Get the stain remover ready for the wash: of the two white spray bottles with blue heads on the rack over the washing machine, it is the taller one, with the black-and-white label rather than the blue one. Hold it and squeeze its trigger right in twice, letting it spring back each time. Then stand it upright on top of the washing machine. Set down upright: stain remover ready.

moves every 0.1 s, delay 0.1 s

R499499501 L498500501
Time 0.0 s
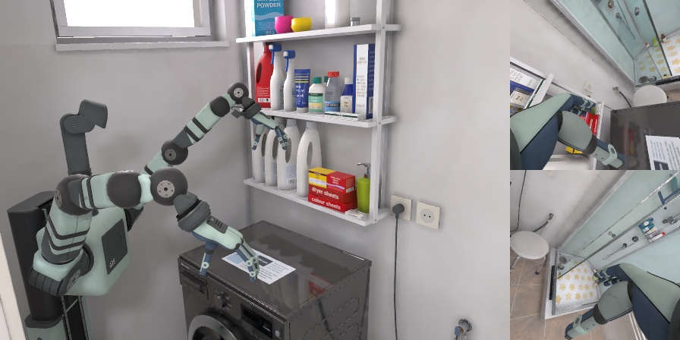C516 R481598419500600500599500488080t513490603i518589604m503590605r489590602e399568454 L509573569500600500401499512081t513510603i518411604m503411605r489410602e427575578

R499497501 L498498501e502500500
R499493501e502495499 L498494502e500494500
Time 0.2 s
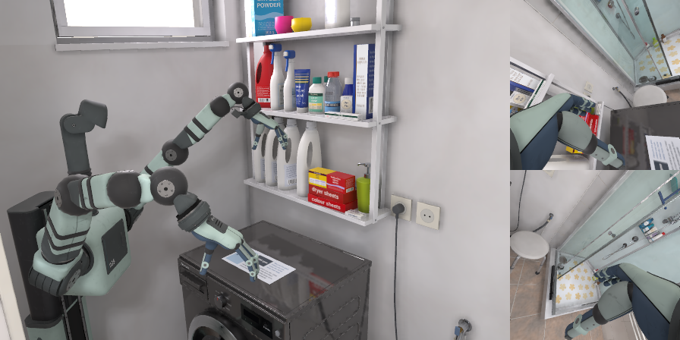C516 R482598419500600500599500488080t513490603i518589604m503590605r489590602e399568454 L509573569500600500401499512081t513510603i518411604m503411605r489410602e427575578

R498486502e502488500 L497487502e500487500
R498480502e502483499 L497481501e503484500
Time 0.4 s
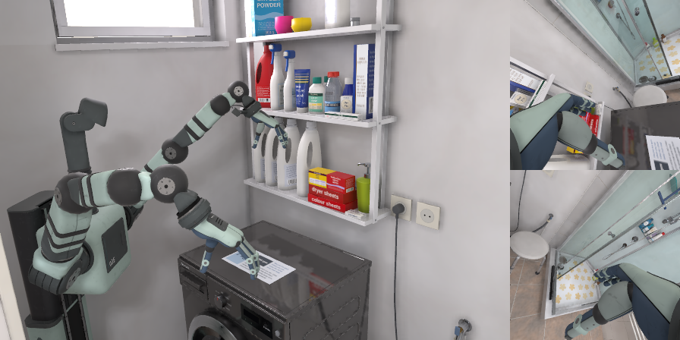C516 R482596419500600500599500488080t513490603i518589604m503590605r489590602e399567454 L509571569499600500401499511081t513510603i518411604m503411605r489410602e427574578

R498474501e502481497 L497475501e511489502
R498472501e502481496 L498473501e512489504
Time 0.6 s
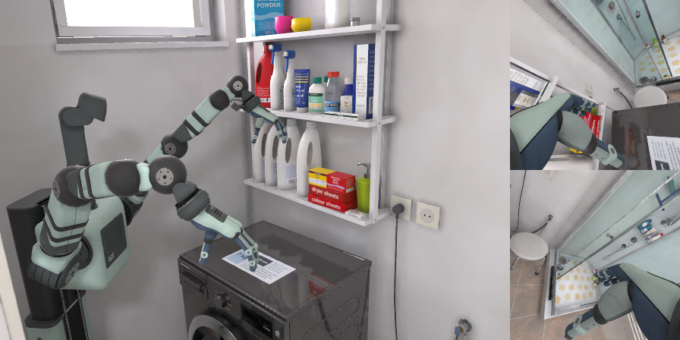C516 R481591419500600500599500488080t513490603i518589604m503590605r489590602e399563454 L508566569500600500401499512081t513510603i518411604m503411605r489410602e427570578

R499474501e502480497 L499476502e506484503
R499475501e502480498 L499477502e501479502
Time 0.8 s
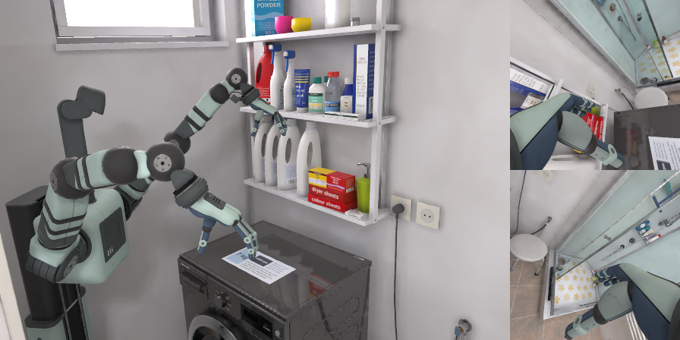C516 R481585419500600500599500488080t513490603i518589604m503590605r489590602e399558453 L508560569500600500401500512081t513510603i518411604m503411605r489410602e430567579

R498477501e502479499 L498478501e501479500
R498477501e502479499 L497477501e501479499
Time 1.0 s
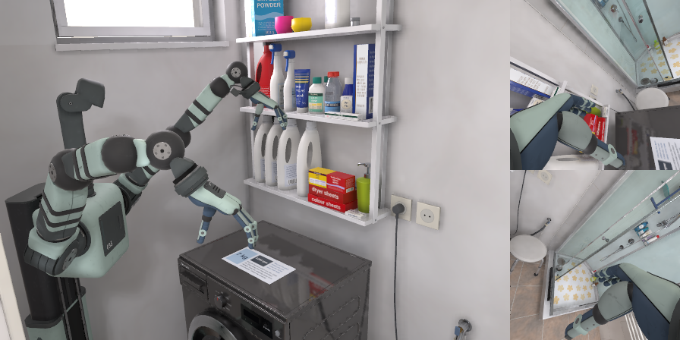C516 R482580419500600500599500488080t513490603i518589604m503590605r489590602e399554453 L509555569500600500401500512081t513510603i518411604m503411605r489410602e430562580

R499476502e502479499 L498477501e500478499
R499476501e502479499 L498477501e500478500
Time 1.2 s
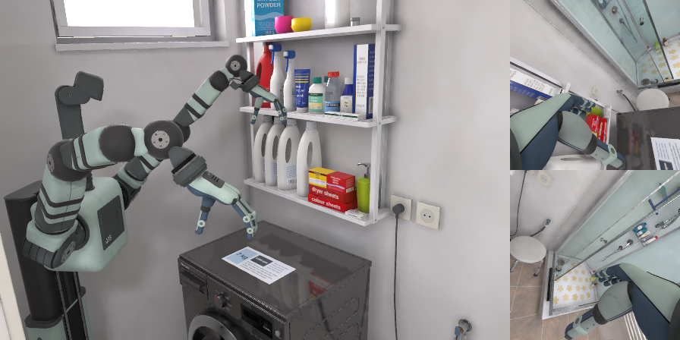C516 R481575419500600500599500488080t513490603i518589604m503590605r489590602e399549453 L509550569500600500401500511081t513510603i518411604m503411605r489410602e430558579

R499478501e502479499 L498478501e501479499
R498477502e502479499 L498478502e501479499
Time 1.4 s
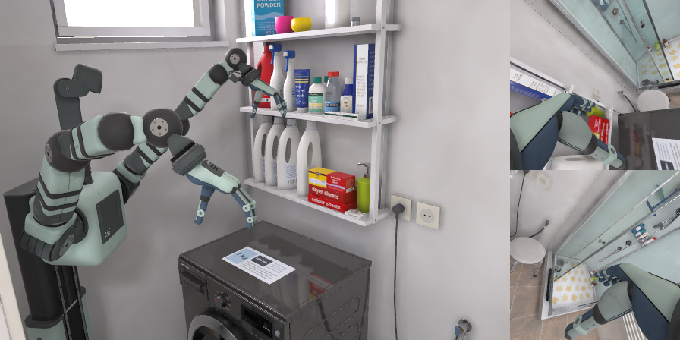C516 R482570419500600500599500488080t513490603i518589604m503590605r489590602e399543453 L509545569500600500401500512081t513510603i518411604m503411605r489410602e430552580

R498477502e502479499 L498478501e500479499
R498479501e502479501 L498481501e496474496
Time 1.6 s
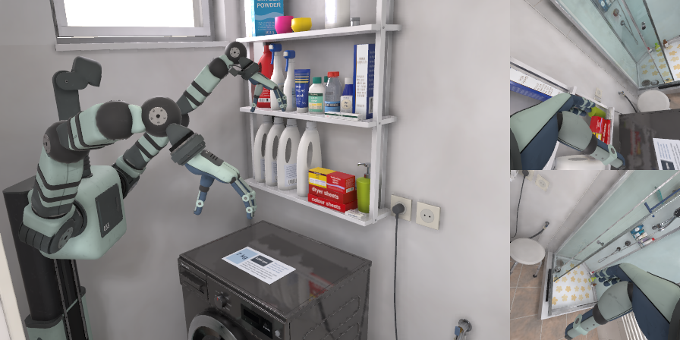C516 R481565419500600500599500488080t513490603i518589604m503590605r489590602e399538453 L509540569500600500401500512081t513510603i518411604m503411605r489410602e430548579

R498486501e502482502 L497487501e490472495
R499493501e502491501 L497494501e493483497
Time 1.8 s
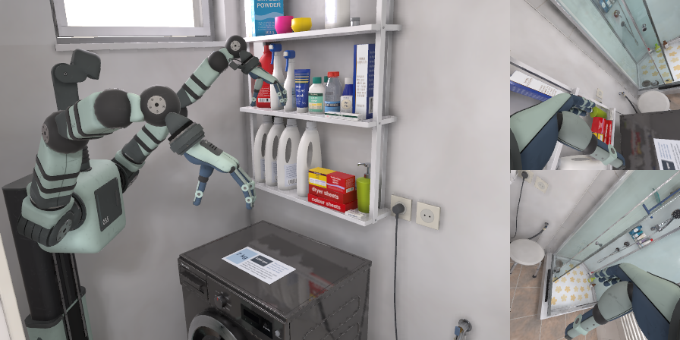C516 R481561419500600500599500488080t513490603i518589604m503590605r489590602e399533453 L509537569499600500401499512081t513510603i518411604m503411605r489410602e429542579

Re503499499 L497498501e499497499
Le502503500
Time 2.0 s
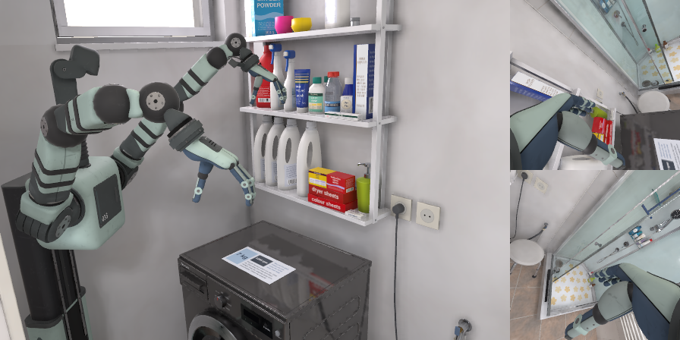C516 R481560419500600500599500488080t513490603i518589604m503590605r489590602e399530454 L509535569499600500401499512081t513510603i518411604m503411605r489410602e427537578

hold
hold
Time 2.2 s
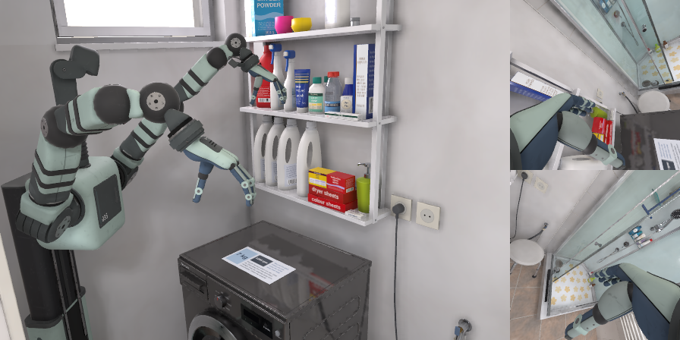C516 R482560419500600500599500488080t513490603i518589604m503590605r489590602e399531454 L509536569499600500401499512081t513510603i518411604m503411605r489410602e427537578

L497499509503501498500t500499500i500501500m500501500r500501500
L496498517507502496500t500496501i500504501m500504500r500504500
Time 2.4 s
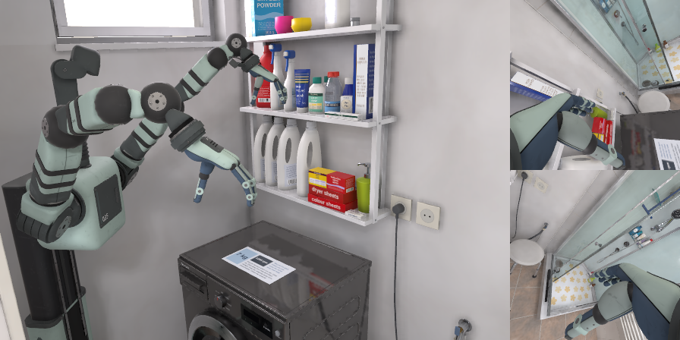C516 R482560419500600500599500488080t513490603i518589604m503590605r489590602e399531454 L509536570500600501401499512081t513510603i518411604m503411605r489410602e427537578

L496497526511503495500t500493501i500507501m500508500r500508500
L497497531514504494500t500491501i500509501m500510500r500510500
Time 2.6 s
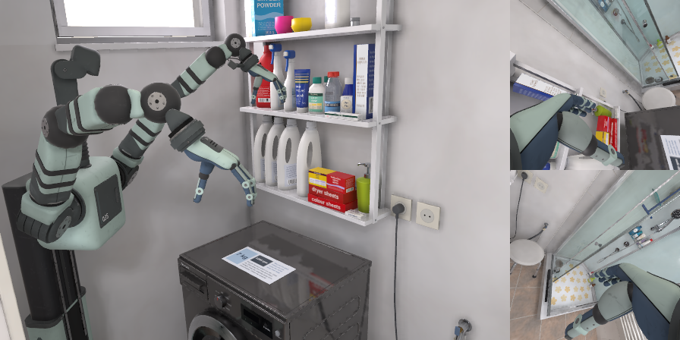C516 R482560419500600500599500488080t513490603i518589604m503590605r489590602e399531454 L509535574503600507401502514081t513508604i518414605m503413605r490413602e424534579

L499497535516505493500t500489500i500510500m500511500r500511500
L499497536517505492500t500495500i500504500m500505500r500505500
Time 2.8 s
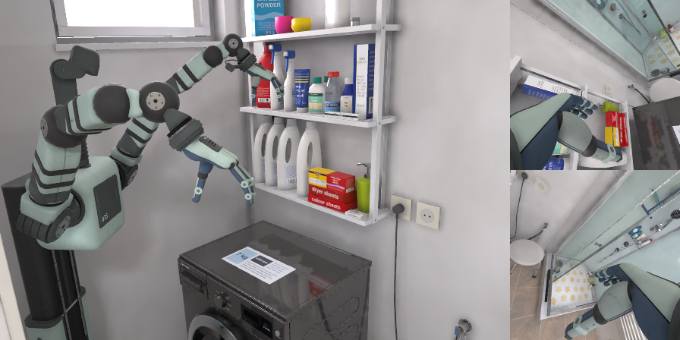C516 R481560419500600500599500488080t513490603i518589604m503590605r489590602e399531454 L508534581507598518402504517070t513502605i518420606m503419605r490419602e420531580

L499497536517504492500t500496500i500504500m500505500r500505500
R498499501 L499497536517504492500t500496500m500502500
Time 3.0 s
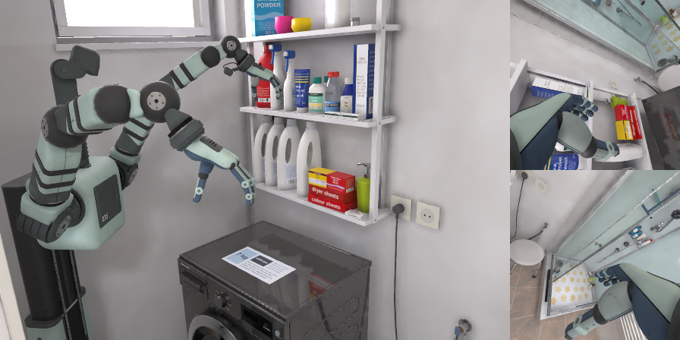C516 R482560419500600500599500488080t513490603i518589604m503590605r489590602e399531454 L509534589513594530403507522062t513498604i518423605m503423605r490423602e415528582

L499497536517505493500t500487500i500507500m500504500
L498497536516505493500t500499500i500501500m500501500
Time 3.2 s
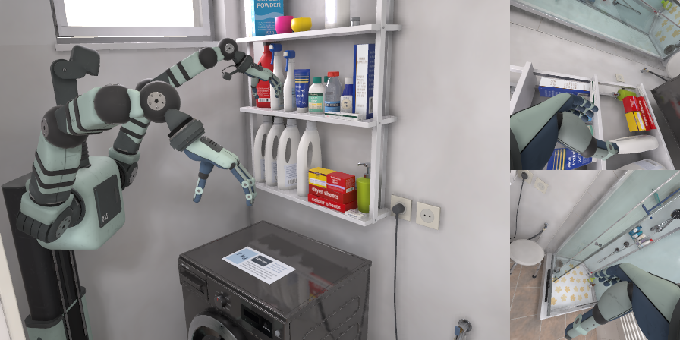C516 R482560419500600500599500488080t513490603i518589604m503590605r489590602e399531454 L509533597519589542404509526058t513496605i518425606m503425605r490425602e410525583

L499497537516504493500
L499497537516504492500t500505500i500498500
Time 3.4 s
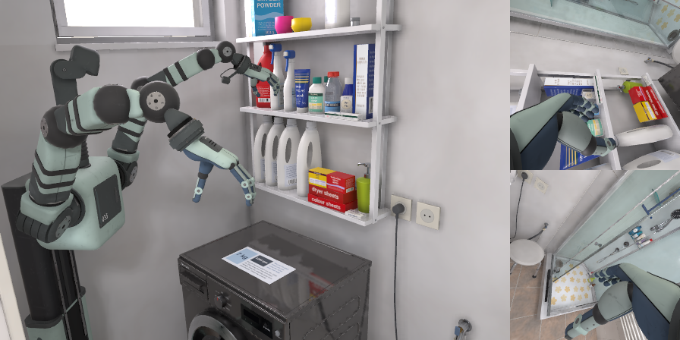C516 R481560419500600500599500488080t513490603i518589604m503590605r489590602e399531454 L508532605525582551405510531052t513491605i518427606m503426605r490426602e406523584

L499498537517505492500
L499498536517505492500
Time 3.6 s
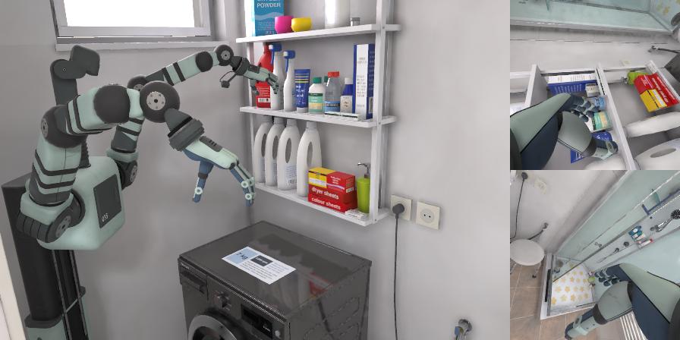C516 R482560419500600500599500488080t513490603i518589604m503590605r489590602e399531454 L509532613531574560407511535056t513495605i518426606m503426605r490426602e403522585

L499497536517505493500
L499497536517504493500e493498513
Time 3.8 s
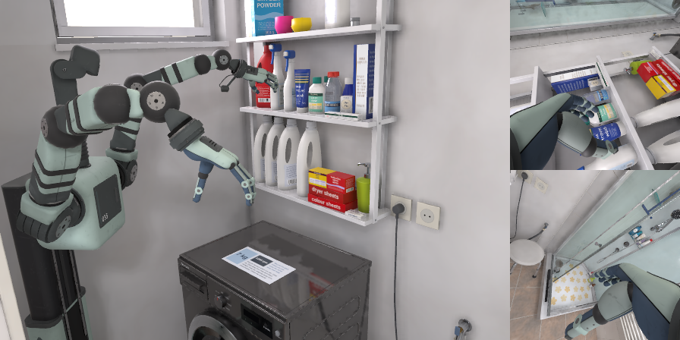C516 R481560419500600500599500488080t513490603i518589604m503590605r489590602e399531454 L509531621537564568409511540056t513495605i518426606m503426605r490426602e400521587

L499498537516504493500e494499515
L499499537516505493500e496500513
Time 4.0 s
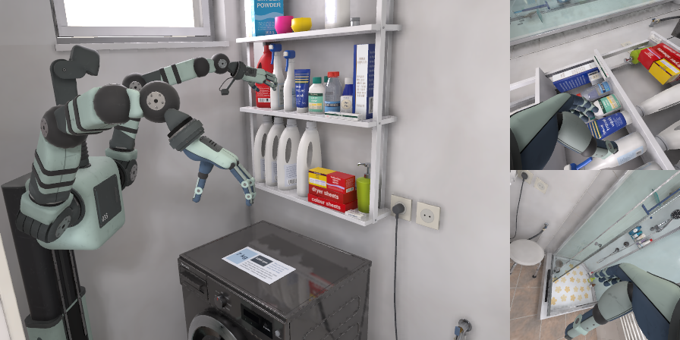C516 R481560419500600500599500488080t513490603i518589604m503590605r489590602e399531454 L509530629542553574411510544056t513495605i518426606m503426605r490426602e398520589

L499498538517505492500e498501510
L499498537517505492500e501502511
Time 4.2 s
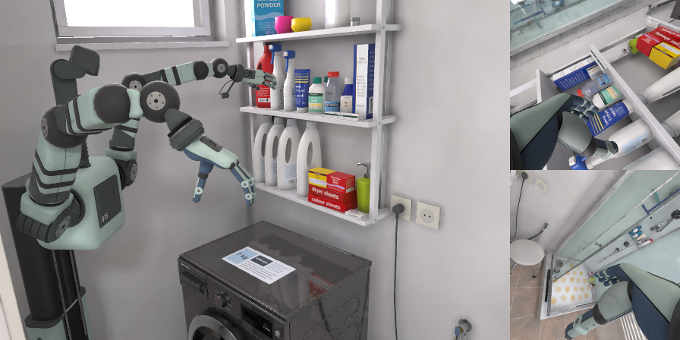C516 R482560419500600500599500488080t513490603i518589604m503590605r489590602e399531454 L509530637547541578413508549056t513495605i518426606m503426605r490426602e397520592

L499498537517505492500
L499498537516504493500e506504515
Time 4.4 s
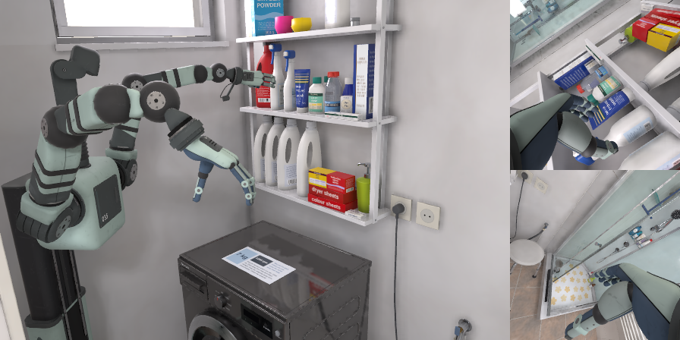C516 R482560419500600500599500488080t513490603i518589604m503590605r489590602e399531454 L509529645552528581415506553056t513495605i518426606m503426605r490426602e396520594

L500498535515504493500e511505510
L500499531514504494500e515506507
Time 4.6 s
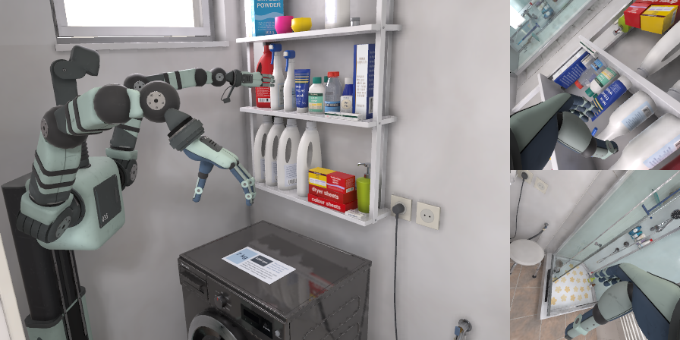C516 R481560419500600500599500488080t513490603i518589604m503590605r489590602e399531454 L508528653556516582417504556056t513495605i518426606m503426605r490426602e396521598

L499499523511503495500e513505506
L499499516507502497500e510504506
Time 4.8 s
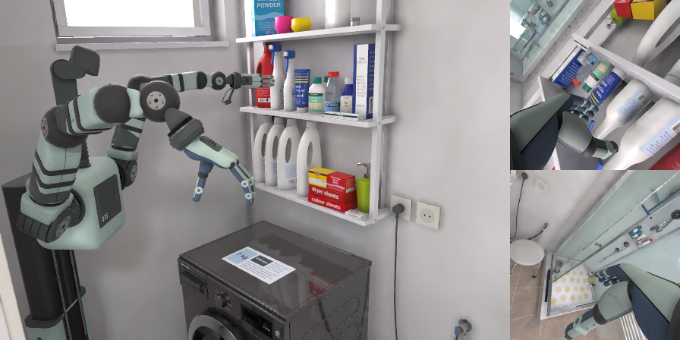C516 R482560419500600500599500488080t513490603i518589604m503590605r489590602e399531454 L509528659558505581419501558056t513495605i518426606m503426605r490426602e399522599

L498499508504501498500
L498499502
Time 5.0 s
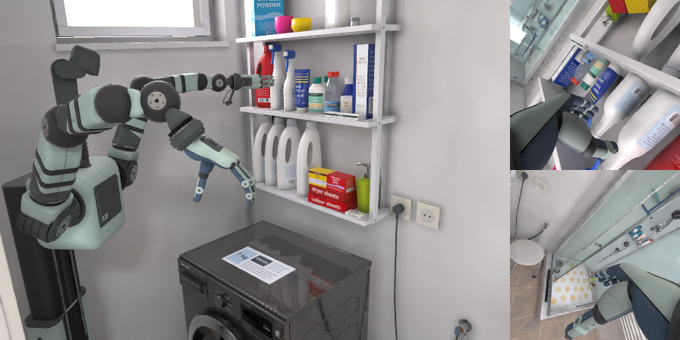C516 R482560419500600500599500488080t513490603i518589604m503590605r489590602e399531454 L509527662559501580420500559056t513495605i518426606m503426605r490426602e401523601

L498499499500500500500
hold
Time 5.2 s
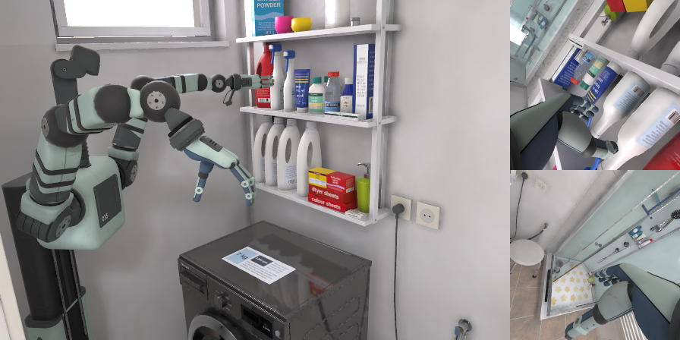C516 R482560419500600500599500488080t513490603i518589604m503590605r489590602e399531454 L509527662560500580420500560056t513495605i518426606m503426605r490426602e401523601

hold
hold
hold
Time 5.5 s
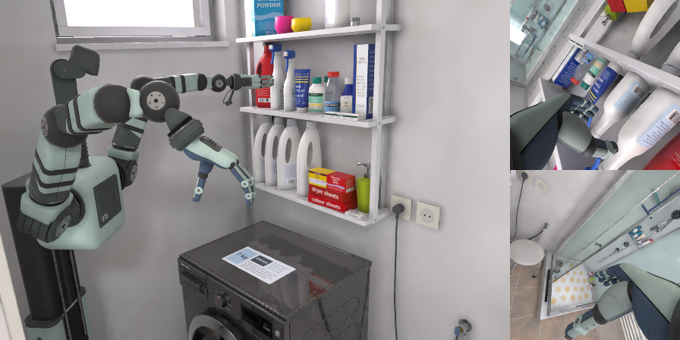C516 R482560419500600500599500488080t513490603i518589604m503590605r489590602e399531454 L509527662560500580420500560056t513495605i518426606m503426605r490426602e401523601

L498499500
L497498500
hold
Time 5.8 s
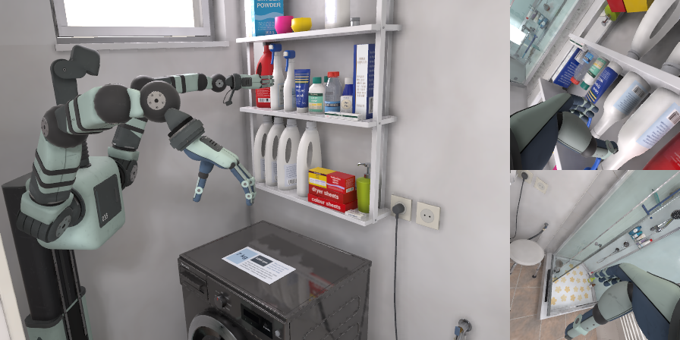C516 R482560419500600500599500488080t513490603i518589604m503590605r489590602e399531454 L509527662560500580420500560056t513495605i518426606m503426605r490426602e401523601

hold
hold
L505503509500501500500e512506505
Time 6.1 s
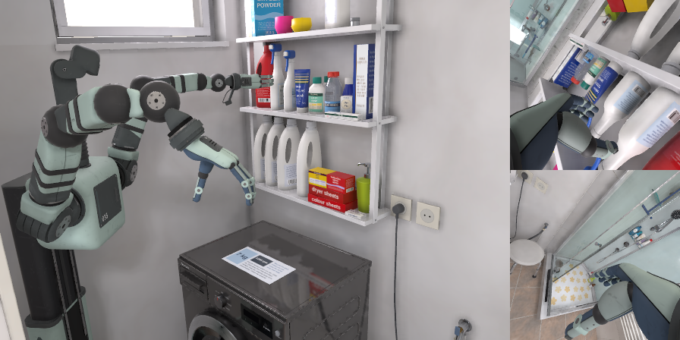C516 R481560419500600500599500488080t513490603i518589604m503590605r489590602e399531454 L508527662560500580420500560056t513495605i518426606m503426605r490426602e401523601

L511505517e521512511
L514506523500501500500e522516518
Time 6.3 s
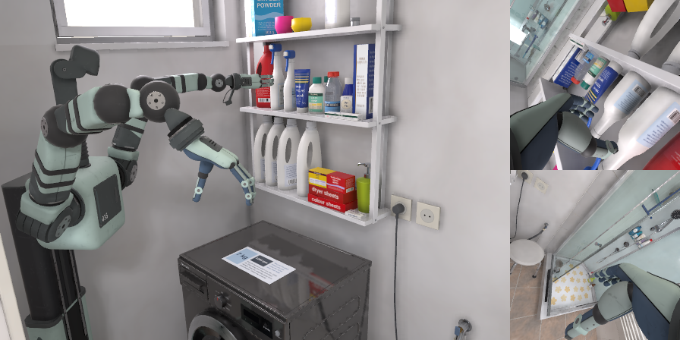C516 R481560419500600500599500488080t513490603i518589604m503590605r489590602e399531454 L509527663560500580420500560056t513495605i518426606m503426605r490426602e402523602

L515505524500501499500e519517522
L513502524500501499500
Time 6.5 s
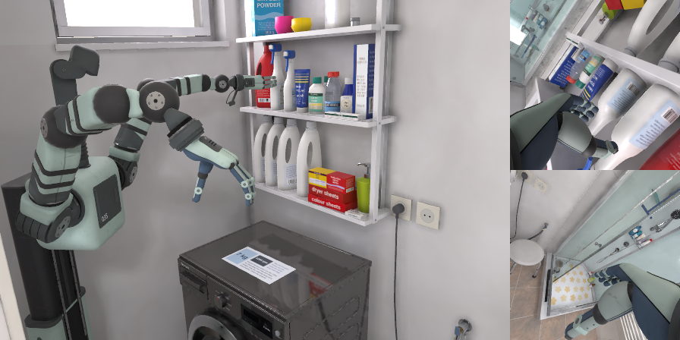C516 R482560419500600500599500488080t513490603i518589604m503590605r489590602e399531454 L512529668561501580420500561056t513495605i518426606m503426605r490426602e407527606

L511499522
L511498521
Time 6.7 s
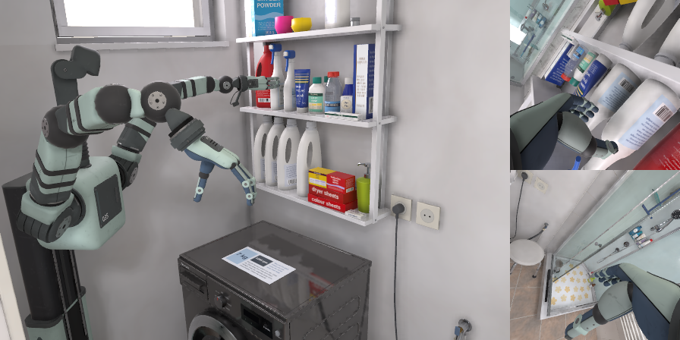C516 R482560419500600500599500488080t513490603i518589604m503590605r489590602e399531454 L516530675561500579421500561056t513495605i518426606m503426605r490426602e412532613

L512499520
L511500518
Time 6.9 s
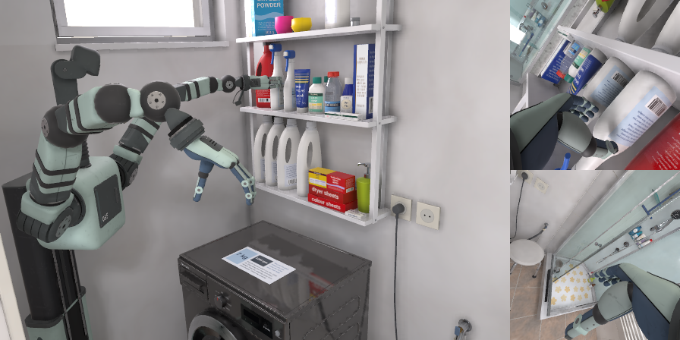C516 R481560419500600500599500488080t513490603i518589604m503590605r489590602e399531454 L518530678561500579421500561056t513495605i518426606m503426605r490426602e413535616

L508500515
L503499508
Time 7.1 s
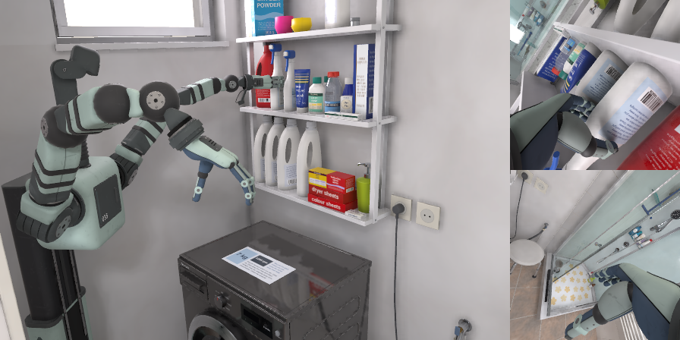C516 R481560419500600500599500488080t513490603i518589604m503590605r489590602e399531454 L521530683561500579421500561056t513495605i518426606m503426605r490426602e417540621

hold
hold
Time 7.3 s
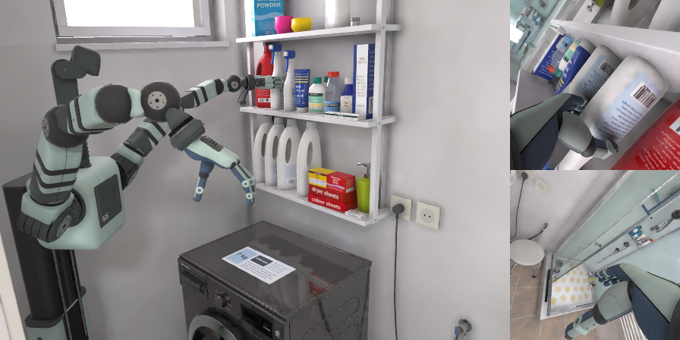C516 R482560419500600500599500488080t513490603i518589604m503590605r489590602e399531454 L522530685561500579421500561056t513495605i518426606m503426605r490426602e419544624

hold
hold
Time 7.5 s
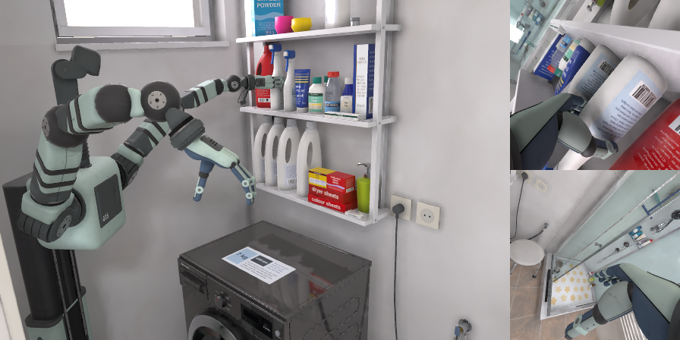C516 R482560419500600500599500488080t513490603i518589604m503590605r489590602e399531454 L522530685561500579421500561056t513495605i518426606m503426605r490426602e419544624

hold
hold
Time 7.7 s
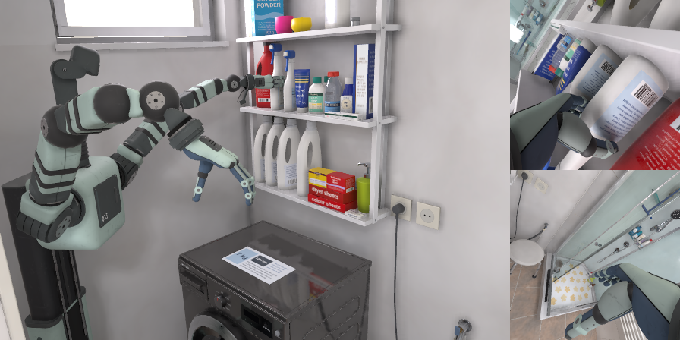C516 R481560419500600500599500488080t513490603i518589604m503590605r489590602e399531454 L522530685561500579421500561056t513495605i518426606m503426605r490426602e419544624

hold
hold
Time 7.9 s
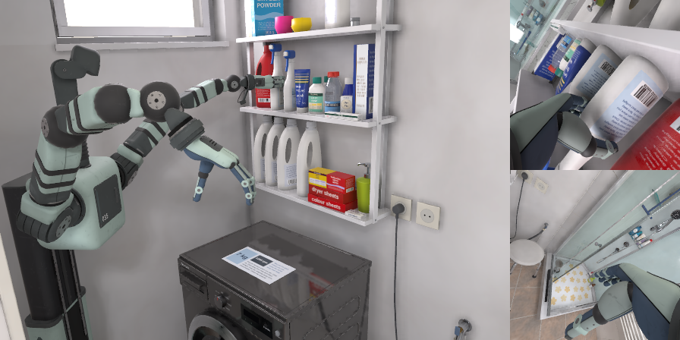C516 R482560419500600500599500488080t513490603i518589604m503590605r489590602e399531454 L522530685561500579421500561056t513495605i518426606m503426605r490426602e419544624

L497499498
hold
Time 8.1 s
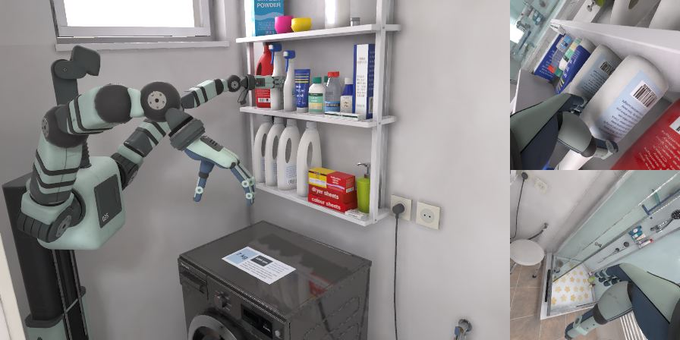C516 R482560419500600500599500488080t513490603i518589604m503590605r489590602e399531454 L522530685561500579421500561056t513495605i518426606m503426605r490426602e419544624

hold
Lt500497500i500503500m500503500r500503500
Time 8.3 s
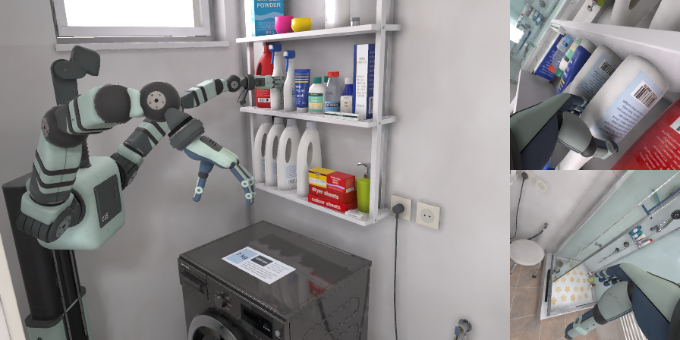C516 R482560419500600500599500488080t513490603i518589604m503590605r489590602e399531454 L522530685561500579421500561056t513495605i518426606m503426605r490426602e418544623

Lt500496500i500504500m500505500r500505500
Lt500496500i500504500m500505500r500505500
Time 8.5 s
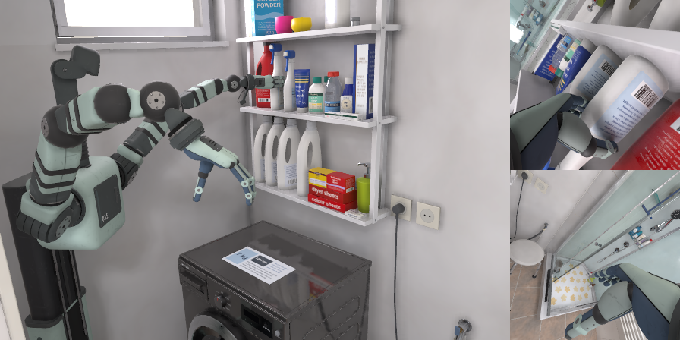C516 R482560419500600500599500488080t513490603i518589604m503590605r489590602e399531454 L522530685561500579421500561054t513494605i518427606m504427605r490427602e418544623

Lt500496500i500504500m500505500r500505500
Lt500496500i500505500m500505500r500505500
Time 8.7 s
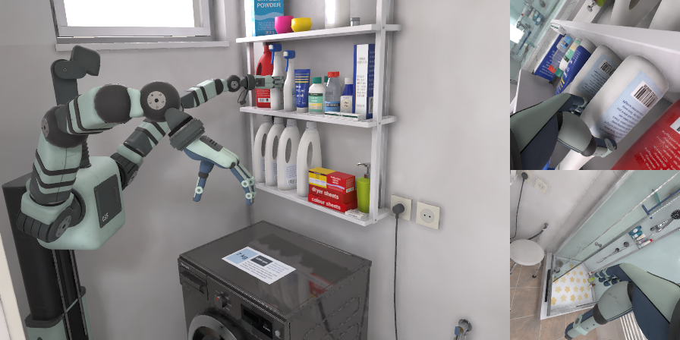C516 R482560419500600500599500488080t513490603i518589604m503590605r489590602e399531454 L522530685561500579421500561049t513491605i518430606m504431605r490430602e418544623

Lt500496500m500505500r500505500
Lt500501500i500500499m499500500r500505500
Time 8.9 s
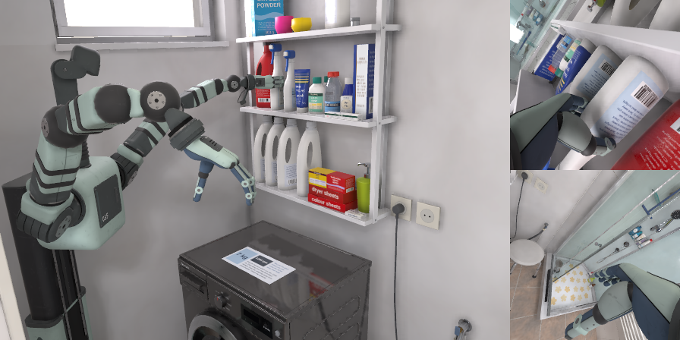C516 R482560419500600500599500488080t513490603i518589604m503590605r489590602e399531454 L522530685561500579421500561045t513490605i518432606m504433605r490433602e418544623

Lt500489498i500505499m500503499
Lt501476495i500512498m500506498
Lt502466491i500518497m501510498r500504499
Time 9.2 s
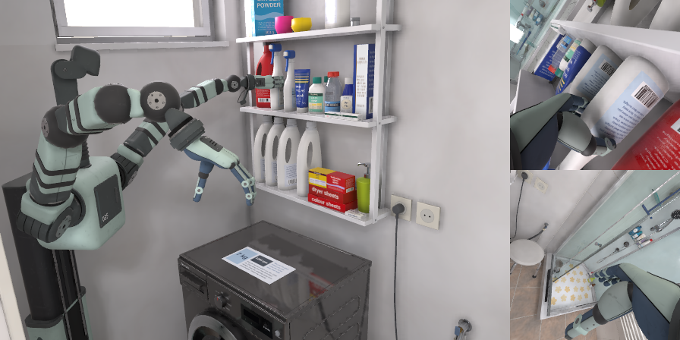C516 R482560419500600500599500488080t513490603i518589604m503590605r489590602e399531454 L522530685561500579421500561043t513489604i518433605m503433605r489435602e418544623

L496497496t503469491r500505499
L493493491t503467490i499520496m500512497
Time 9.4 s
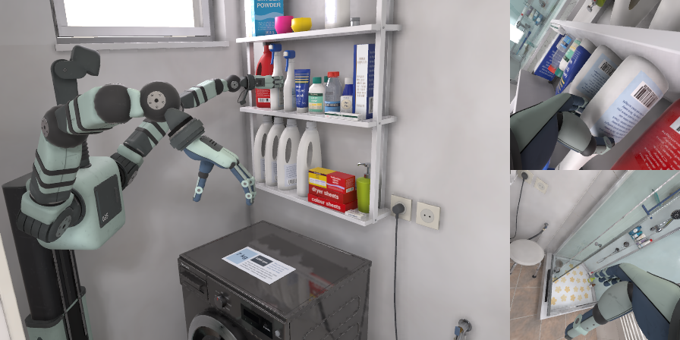C516 R482560419500600500599500488080t513490603i518589604m503590605r489590602e399531454 L522530685561500579421500561041t513487604i518434605m504434605r489435602e418544623

L488492481i499519496
L481493469
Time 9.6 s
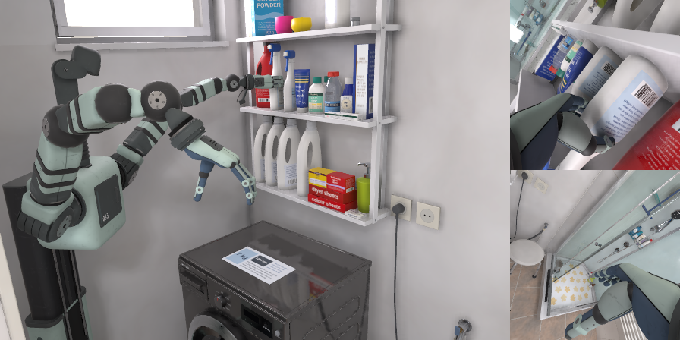C516 R482560420500600500599500488080t513490603i518589604m503590605r489590602e399531454 L521529683561501579421500561040t515487605i518434605m503434605r489436602e417541622

R498501503502500500500 L475493460t500467490r500504499e473465465
R500501512506499499500 L472494456e472469463
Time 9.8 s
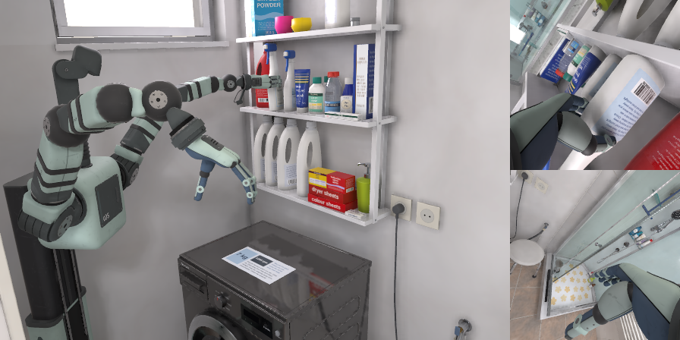C516 R482560420500600500599500488080t513490603i518589604m503590605r489590602e399531454 L518529676561500579421500561040t516487605i518434605m503435605r489437602e413534615

R505502525510499499500 L472497455e479476455
R509503536514498500500 L473499458e489483447
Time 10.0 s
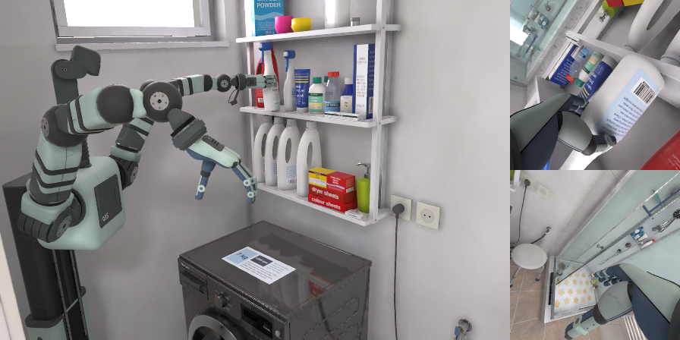C516 R482560424501600506599500489080t513490603i518589604m503590605r489590602e398530454 L512528666561500579421500561040t516487605i518434605m503435605r489437602e407527607

R512504544517498500500 L477502458t498467490m501510498e495490442
R513504546518498500500 L481506456500501501500e499497443
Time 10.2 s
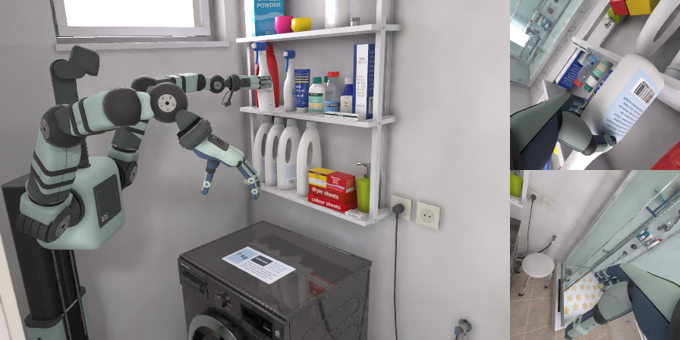C516 R485561433500599517600502490080t513490603i518589604m503590605r489590602e399531454 L507528657561500579421501561040t516487605i518434605m503435605r489437602e404523595

R513504547518498499500 L485512455500504501500e496501454
R512504548518498499500 L489518455500509500500t497467490r501504500
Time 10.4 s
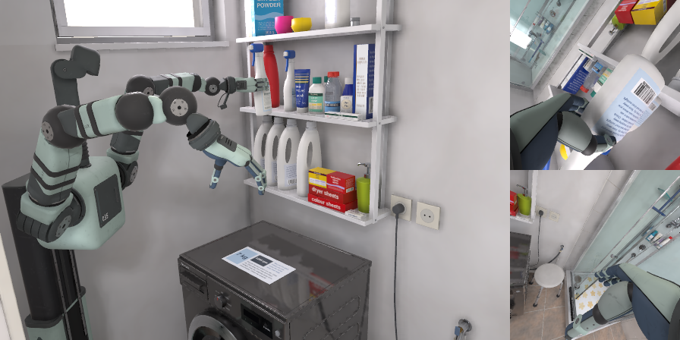C516 R488562443499596529600503492080t513490603i518589604m503590605r489590602e399531454 L504530647562500578422500562040t516487605i518434605m504435605r489437602e403522583

R511503549519498499500 L493525457500513500500
R511503550519497499500 L498529460500513500500
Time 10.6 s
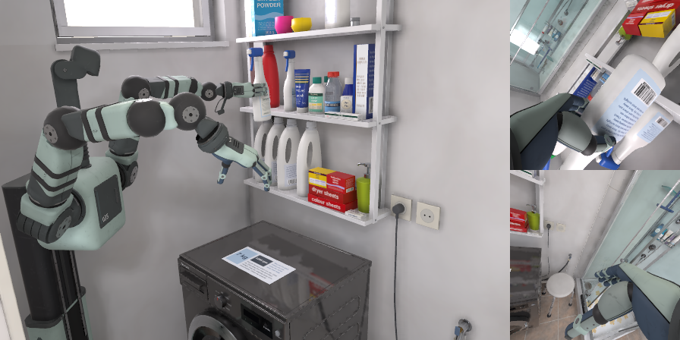C516 R490563454499591542600504494080t513490603i518589604m503590605r489590602e400531454 L502535637568500573427500568040t515487605i518434605m504435605r490437602e401522576

R512504550518497499500 L501531460500513500500
R513505549518498500500 L503532458500514500500
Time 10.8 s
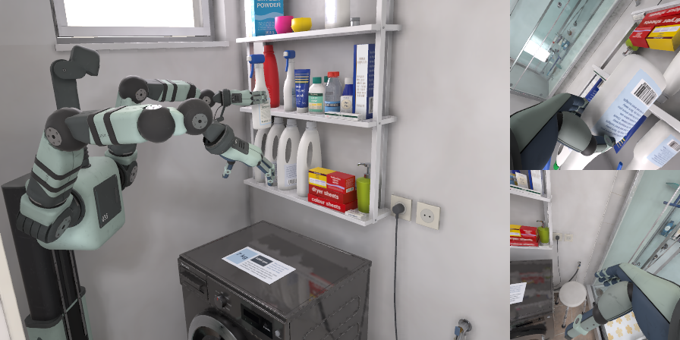C516 R493563465498584554600505497080t513490603i518589604m503590605r489590602e401532453 L503541629575500566434500575040t514487605i518434605m504434605r490437602e400522574

R513505548519498500500 L503532458500514500500
R513505548519498499500 L502531459500513500500
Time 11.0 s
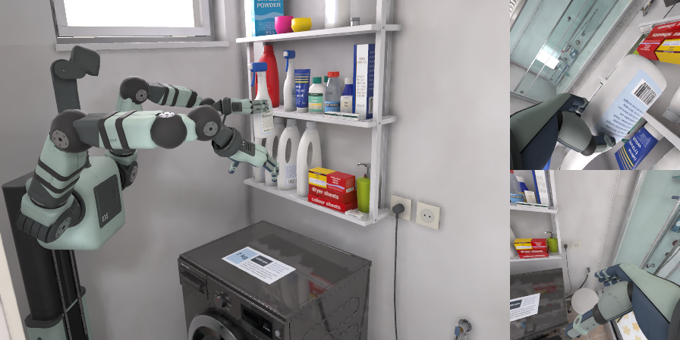C516 R496564477496576565600506500080t513490603i518589604m503590605r489590602e403533454 L504548619581500558442500581040t514487605i518434605m504434605r490437602e401522573

R512504548518498499500 L501530459500513500500t497467490
R511504549518498499500 L501530459500513500500
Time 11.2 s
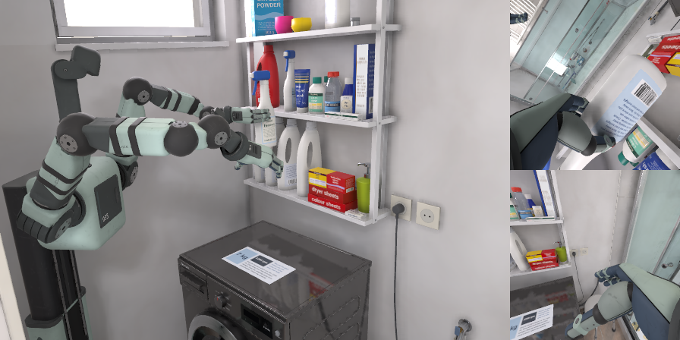C516 R499565487495567574600505502080t513490603i518589604m503590605r489590602e405535454 L505555610586500550450500586040t514487605i518434605m504434605r490437602e403523573

R511504550519498499500 L501531460500513500500
R512505549519498499500 L502530460500514500500
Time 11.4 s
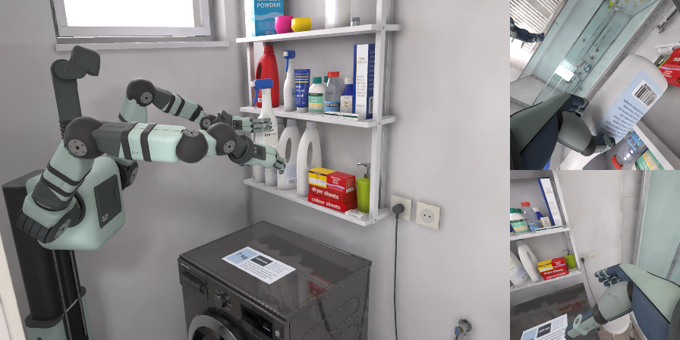C516 R501565498494556583600505504080t513490603i518589604m503590605r489590602e409537455 L506562601591500542458500591040t513487605i518435605m504434605r490436602e406524574

R513506549519498500500 L502531459500514500500e523510511
R513505550518498500500 L502531459500513500500e524512511
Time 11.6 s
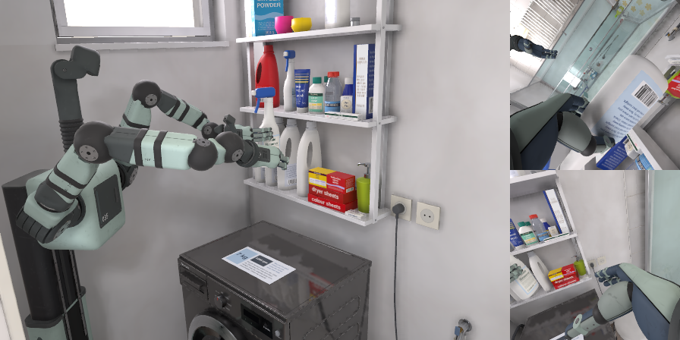C516 R503566509492544589600504507080t513490603i518589604m503590605r489590602e412540456 L508569592595500532468500595040t513487605i518435605m504434605r490436602e410525575

R512505550518498499500 L501531460500513500500e526514509
R511504549518498499500 L501531460500513500500e525515517
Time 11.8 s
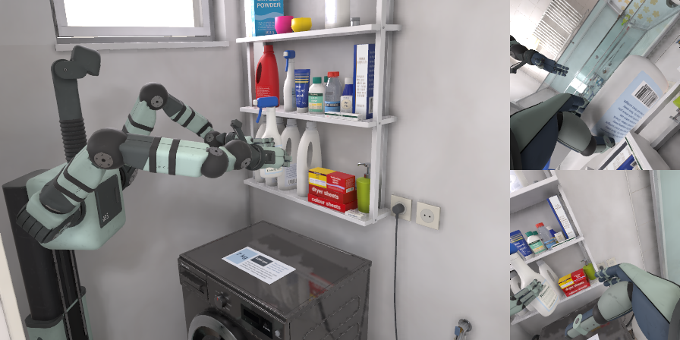C516 R507567520490532594600504509080t513490603i518589604m503590605r489590602e417544459 L509576583597500523477500597040t513487605i518435605m504434605r490436602e414528578

R510504547518498499500 L501529461500513500500e523515525
R510504545517498499500 L501526464500512500500e522517525
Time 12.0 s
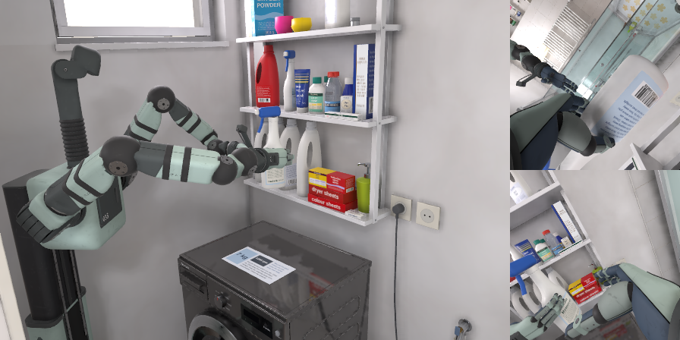C516 R509568531488519597599502511080t513490603i518589604m503590605r489590602e423549462 L510583574599500514486500599040t513487605i518435605m504434605r490436603e419531581

R508503536514498500500 L500521471500510500500e519516518
R505503525510499500500 L499515478500507500500e515514509
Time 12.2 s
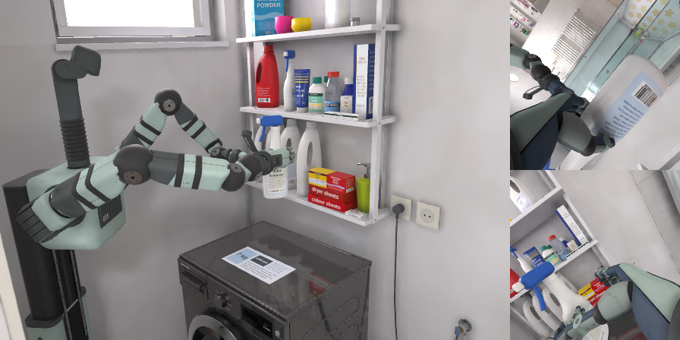C516 R511569541487507599599501513080t513490603i518589604m503590605r489590602e428556466 L511589566600500506494500600040t513487605i518435605m504434605r490436603e423534587

R501501514506500499500 L498507486500504500500
L497501493
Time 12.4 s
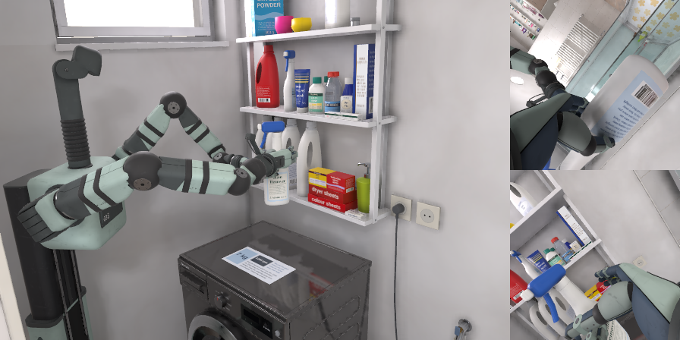C516 R513569546486501599599501514080t513490603i518589604m503590605r489590602e431561469 L511592563600500502498500600040t513487605i518435605m504434605r490436603e426536589

hold
R496498499500500500500
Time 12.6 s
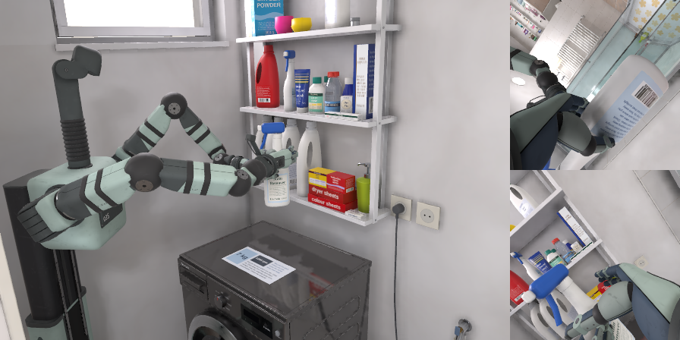C516 R513569546486500599599500514080t513490603i518589604m503590605r489590602e431562470 L511592562600500501499500600040t513487605i518435605m504434605r490436603e427537589

hold
hold
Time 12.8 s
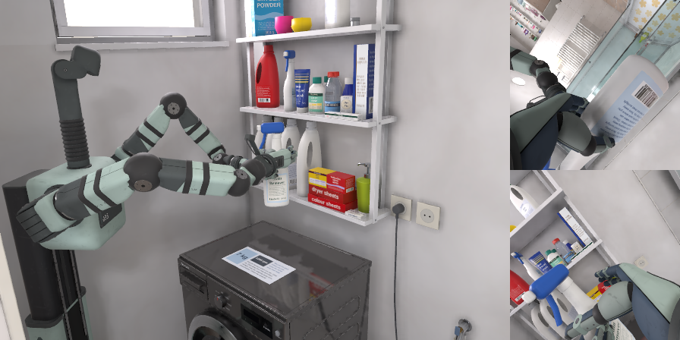C516 R512569546486500599599500514080t513490603i518589604m503590605r489590602e431561470 L511592561600500501499500600040t513487605i518435605m504434605r490436603e427537589

hold
R497499499 L499498500
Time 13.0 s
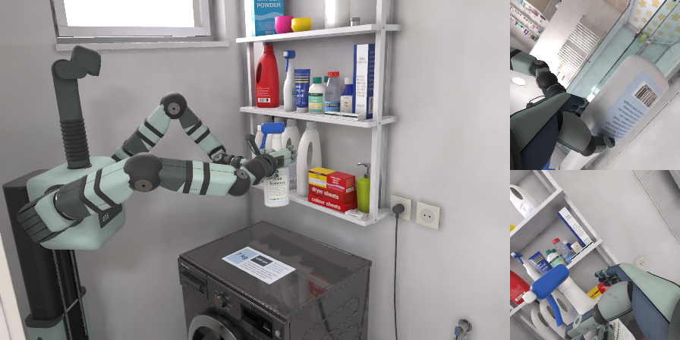C516 R513569546486500599599500514080t513490603i518589604m503590605r489590602e431562470 L511592562600500501499500600040t513487605i518435605m504434605r490436603e427537589

hold
hold
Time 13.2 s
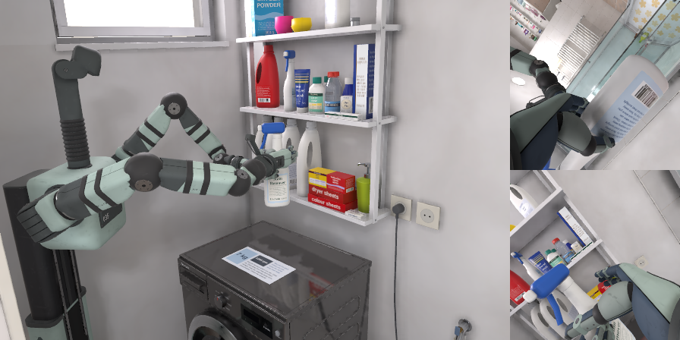C516 R513569546486500599599500514080t513490603i518589604m503590605r489590602e431561470 L512592562600500501499500600040t513487605i518435605m504434605r490436603e427537589

hold
R497499499
R497499500t500502501i500498501m500498500r500498500
R496498508t500503501m500499500r500497500
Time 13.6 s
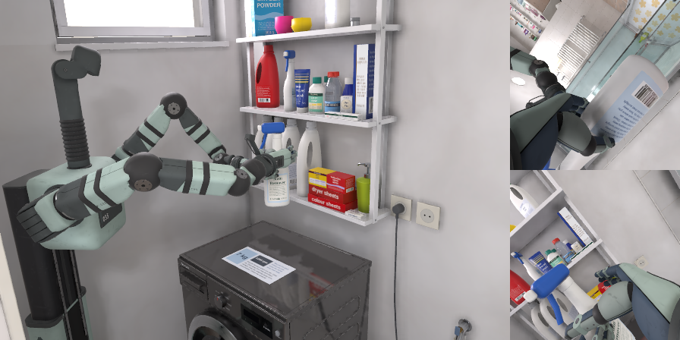C516 R512569546486500599599500514080t513490603i518589604m503590605r489590602e431561470 L511592562600500501499500600040t513487605i518435605m504434605r490436603e427537589

R494497517t500513503i500493502m500496501
R493497525500501499500t500501500i500499500m500498500
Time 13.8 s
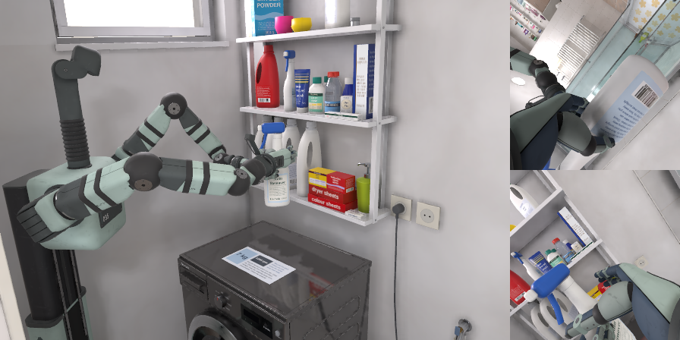C516 R512569547486500599599500514080t513491604i518588605m503589605r490588602e431561471 L512592562600500501499500600040t513487605i518435605m504434605r490436603e427537589

R493497528
R493498526500501500500
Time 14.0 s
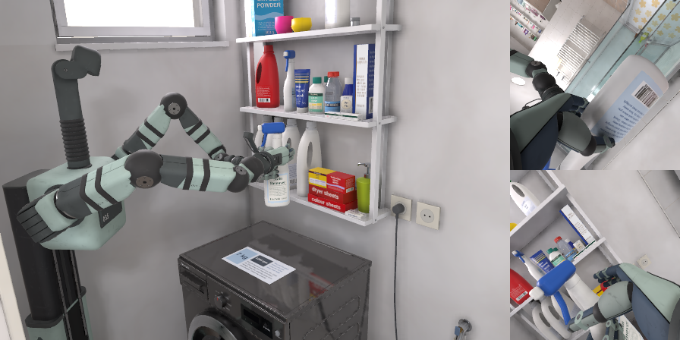C516 R511568553486500599599500514075t513497605i518584606m503587606r490587602e431560474 L511592562600500501499500600040t513487605i518435605m504434605r490436603e427537589

R495498522i500501500
R496498518t500499500
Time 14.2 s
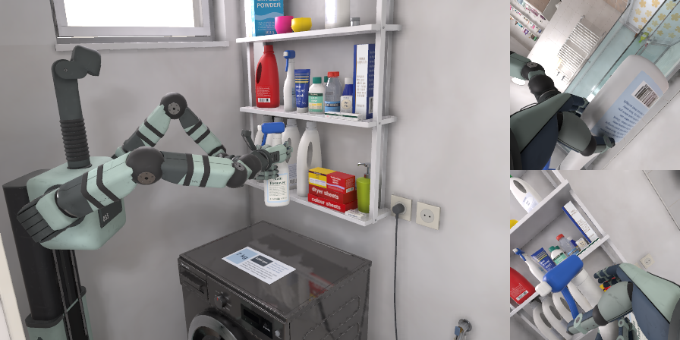C516 R510568559487500599599500513080t513493604i518586605m503586605r490587602e430559477 L511592562600500501499501600040t513487605i518435605m504434605r490436603e427537589

R496499514
R497499507
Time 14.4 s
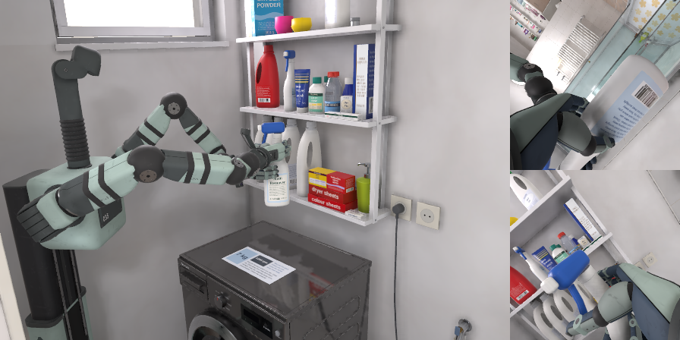C516 R509568563487500599599500513080t513492604i518587605m503586605r490587602e431559480 L511592562600500501499501600040t513487605i518435605m504434605r490436603e427537589

hold
hold
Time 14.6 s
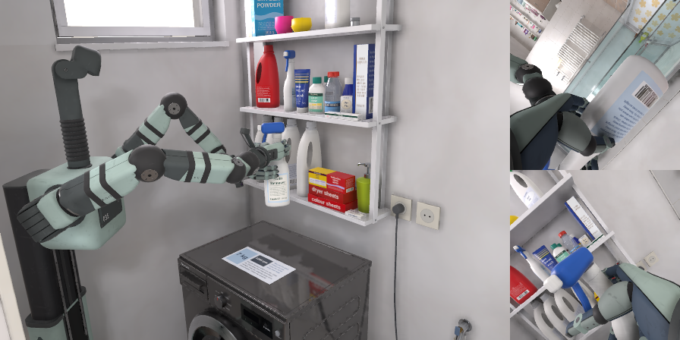C516 R509568565487500599599500513080t513492604i518587605m503586605r490587602e431559481 L512592562600500501499501600040t513487605i518435605m504434605r490436603e427537589

hold
Lt500467490r500506499
R497499499t500501500
Ri500497500m500497500r500497500
Ri500494500m500493500r500493500
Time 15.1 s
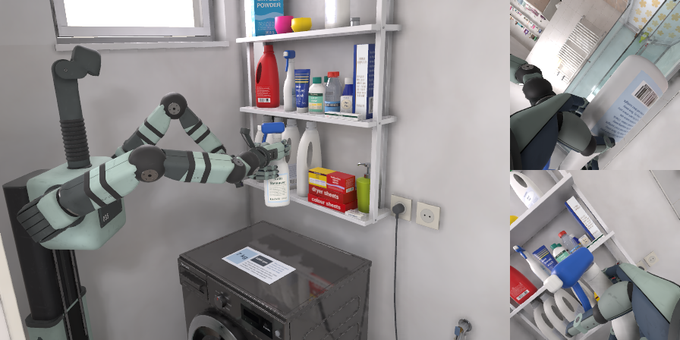C516 R509568565487500599599500513080t513492604i518587605m503586605r490587602e431559481 L511592562600500501499501600040t513487605i518435605m504434605r490436602e427537589

Rt500499500i500491500m500490500r500490500
Ri500491500m500489500r500489500
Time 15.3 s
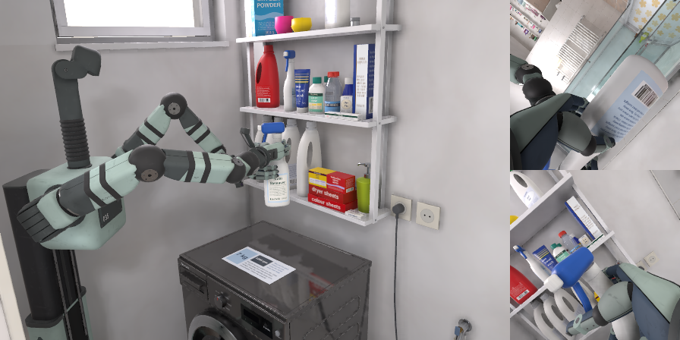C516 R509568565487500599599500513078t513493604i518583606m503584605r490584602e431559481 L511592562600500501499501600040t513487605i518435605m504434605r490437602e427537589

Ri500490500m500489500r500489500
Ri500489500m500489500r500489500
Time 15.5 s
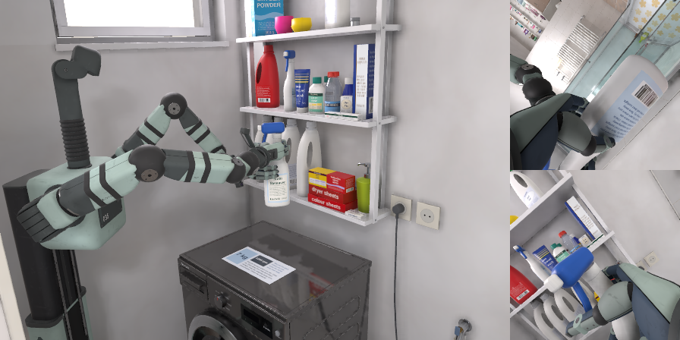C516 R509568565487500599599500513073t513492604i518577605m503577605r490577602e431559481 L511592562600500501499501600040t513487605i518435605m504434605r490437602e427537589

Ri500502500m500489500r500489500
Rm500489500r500489500
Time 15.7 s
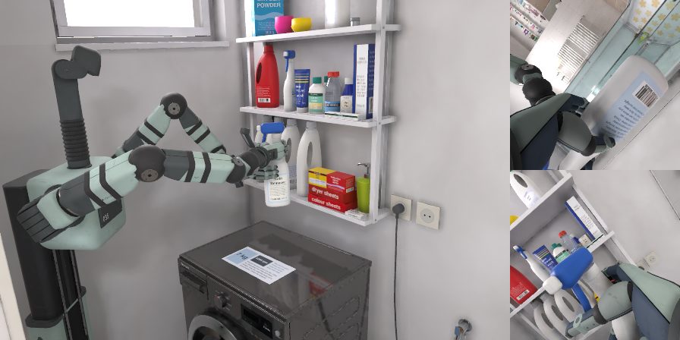C516 R509568565487500599599500513067t513491604i518572605m503570605r490570602e431559481 L511592562600500501499500600040t513487605i518435605m504434605r490437602e427537589

Rm500488500r500501500
Rt500509502i500496500m500500499r500499500
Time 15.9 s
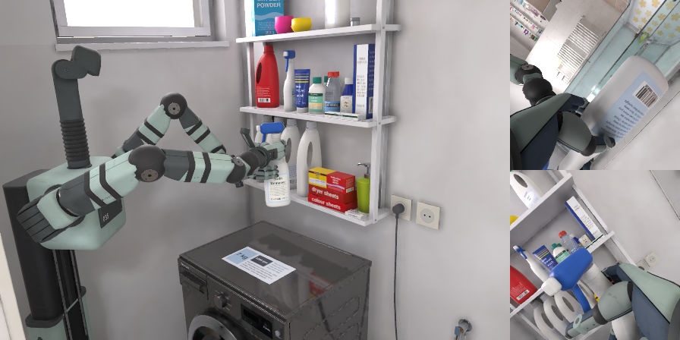C516 R509568565487500599599500513066t513490604i518575606m503563605r490566602e431559481 L511592562600500501499500600040t513487605i518435605m504434605r490437602e427537589

Rt500523504i500488500m500500499r500497499
Rt501535502i500481498m500496497r500495499
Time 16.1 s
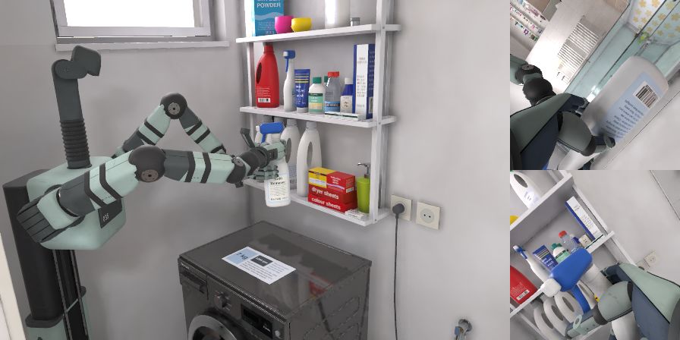C516 R509568565487500599599499513064t513491604i518575605m503560606r490567603e431559481 L511592562600500501499500600040t513487605i518435605m504434605r490437602e427537589

Rt501533500i499482498m500491497r500493499
R499499499t502526498i499484498m500489497r500492499
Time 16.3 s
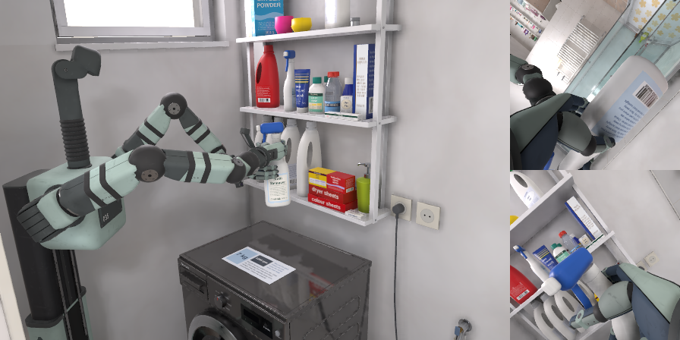C516 R509568565487500599599499513047t512504606i518568605m503561604r490566602e431559481 L511592562600500501499500600040t513487605i518435605m504434605r490437602e427537589

R500499499t503520495i499487498m500490498r500492499
R500499499t504518495i500487498r500492499
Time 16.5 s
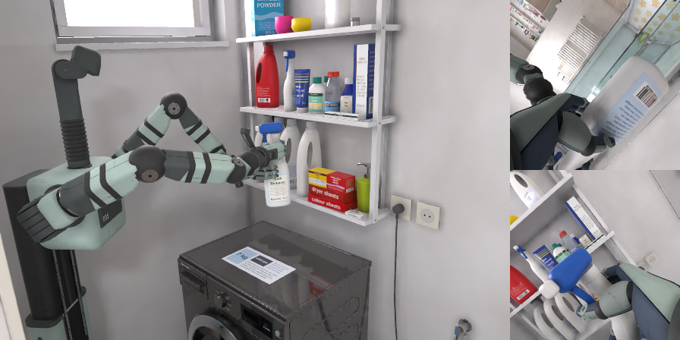C516 R509568565487500599599499513030t511517606i517563605m503556603r490563602e431560481 L511592562600500501499500600040t513487605i518435605m504434605r490437602e427537589

R500499498t504527489i500476494m501481496r501492499
Rt504526490m501482497
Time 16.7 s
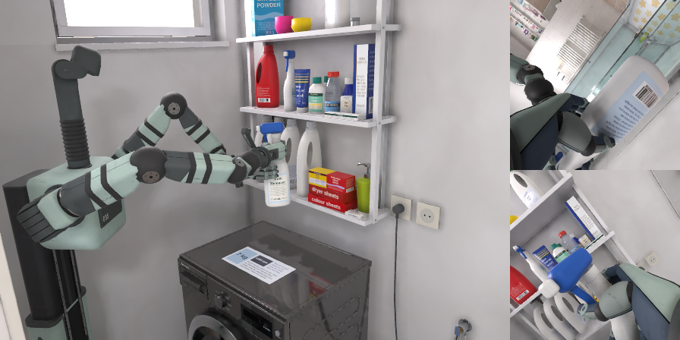C516 R510568565487500599599499513026t512518605i517561604m503554603r489560602e431560482 L511592562600500501499500600040t513487605i518435605m504434605r490436602e427537589

Ri499480495r500493498
Rt503526492m500485495r500493498 L498498500500501500500
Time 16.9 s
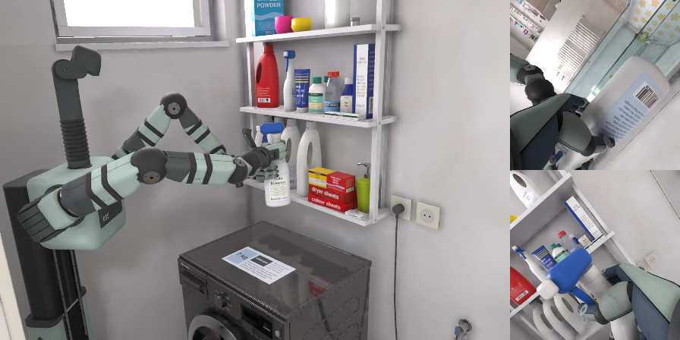C516 R511568565487500599599499513022t512518603i519556604m504550605r490557602e431561482 L511592562600500501499500600041t513487605i518435605m504434605r490436603e427537589

hold
hold
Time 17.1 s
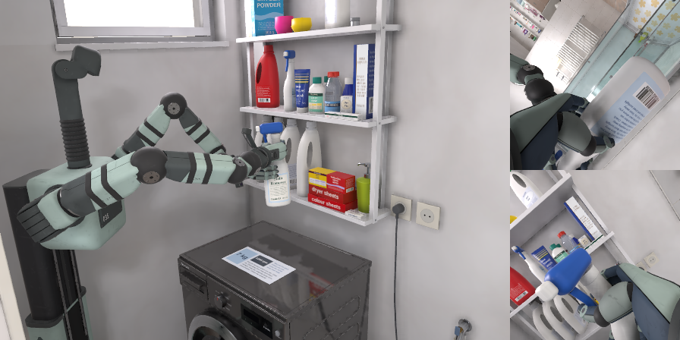C516 R511568565488500599599499512022t512517603i518555604m505549606r490556601e431560482 L511592562600500501499500600041t513487605i518435605m504434605r490436603e427537589

R496499499t502514497i499492498m499493497r500497500
R495499498t500501500i500501500m499500500r500501500
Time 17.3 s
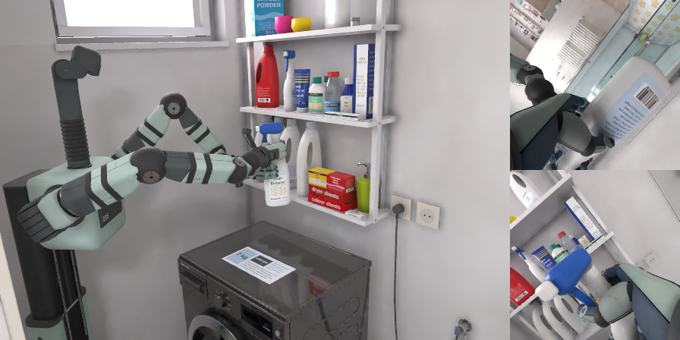C516 R511568565488500599599499512023t512516603i518554604m505549606r490556601e431560482 L511592562600500501499500600041t512487605i518435605m504434606r490436603e427537589

R495499498t500501500m500501500
R495499498t501501500i500501500r500501500
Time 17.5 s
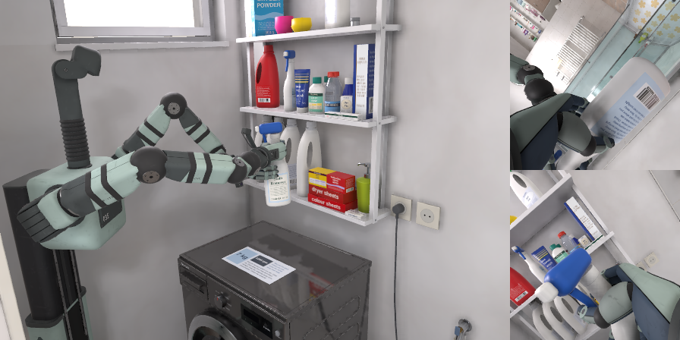C516 R510568565488500599599499512025t512515603i518555604m505550606r490556601e431560481 L511592562600500501499500600041t512487605i518435605m504434605r490436603e427537589

Rt501502500m500500499r500501500
R496499498i500499500m500499499
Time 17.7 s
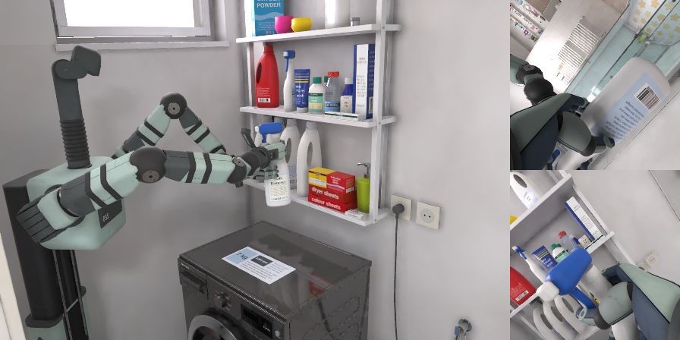C516 R510568565488500599599499512032t512511603i518558604m505553607r490558601e431560481 L511592562600500501499500600041t512487605i518435605m504434605r490436603e427537589

R496499498t501501500i500503500m500503499r500504500
R496499498t501497501i500508501m500509499r500508500 L498498499
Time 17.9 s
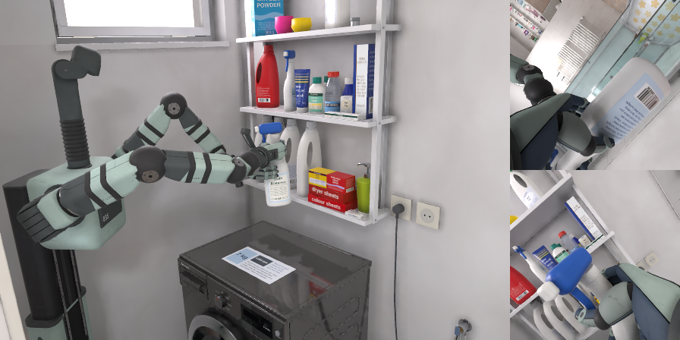C516 R510568565488500599599499512034t512510603i518559604m505554606r490560602e431560481 L511592562600500501499500600040t512487605i518435605m504434605r490436603e427537589

Rt501492501i499513500m499512498r500510500
Rt500488501i499516500m498524497r500513500
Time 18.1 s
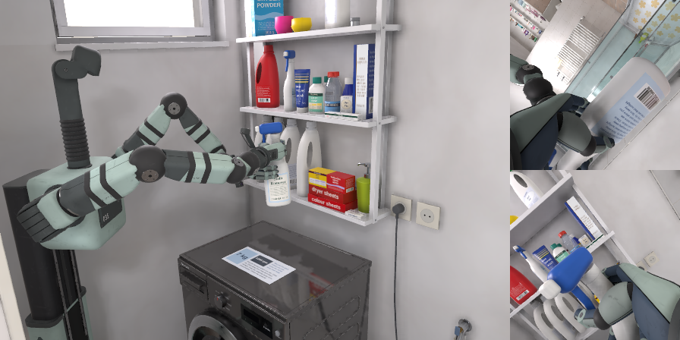C516 R509568565487500599599499513040t513508603i519564605m505558606r490564602e431559481 L511592562600500501499500600040t512487605i518435605m504434605r490436603e427537589

R497499498t499485500i499517499m498520499r500517499
Rt498486497i499518498m499516500r500513500
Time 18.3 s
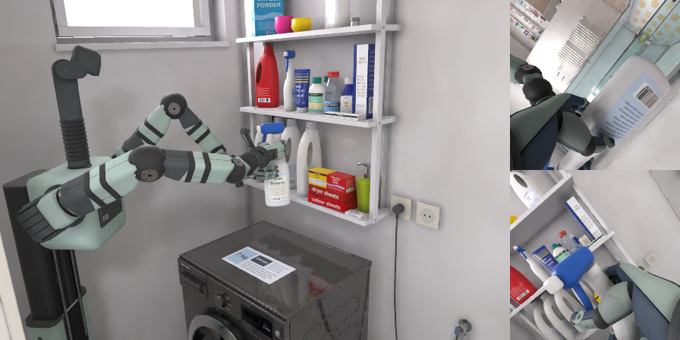C516 R509568565487500599599500513057t514501604i518574605m504568605r490571602e431559481 L511592562600500500500500600040t513487605i518435605m504434606r490436603e427537589

Rt499491498i500507500m500507501
Rt500499500i500499501
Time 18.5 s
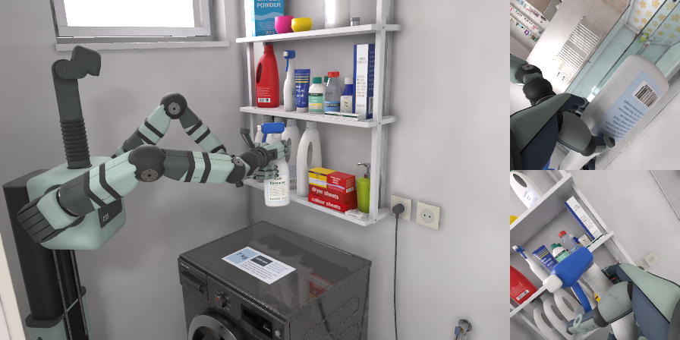C516 R509568565487500599599500513079t513492604i517586604m503581604r490581602e431559481 L511592562600500500500500600040t513487605i518435605m504434605r489436603e427537589

Rt500503502i500494502
Rt500505502i500496501
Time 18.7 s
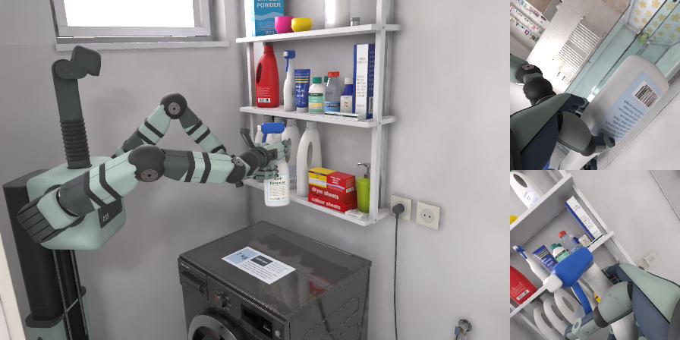C516 R509568565487500599599500513080t513488603i517588605m503584605r490584602e431559481 L511592562600500500500500600040t513487605i518435605m504434605r489436603e427537589

R497498499t500504501
Rt500503501
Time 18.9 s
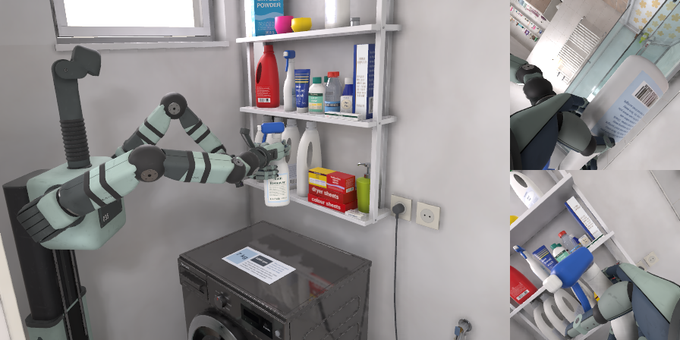C516 R509568565487500599599500513080t513491604i517584606m503584605r490584602e431559481 L511592562600500500500500600040t513487605i518435605m504434605r489436603e427537589

Rt500501500
R497499498t500503501i500499500m500499500
Rt500502500i501500500
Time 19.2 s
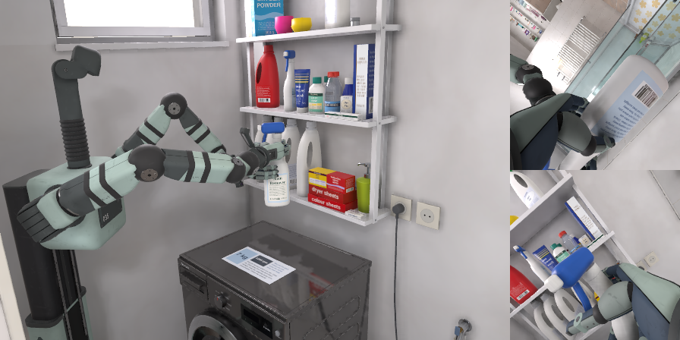C516 R509568565487500599599500513077t513493604i517583606m503584605r490584602e430559481 L511592562600500500500500600040t513487605i518435605m504434605r489436603e427537589

hold
Rt500503500i500498500m500497500r500496500
Rt500505500i500494500m500493500r500492500
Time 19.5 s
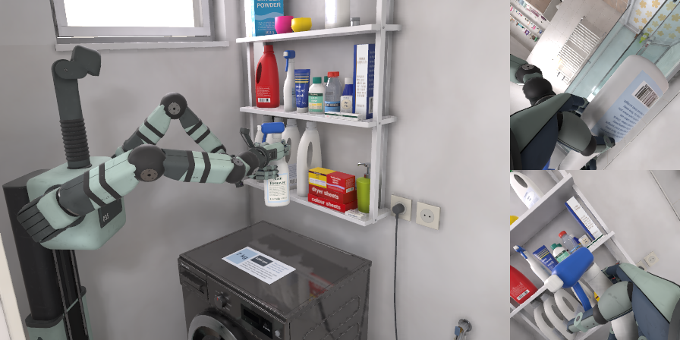C516 R509568565487500599599500513075t513495605i518583606m503583605r490584602e430559481 L511592562600500500500500600040t513487605i518435605m504434605r489436603e427537589

Rt500508500i500491500m500490500r500489500
R497499499t500510500i500489500m500489500r500489500
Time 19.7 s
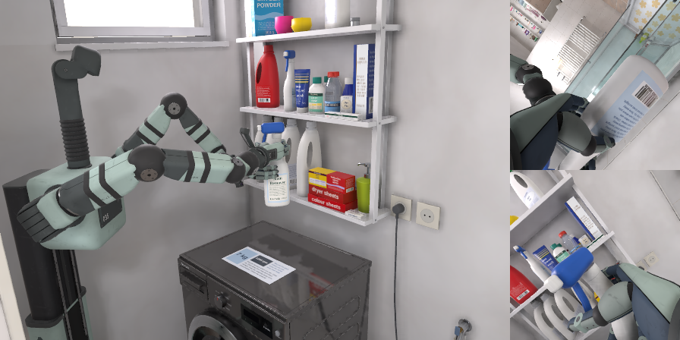C516 R509568565487500599599500513070t513497605i518581606m503580605r490580602e430559481 L511592562600500500500500600040t513487605i518435605m504434605r489436603e427537589

Rt499498500i500502500m500489500r500489500
Rm500489500r500489500 Lt501467490r501507498
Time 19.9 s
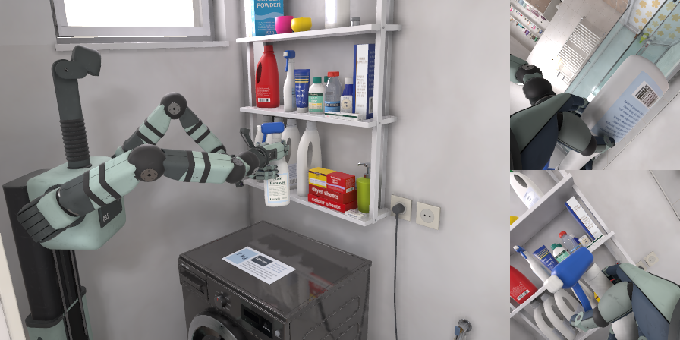C516 R509568565487500599599500513060t513502605i518575605m503573605r490573602e430559481 L511592562600500500500500600040t513487605i518435605m504434605r489436603e427537589

Rm500489500r500501500
Rm500489500r500502500
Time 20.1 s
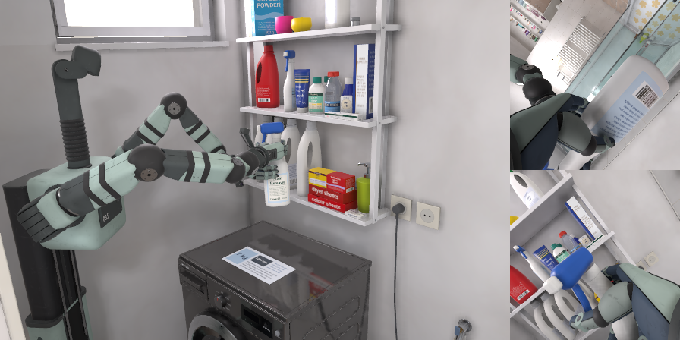C516 R509568565487500599599500513062t512498605i518578606m503567605r490569602e430559481 L511592562600500500500500600040t513487605i518435605m504434605r490437602e427537589

Rt500506501i500498500m500499500r500499500
Rt501521501i499491501m500498499 Lr501505499
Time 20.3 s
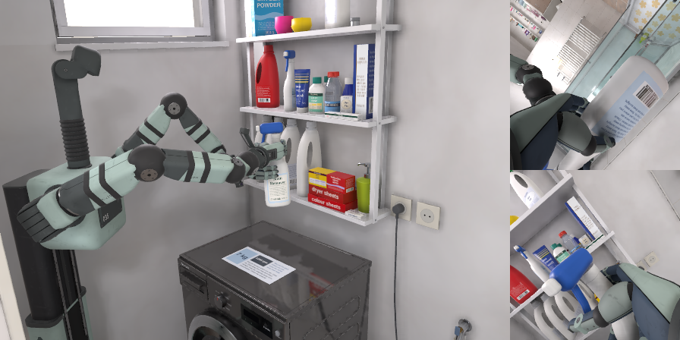C516 R509568565487500599599500513062t512496604i518579606m503562606r490570602e430559481 L511592562600500500500500600040t514487605i518435605m504434605r490437602e427537589

Rt502534498i499484500m500495497r500496500
Rt502533497i499483500m500491497r500495499
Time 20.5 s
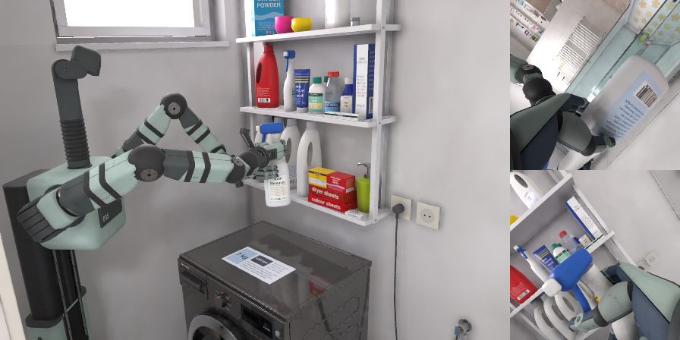C516 R509568565487500599599500513057t513500605i518577606m503563606r490569602e430559481 L511592562600500500500500600040t514487605i518435605m504434605r490437602e427537589

Rt502526495i500483498m500486496r500492499
R499499499t503523493i500480496m500481496r500492499
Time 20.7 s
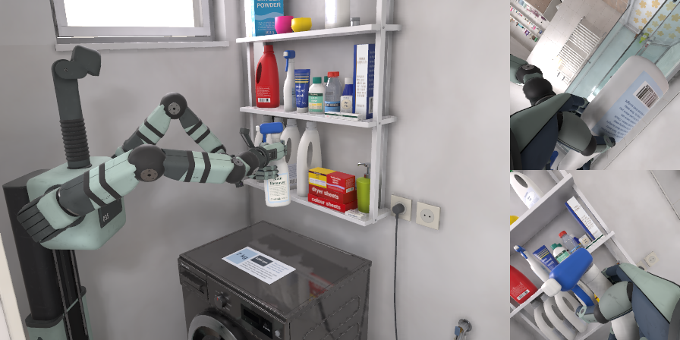C516 R509568565487500599599499513034t512518605i517570606m503560604r490567602e430559481 L511592562600500500500500600040t514487605i518435605m504434605r490436602e427537589

R500499499t504522492i500480495m501480495r500492499
R500499499r500492499
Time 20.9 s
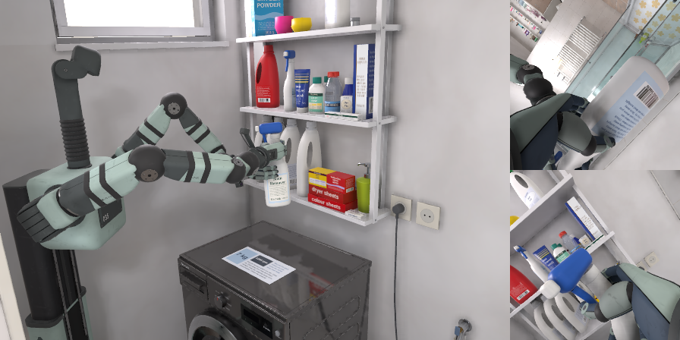C516 R509568565487500599599499513025t512522604i518564605m503556604r490564602e431559481 L511592562600500500500500600040t514487605i518435605m504434605r491436602e427537589

Ri500487498m501483495r500492499
R498498498r500493499
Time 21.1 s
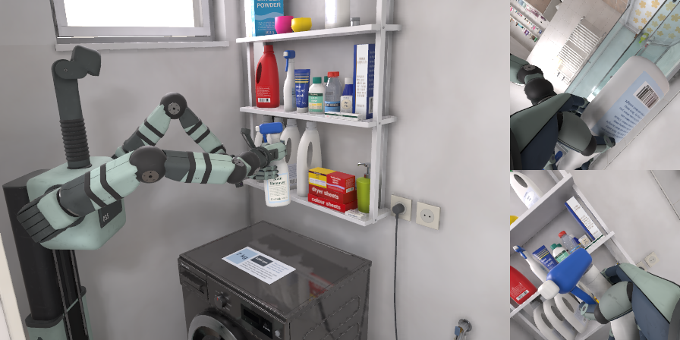C516 R510568565487500599599499513023t512520603i518560604m504553605r490561601e431560481 L511592562600500500500500600040t513487605i518435605m504434605r491436602e427537589

hold
Rm500485494r500493499
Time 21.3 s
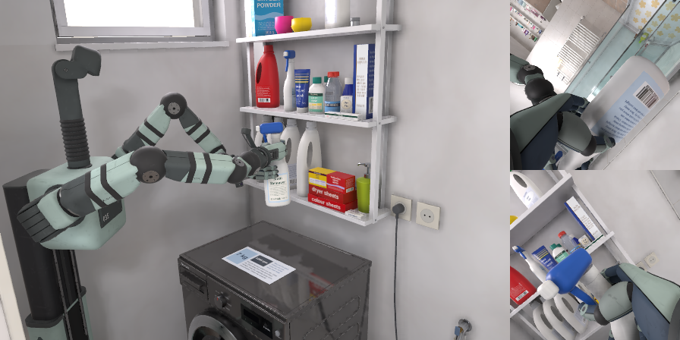C516 R510568565488500599599499512024t513519603i518559604m504552605r490560601e431560481 L511592562600500501499500600040t513487605i518435605m504434605r491436602e427537589

hold
Rt501513497i499494499m500492497r500497499
R496499498t500501500i500500501m500499500r500501500
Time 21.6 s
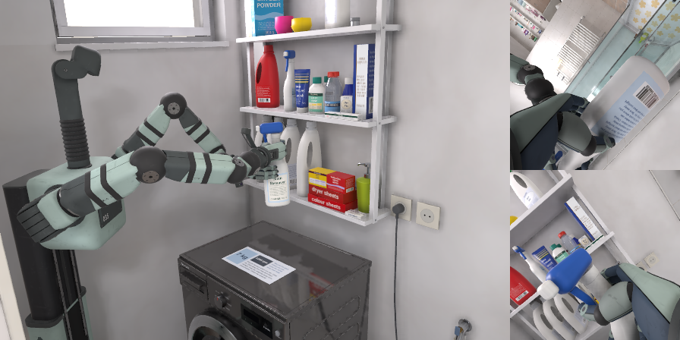C516 R510568565488500599599499512024t512519603i518559604m504552605r490559602e431560481 L511592562600500501499500600040t513487605i518435605m504434605r491436602e427537589

Rt501500500i500501500m500501500
R495498498t501501500r500501500
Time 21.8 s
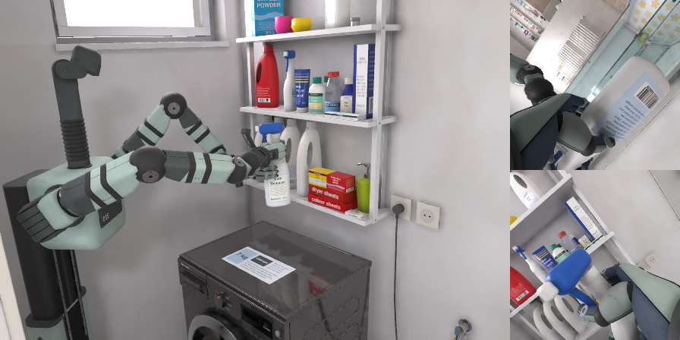C516 R510568565488500599599499512028t512516603i518560605m504554606r490561602e431560481 L511592562600500501499500600040t513487605i518435605m504434605r491436602e427537589

Rt501503500i500500499m500500499
Rt501504500r500500499
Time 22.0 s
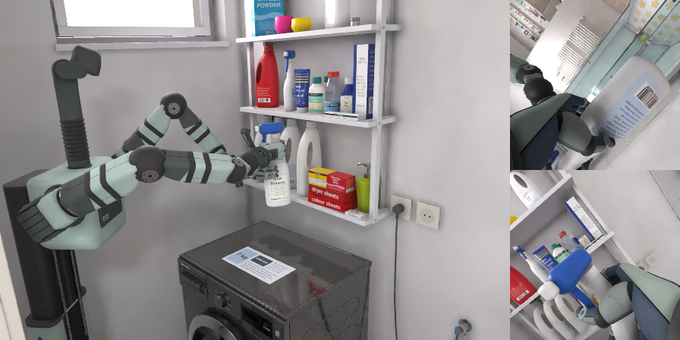C516 R509568565487500599599499513034t512512604i518563605m504556606r489563602e431559481 L511592562600500500500500600040t513487605i518435605m504434605r491436602e427537589

R496499498t501501500i500503500m500502499r500503500
Rt501497501i500508501m500510499r500508500
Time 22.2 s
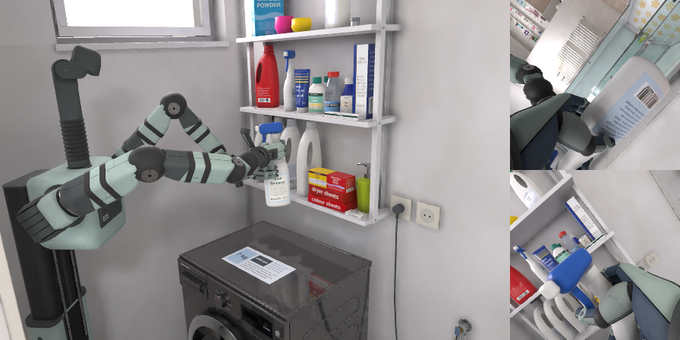C516 R509568565487500599599499513036t512511604i518564604m504557606r489564602e431559481 L511592562600500500500500600040t513487605i518435605m504434605r491436602e427537589

Rt501492501i500513501m500514499r500511500
R497499499t500489501i499515500m500520499r501513500
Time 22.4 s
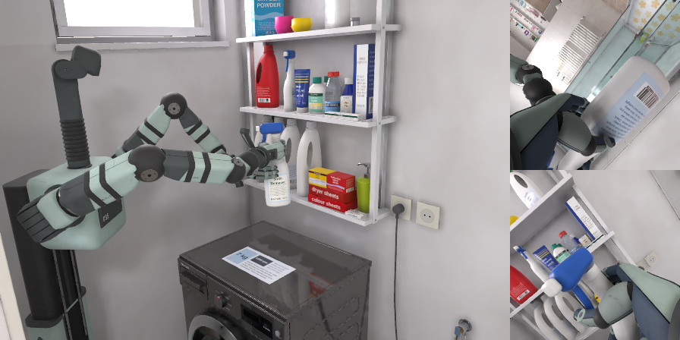C516 R509568565487500599599500513047t513507604i518570605m504563605r489569602e431559481 L511592562600500500500500600040t513487605i518435605m504434605r491436602e427537589

R497499499t499486499i499515498m500518499r500513500
Rt499485497i499514498m500513500r500511500
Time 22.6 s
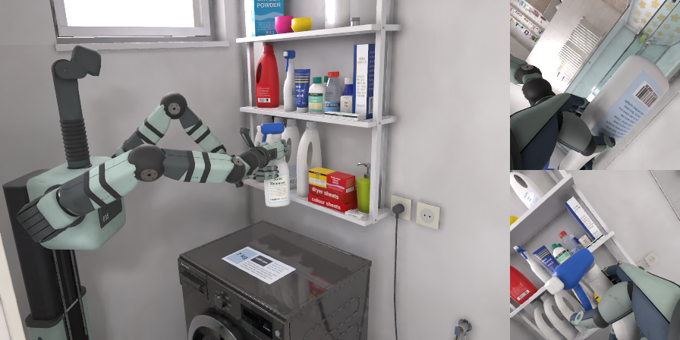C516 R509568565487500599599500513065t514500605i518580605m504575605r490577602e430559481 L511592562600500500500500600040t514487605i518435605m504434605r491436602e427537589

R497499496t499490498i500505500m500508500r500507500
R498499491t500497500r500504500
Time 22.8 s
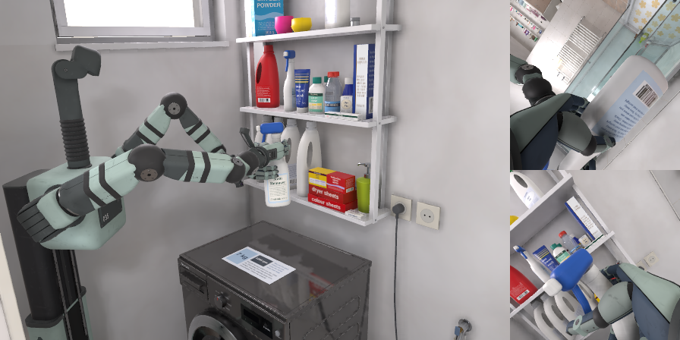C516 R509568565487500599599500513080t513491603i517590604m504583605r490584602e430559481 L511592562600500500500500600040t514487605i518435605m504434605r491436602e427537589

R499499485t500503501i500496501
R499498480i500498501
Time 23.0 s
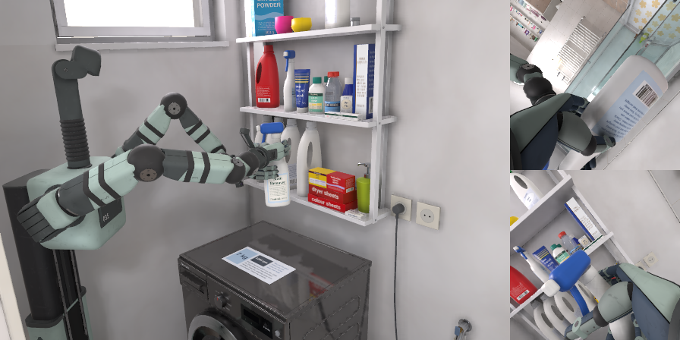C516 R509568563487500599599500513080t513488603i517588605m504585605r490586602e430558480 L511592562600500500500500600040t514487605i518435605m504434605r491436602e427537589

R500497473
R501495463t500502501
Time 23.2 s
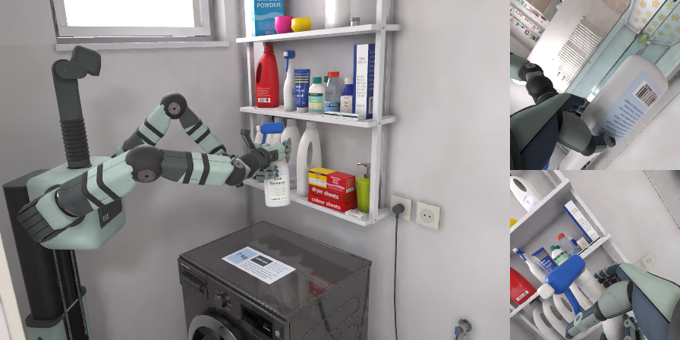C516 R510567558487500599599500513080t513491603i517587605m504586605r490586602e430558477 L511592562600500500500500600040t514487605i518435605m504434605r491436602e427537589

R501495456 L500504501500499499500
R501495455 L503514503500496499500
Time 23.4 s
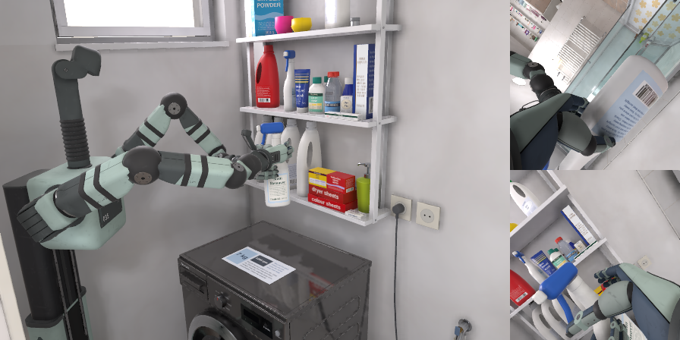C516 R511567550488500599599500512080t513492604i517587605m504586605r490586602e430558473 L511592562600500500500500600040t514487605i518435605m504434605r491436602e427537589

R501496461 L508526507501493500500
R501497472 L512536511501491500500
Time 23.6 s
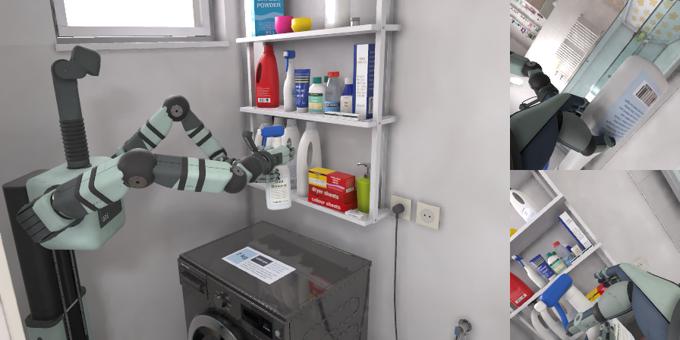C516 R512566541488500599599500512080t513493604i517586605m504586605r490586602e429558467 L513597563600500504496500600040t514487605i518435605m504434605r491436602e429539590

R500498485 L514543514500490500500
R498498495 L515547516500489500500
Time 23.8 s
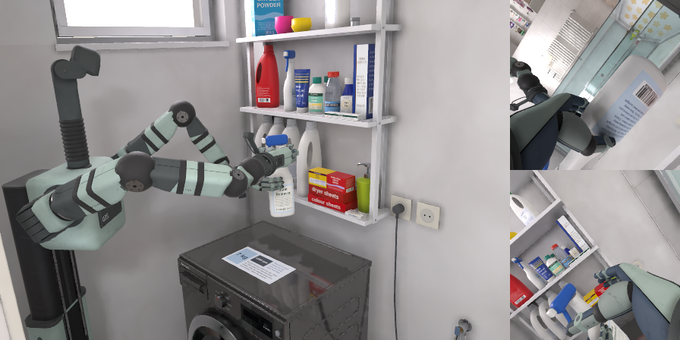C516 R513565535487500599599500513080t513493604i517586605m504586605r490586602e429559464 L516605566599500511489500599040t514487605i518435605m504434605r491436602e434545590

R497498500 L515547517500488500500
R497498500 L514547516500488500500
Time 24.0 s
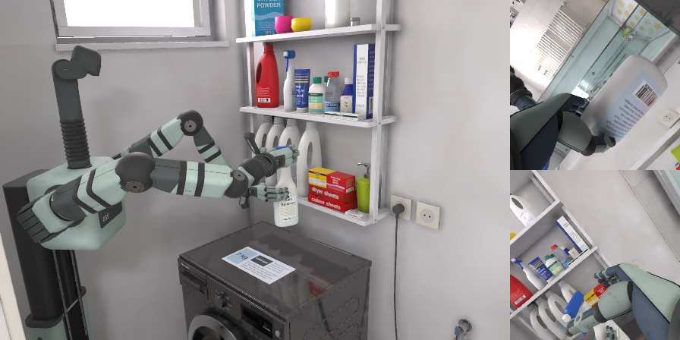C516 R513565535487500599599500513080t513493604i517586605m504586605r490586602e429559463 L520616570598500520480500598040t514487605i518435605m504434605r491436602e439552591

L514547515500488500500
L515548514500488500500
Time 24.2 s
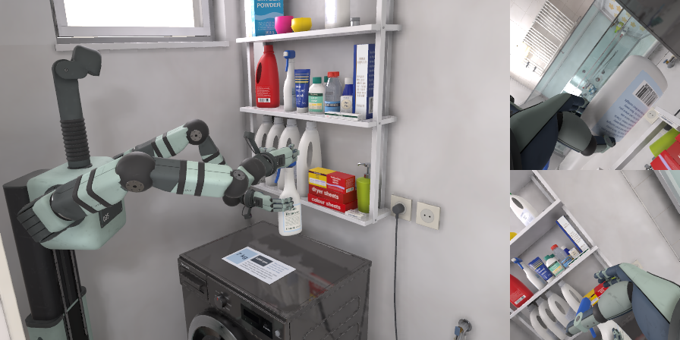C516 R513565535487500599599500513080t513493604i517586605m504586605r490586602e429559463 L523627574596500528472500596040t514487605i518435605m504434605r491437602e444561591

L514548513500488500500
L512547512500490500500e509545510
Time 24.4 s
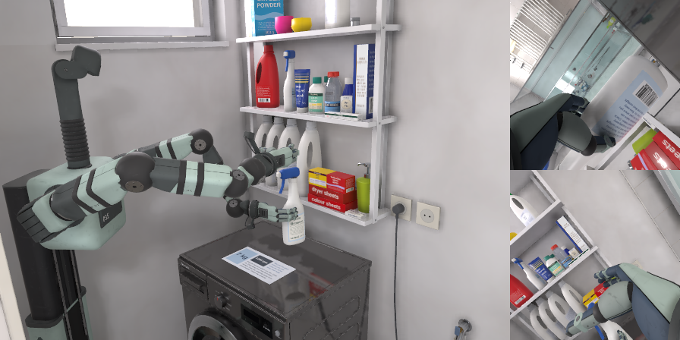C516 R513565535487500599599500513080t513493604i517586605m504586605r490586602e429559463 L527637578593500537463500593040t514487605i518435605m504434605r491437602e447570592

Re503503505 L508543509501493500500e506545509
L503541505
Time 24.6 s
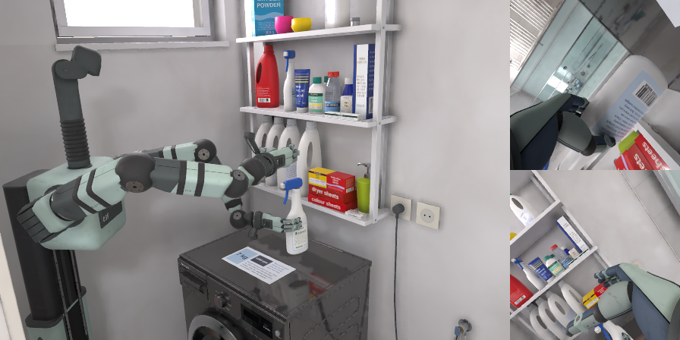C516 R513565535487500599599500513080t513493604i517586605m504586605r490586602e429559463 L529648581590500543457499590040t514487605i518435605m504434605r491437602e449579594

L500534501500499500500
L498525499
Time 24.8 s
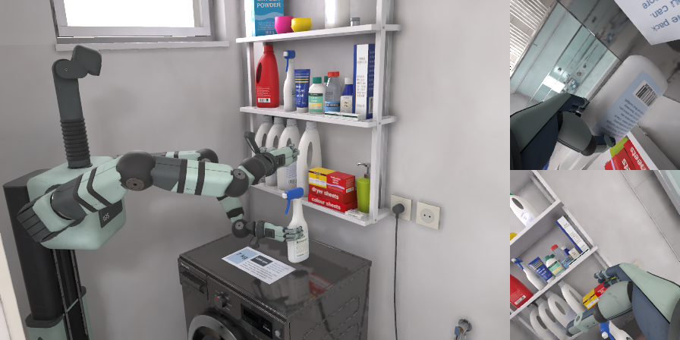C516 R513565535487500599599500513080t513493604i517586605m504586605r490586602e429559464 L530657582590500545455499590040t514487605i518435605m504434605r491437602e450588594

L498516498
L498511499
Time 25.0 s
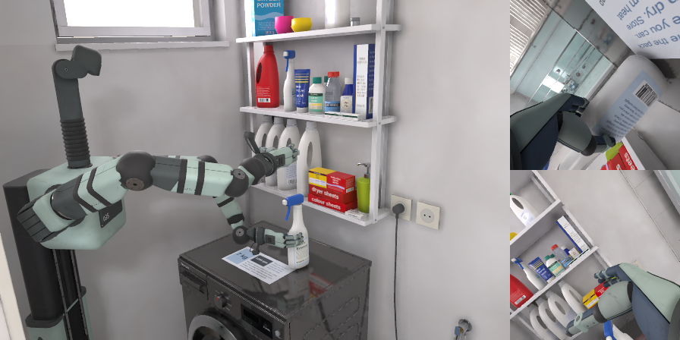C516 R513565535487500599599500513080t513493604i517586605m504586605r490586602e429559464 L530662582589500545455499589040t514487605i518435605m504434605r491437602e450594593

L498507499
hold
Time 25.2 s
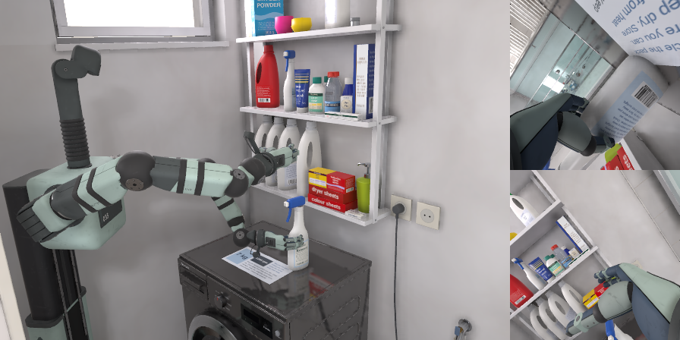C516 R512565535487500599599500513080t513493604i517586605m504586605r490586602e429559464 L530663581589500545455500589040t513487605i518435605m504434605r490436602e450597593

hold
hold
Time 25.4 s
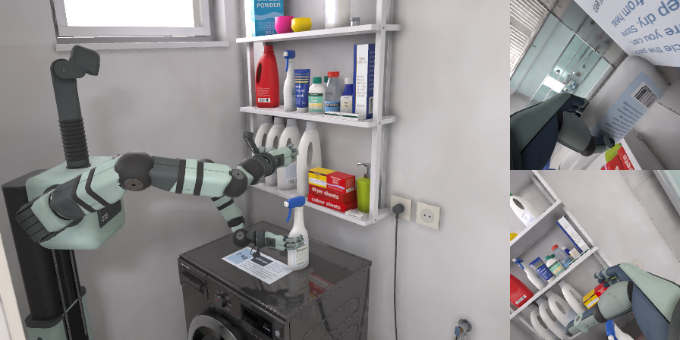C516 R512565535487500599599499513080t513493604i517586605m504586605r490586602e429559464 L530663581589499545455500589040t512487605i518435605m504434605r490436602e450597593

hold
hold
R500500501
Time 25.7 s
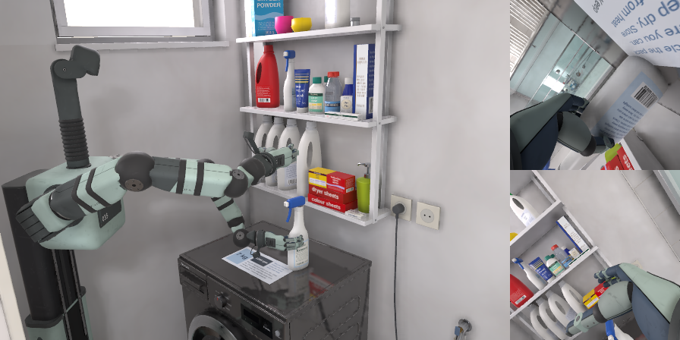C516 R512565535487500599599500513080t513493604i517586605m504586605r490586602e429559464 L530663581589499545455500589040t512487605i517435605m503434605r490436602e450597593

hold
hold
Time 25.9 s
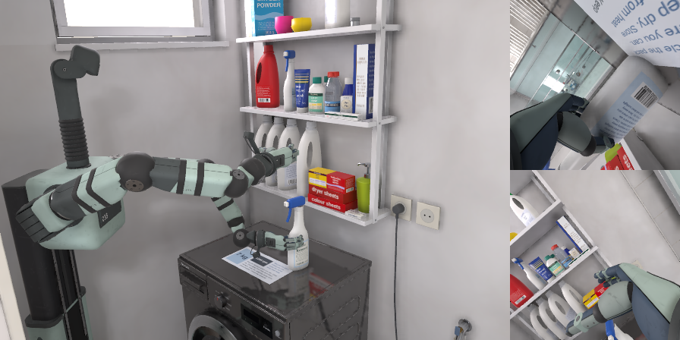C516 R513565535487500599599500513080t513493604i517586605m504586605r490586602e429559464 L530664581589499545455500589040t512487605i517435605m503434605r490436602e450597593

L497504500
hold
L497505500t502475494i500514497m500508498r500504499
Lt500491499i500505500m500503500r500501500
Lt500501500i500499500m500499500r500499500
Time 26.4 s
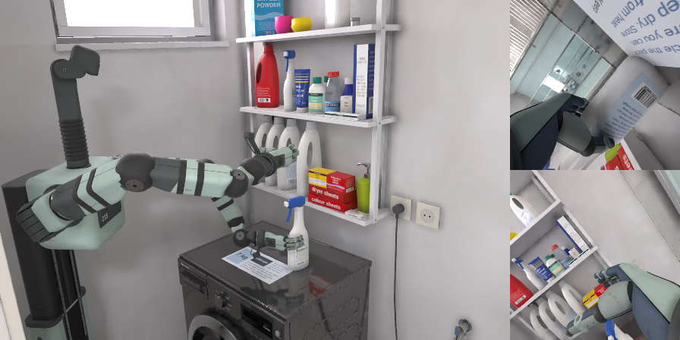C516 R513565535487500599599500513080t513493604i517586605m504586605r490586602e429560465 L530664581589499545455500589041t512488605i517435605m503434605r490436602e450598593

hold
Lt501500500i500499500m500499500r500499500
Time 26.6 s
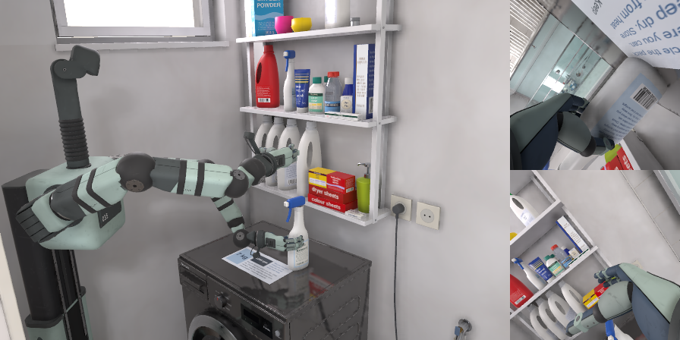C516 R513565535487500599599500513080t513493604i517586605m504586605r490586602e429560465 L530664581589500545455500589044t511490605i517433605m503433606r490435602e450598593

Lt501500500i500499500m500499500
Lt501502500i500497500m500497500r501497500
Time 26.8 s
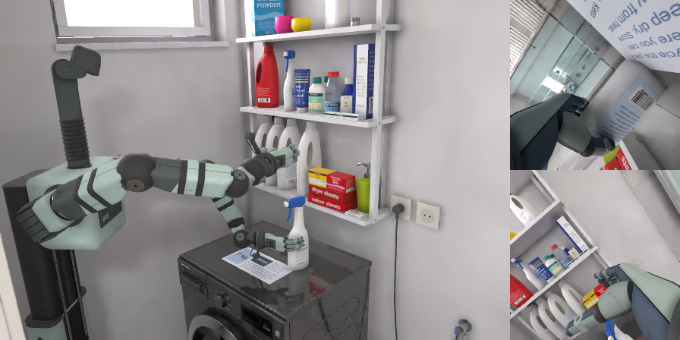C516 R513565535487500599599500513080t513493604i517586605m504586605r490586602e429560465 L530665581589500545455499589045t511490605i517433605m503433606r490434602e450598593

Lt501507500i500493500m501493500r501493500
Lt501508500i500490500m500491500r500490500
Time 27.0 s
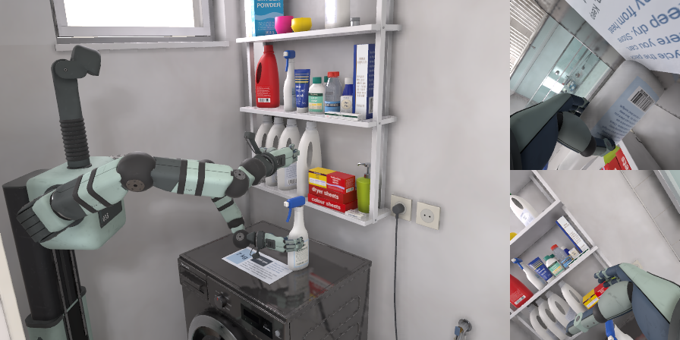C516 R513565535487500599599500513080t513493604i517586605m504586605r490586602e429559464 L530665581589500545455499589047t512491605i517431605m503431606r490432602e450598593

Lt501505500i500494500m500494500r499493500
Li500498500m500499500r499497500
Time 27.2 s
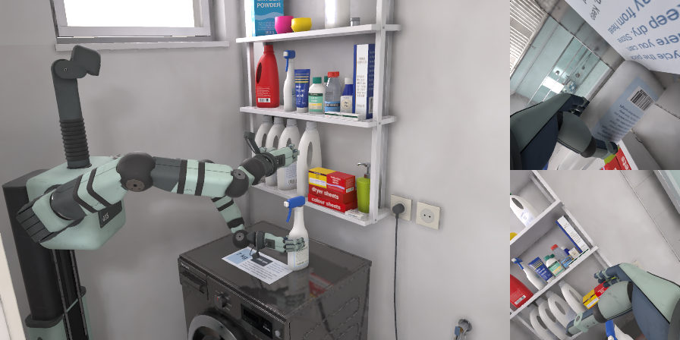C516 R513565535487500599599500513080t513493604i517586605m504586605r490586602e429559465 L530665582589500545455499589059t512496605i517424605m503425606r490426603e450598593

Li500502500
L497498499t500499500
L491496495499500502500
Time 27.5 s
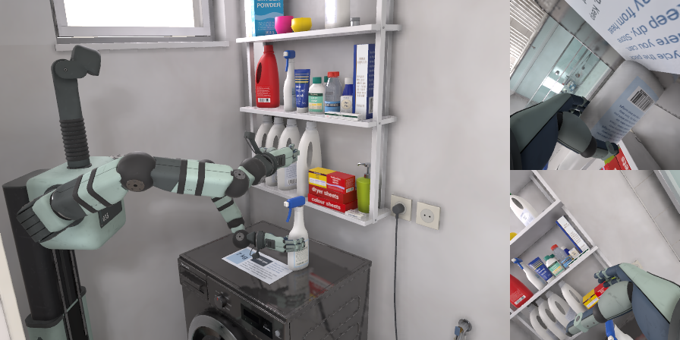C516 R513565535487500599599500513080t513493604i517586605m504586605r490586602e429559464 L530665581589500545455499589060t513497605i517424605m503425606r489424602e450598593

L483495490498500505500
L478493487497500507500
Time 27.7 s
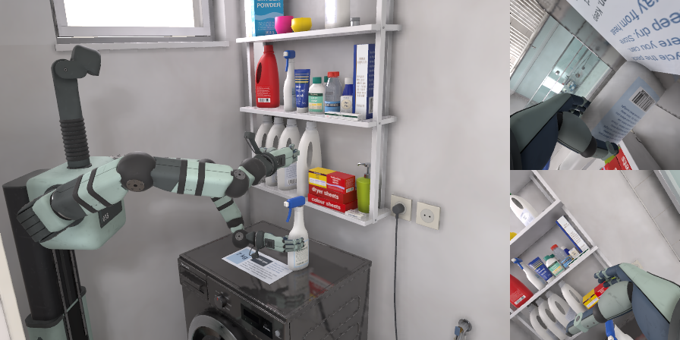C516 R513565535487500599599500513080t513493604i517586605m504586605r490586602e429559465 L528665581589502545455499589059t513496605i517425605m504425606r489424602e450596593

L475491485496500508500
L471488484496500509500e499473506
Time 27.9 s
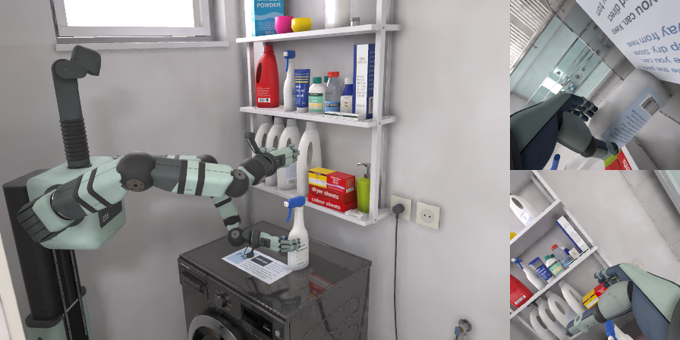C516 R513565535487500599599500513080t513493604i517586605m504586605r490586602e429559465 L524664578589507545455499589059t513496605i517425605m504425606r489424602e450592592

L469485483496500510500e497471511
L470483483495500510500e495473514
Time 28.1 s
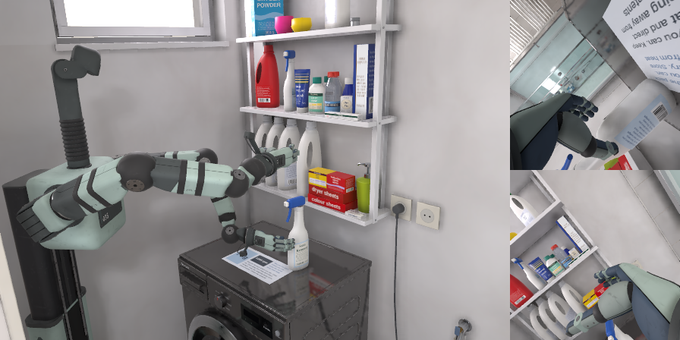C516 R513565535487500599599500513080t513493604i517586605m504586605r490586602e429559465 L518662574588515544455499589058t513496605i517425605m504425606r489424602e450586593

L472483484495500509500e494477517
L477487487497500507500
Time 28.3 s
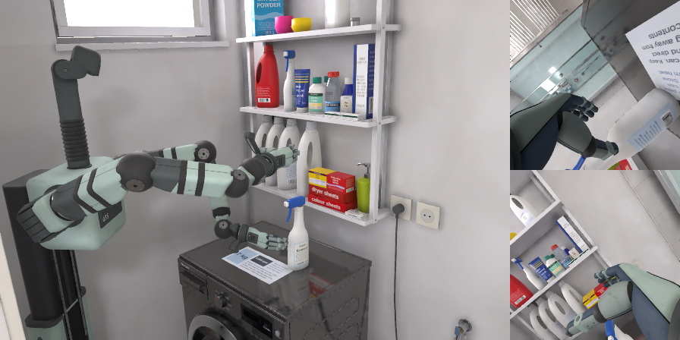C516 R513565535487500599599500513080t513493604i517586605m504586605r490586602e429560465 L512658570587523544455499590058t513496605i517425605m504425606r489424602e449579595

L484491491498500504500
L492495496499500502500
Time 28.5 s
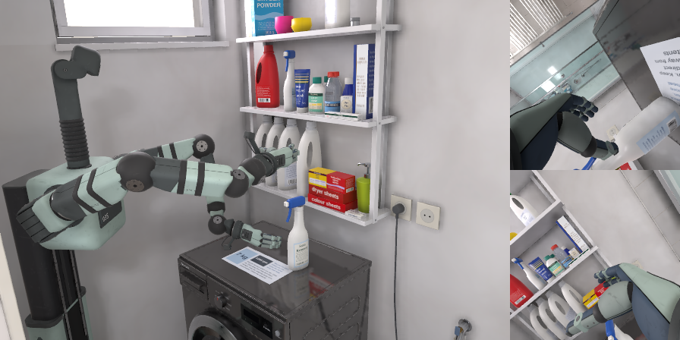C516 R513565535487500599599500513080t513493604i517586605m504586605r490586602e429560465 L507656567586529543456499590058t513496605i517425605m504425606r489424602e447575598

hold
hold
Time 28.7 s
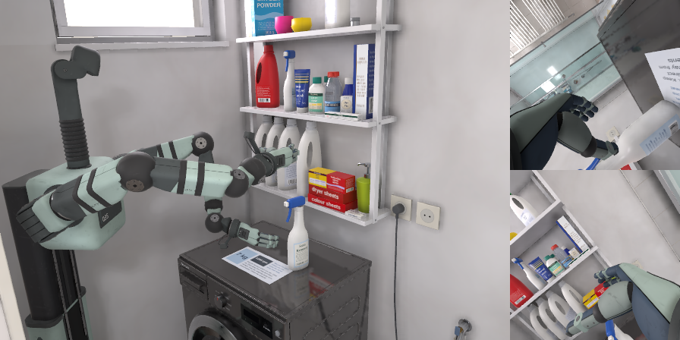C516 R513565535487500599599500513080t513493604i517586605m504586605r490586602e429560465 L506655566585531543456499590058t513496605i517425605m504425606r489424602e447574600

hold
L498500500
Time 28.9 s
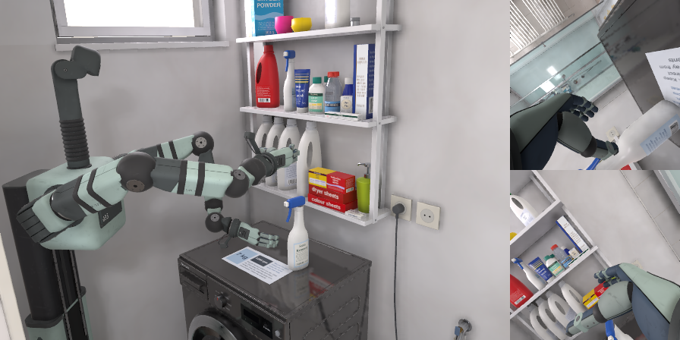C516 R513565535487500599599500513080t513493604i517586605m504586605r490586602e429560465 L506655566585531543456499590058t513496605i517425605m504425606r489424602e447573600

hold
L498500500
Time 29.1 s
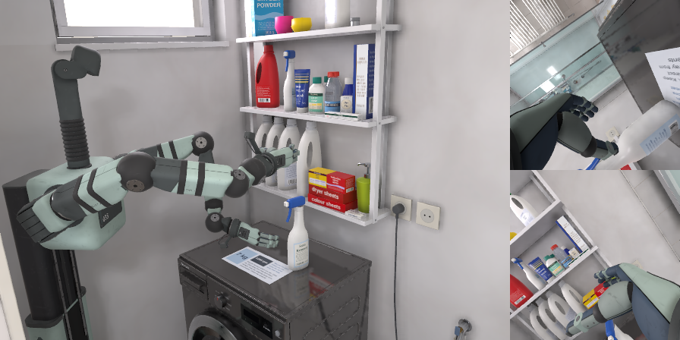C516 R513565535487500599599500513080t513493604i517586605m504586605r490586602e429560465 L506655566585531543456499590058t513496605i517425605m504425606r489424602e447574600

L498500500
hold
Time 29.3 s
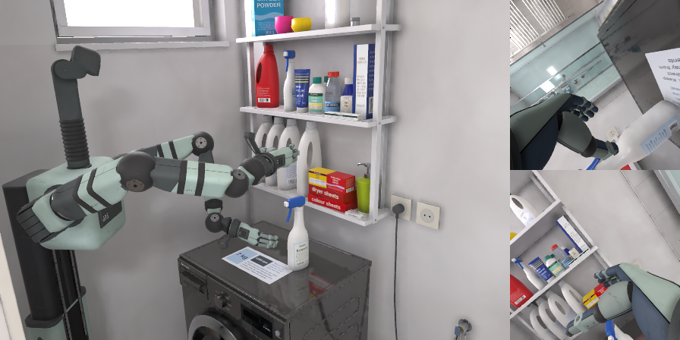C516 R513565535487500599599500513080t513493604i517586605m504586605r490586602e429560465 L506655566585531543456499590058t513496605i517425605m504425606r489424602e447574600

hold
hold
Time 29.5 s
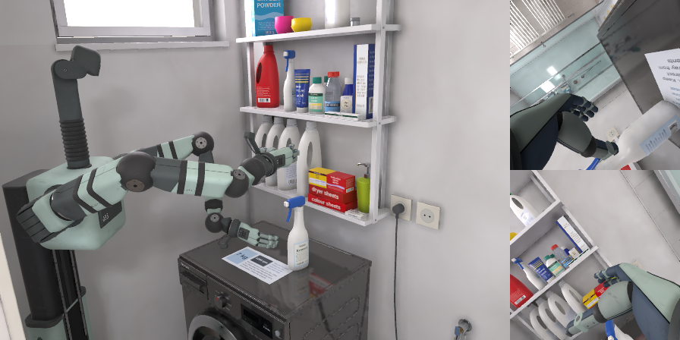C516 R513565535487500599599500513080t513493604i517586605m504586605r490586602e429560465 L506655566585531543456499590058t513496605i517425605m504425606r489424602e447574600

done
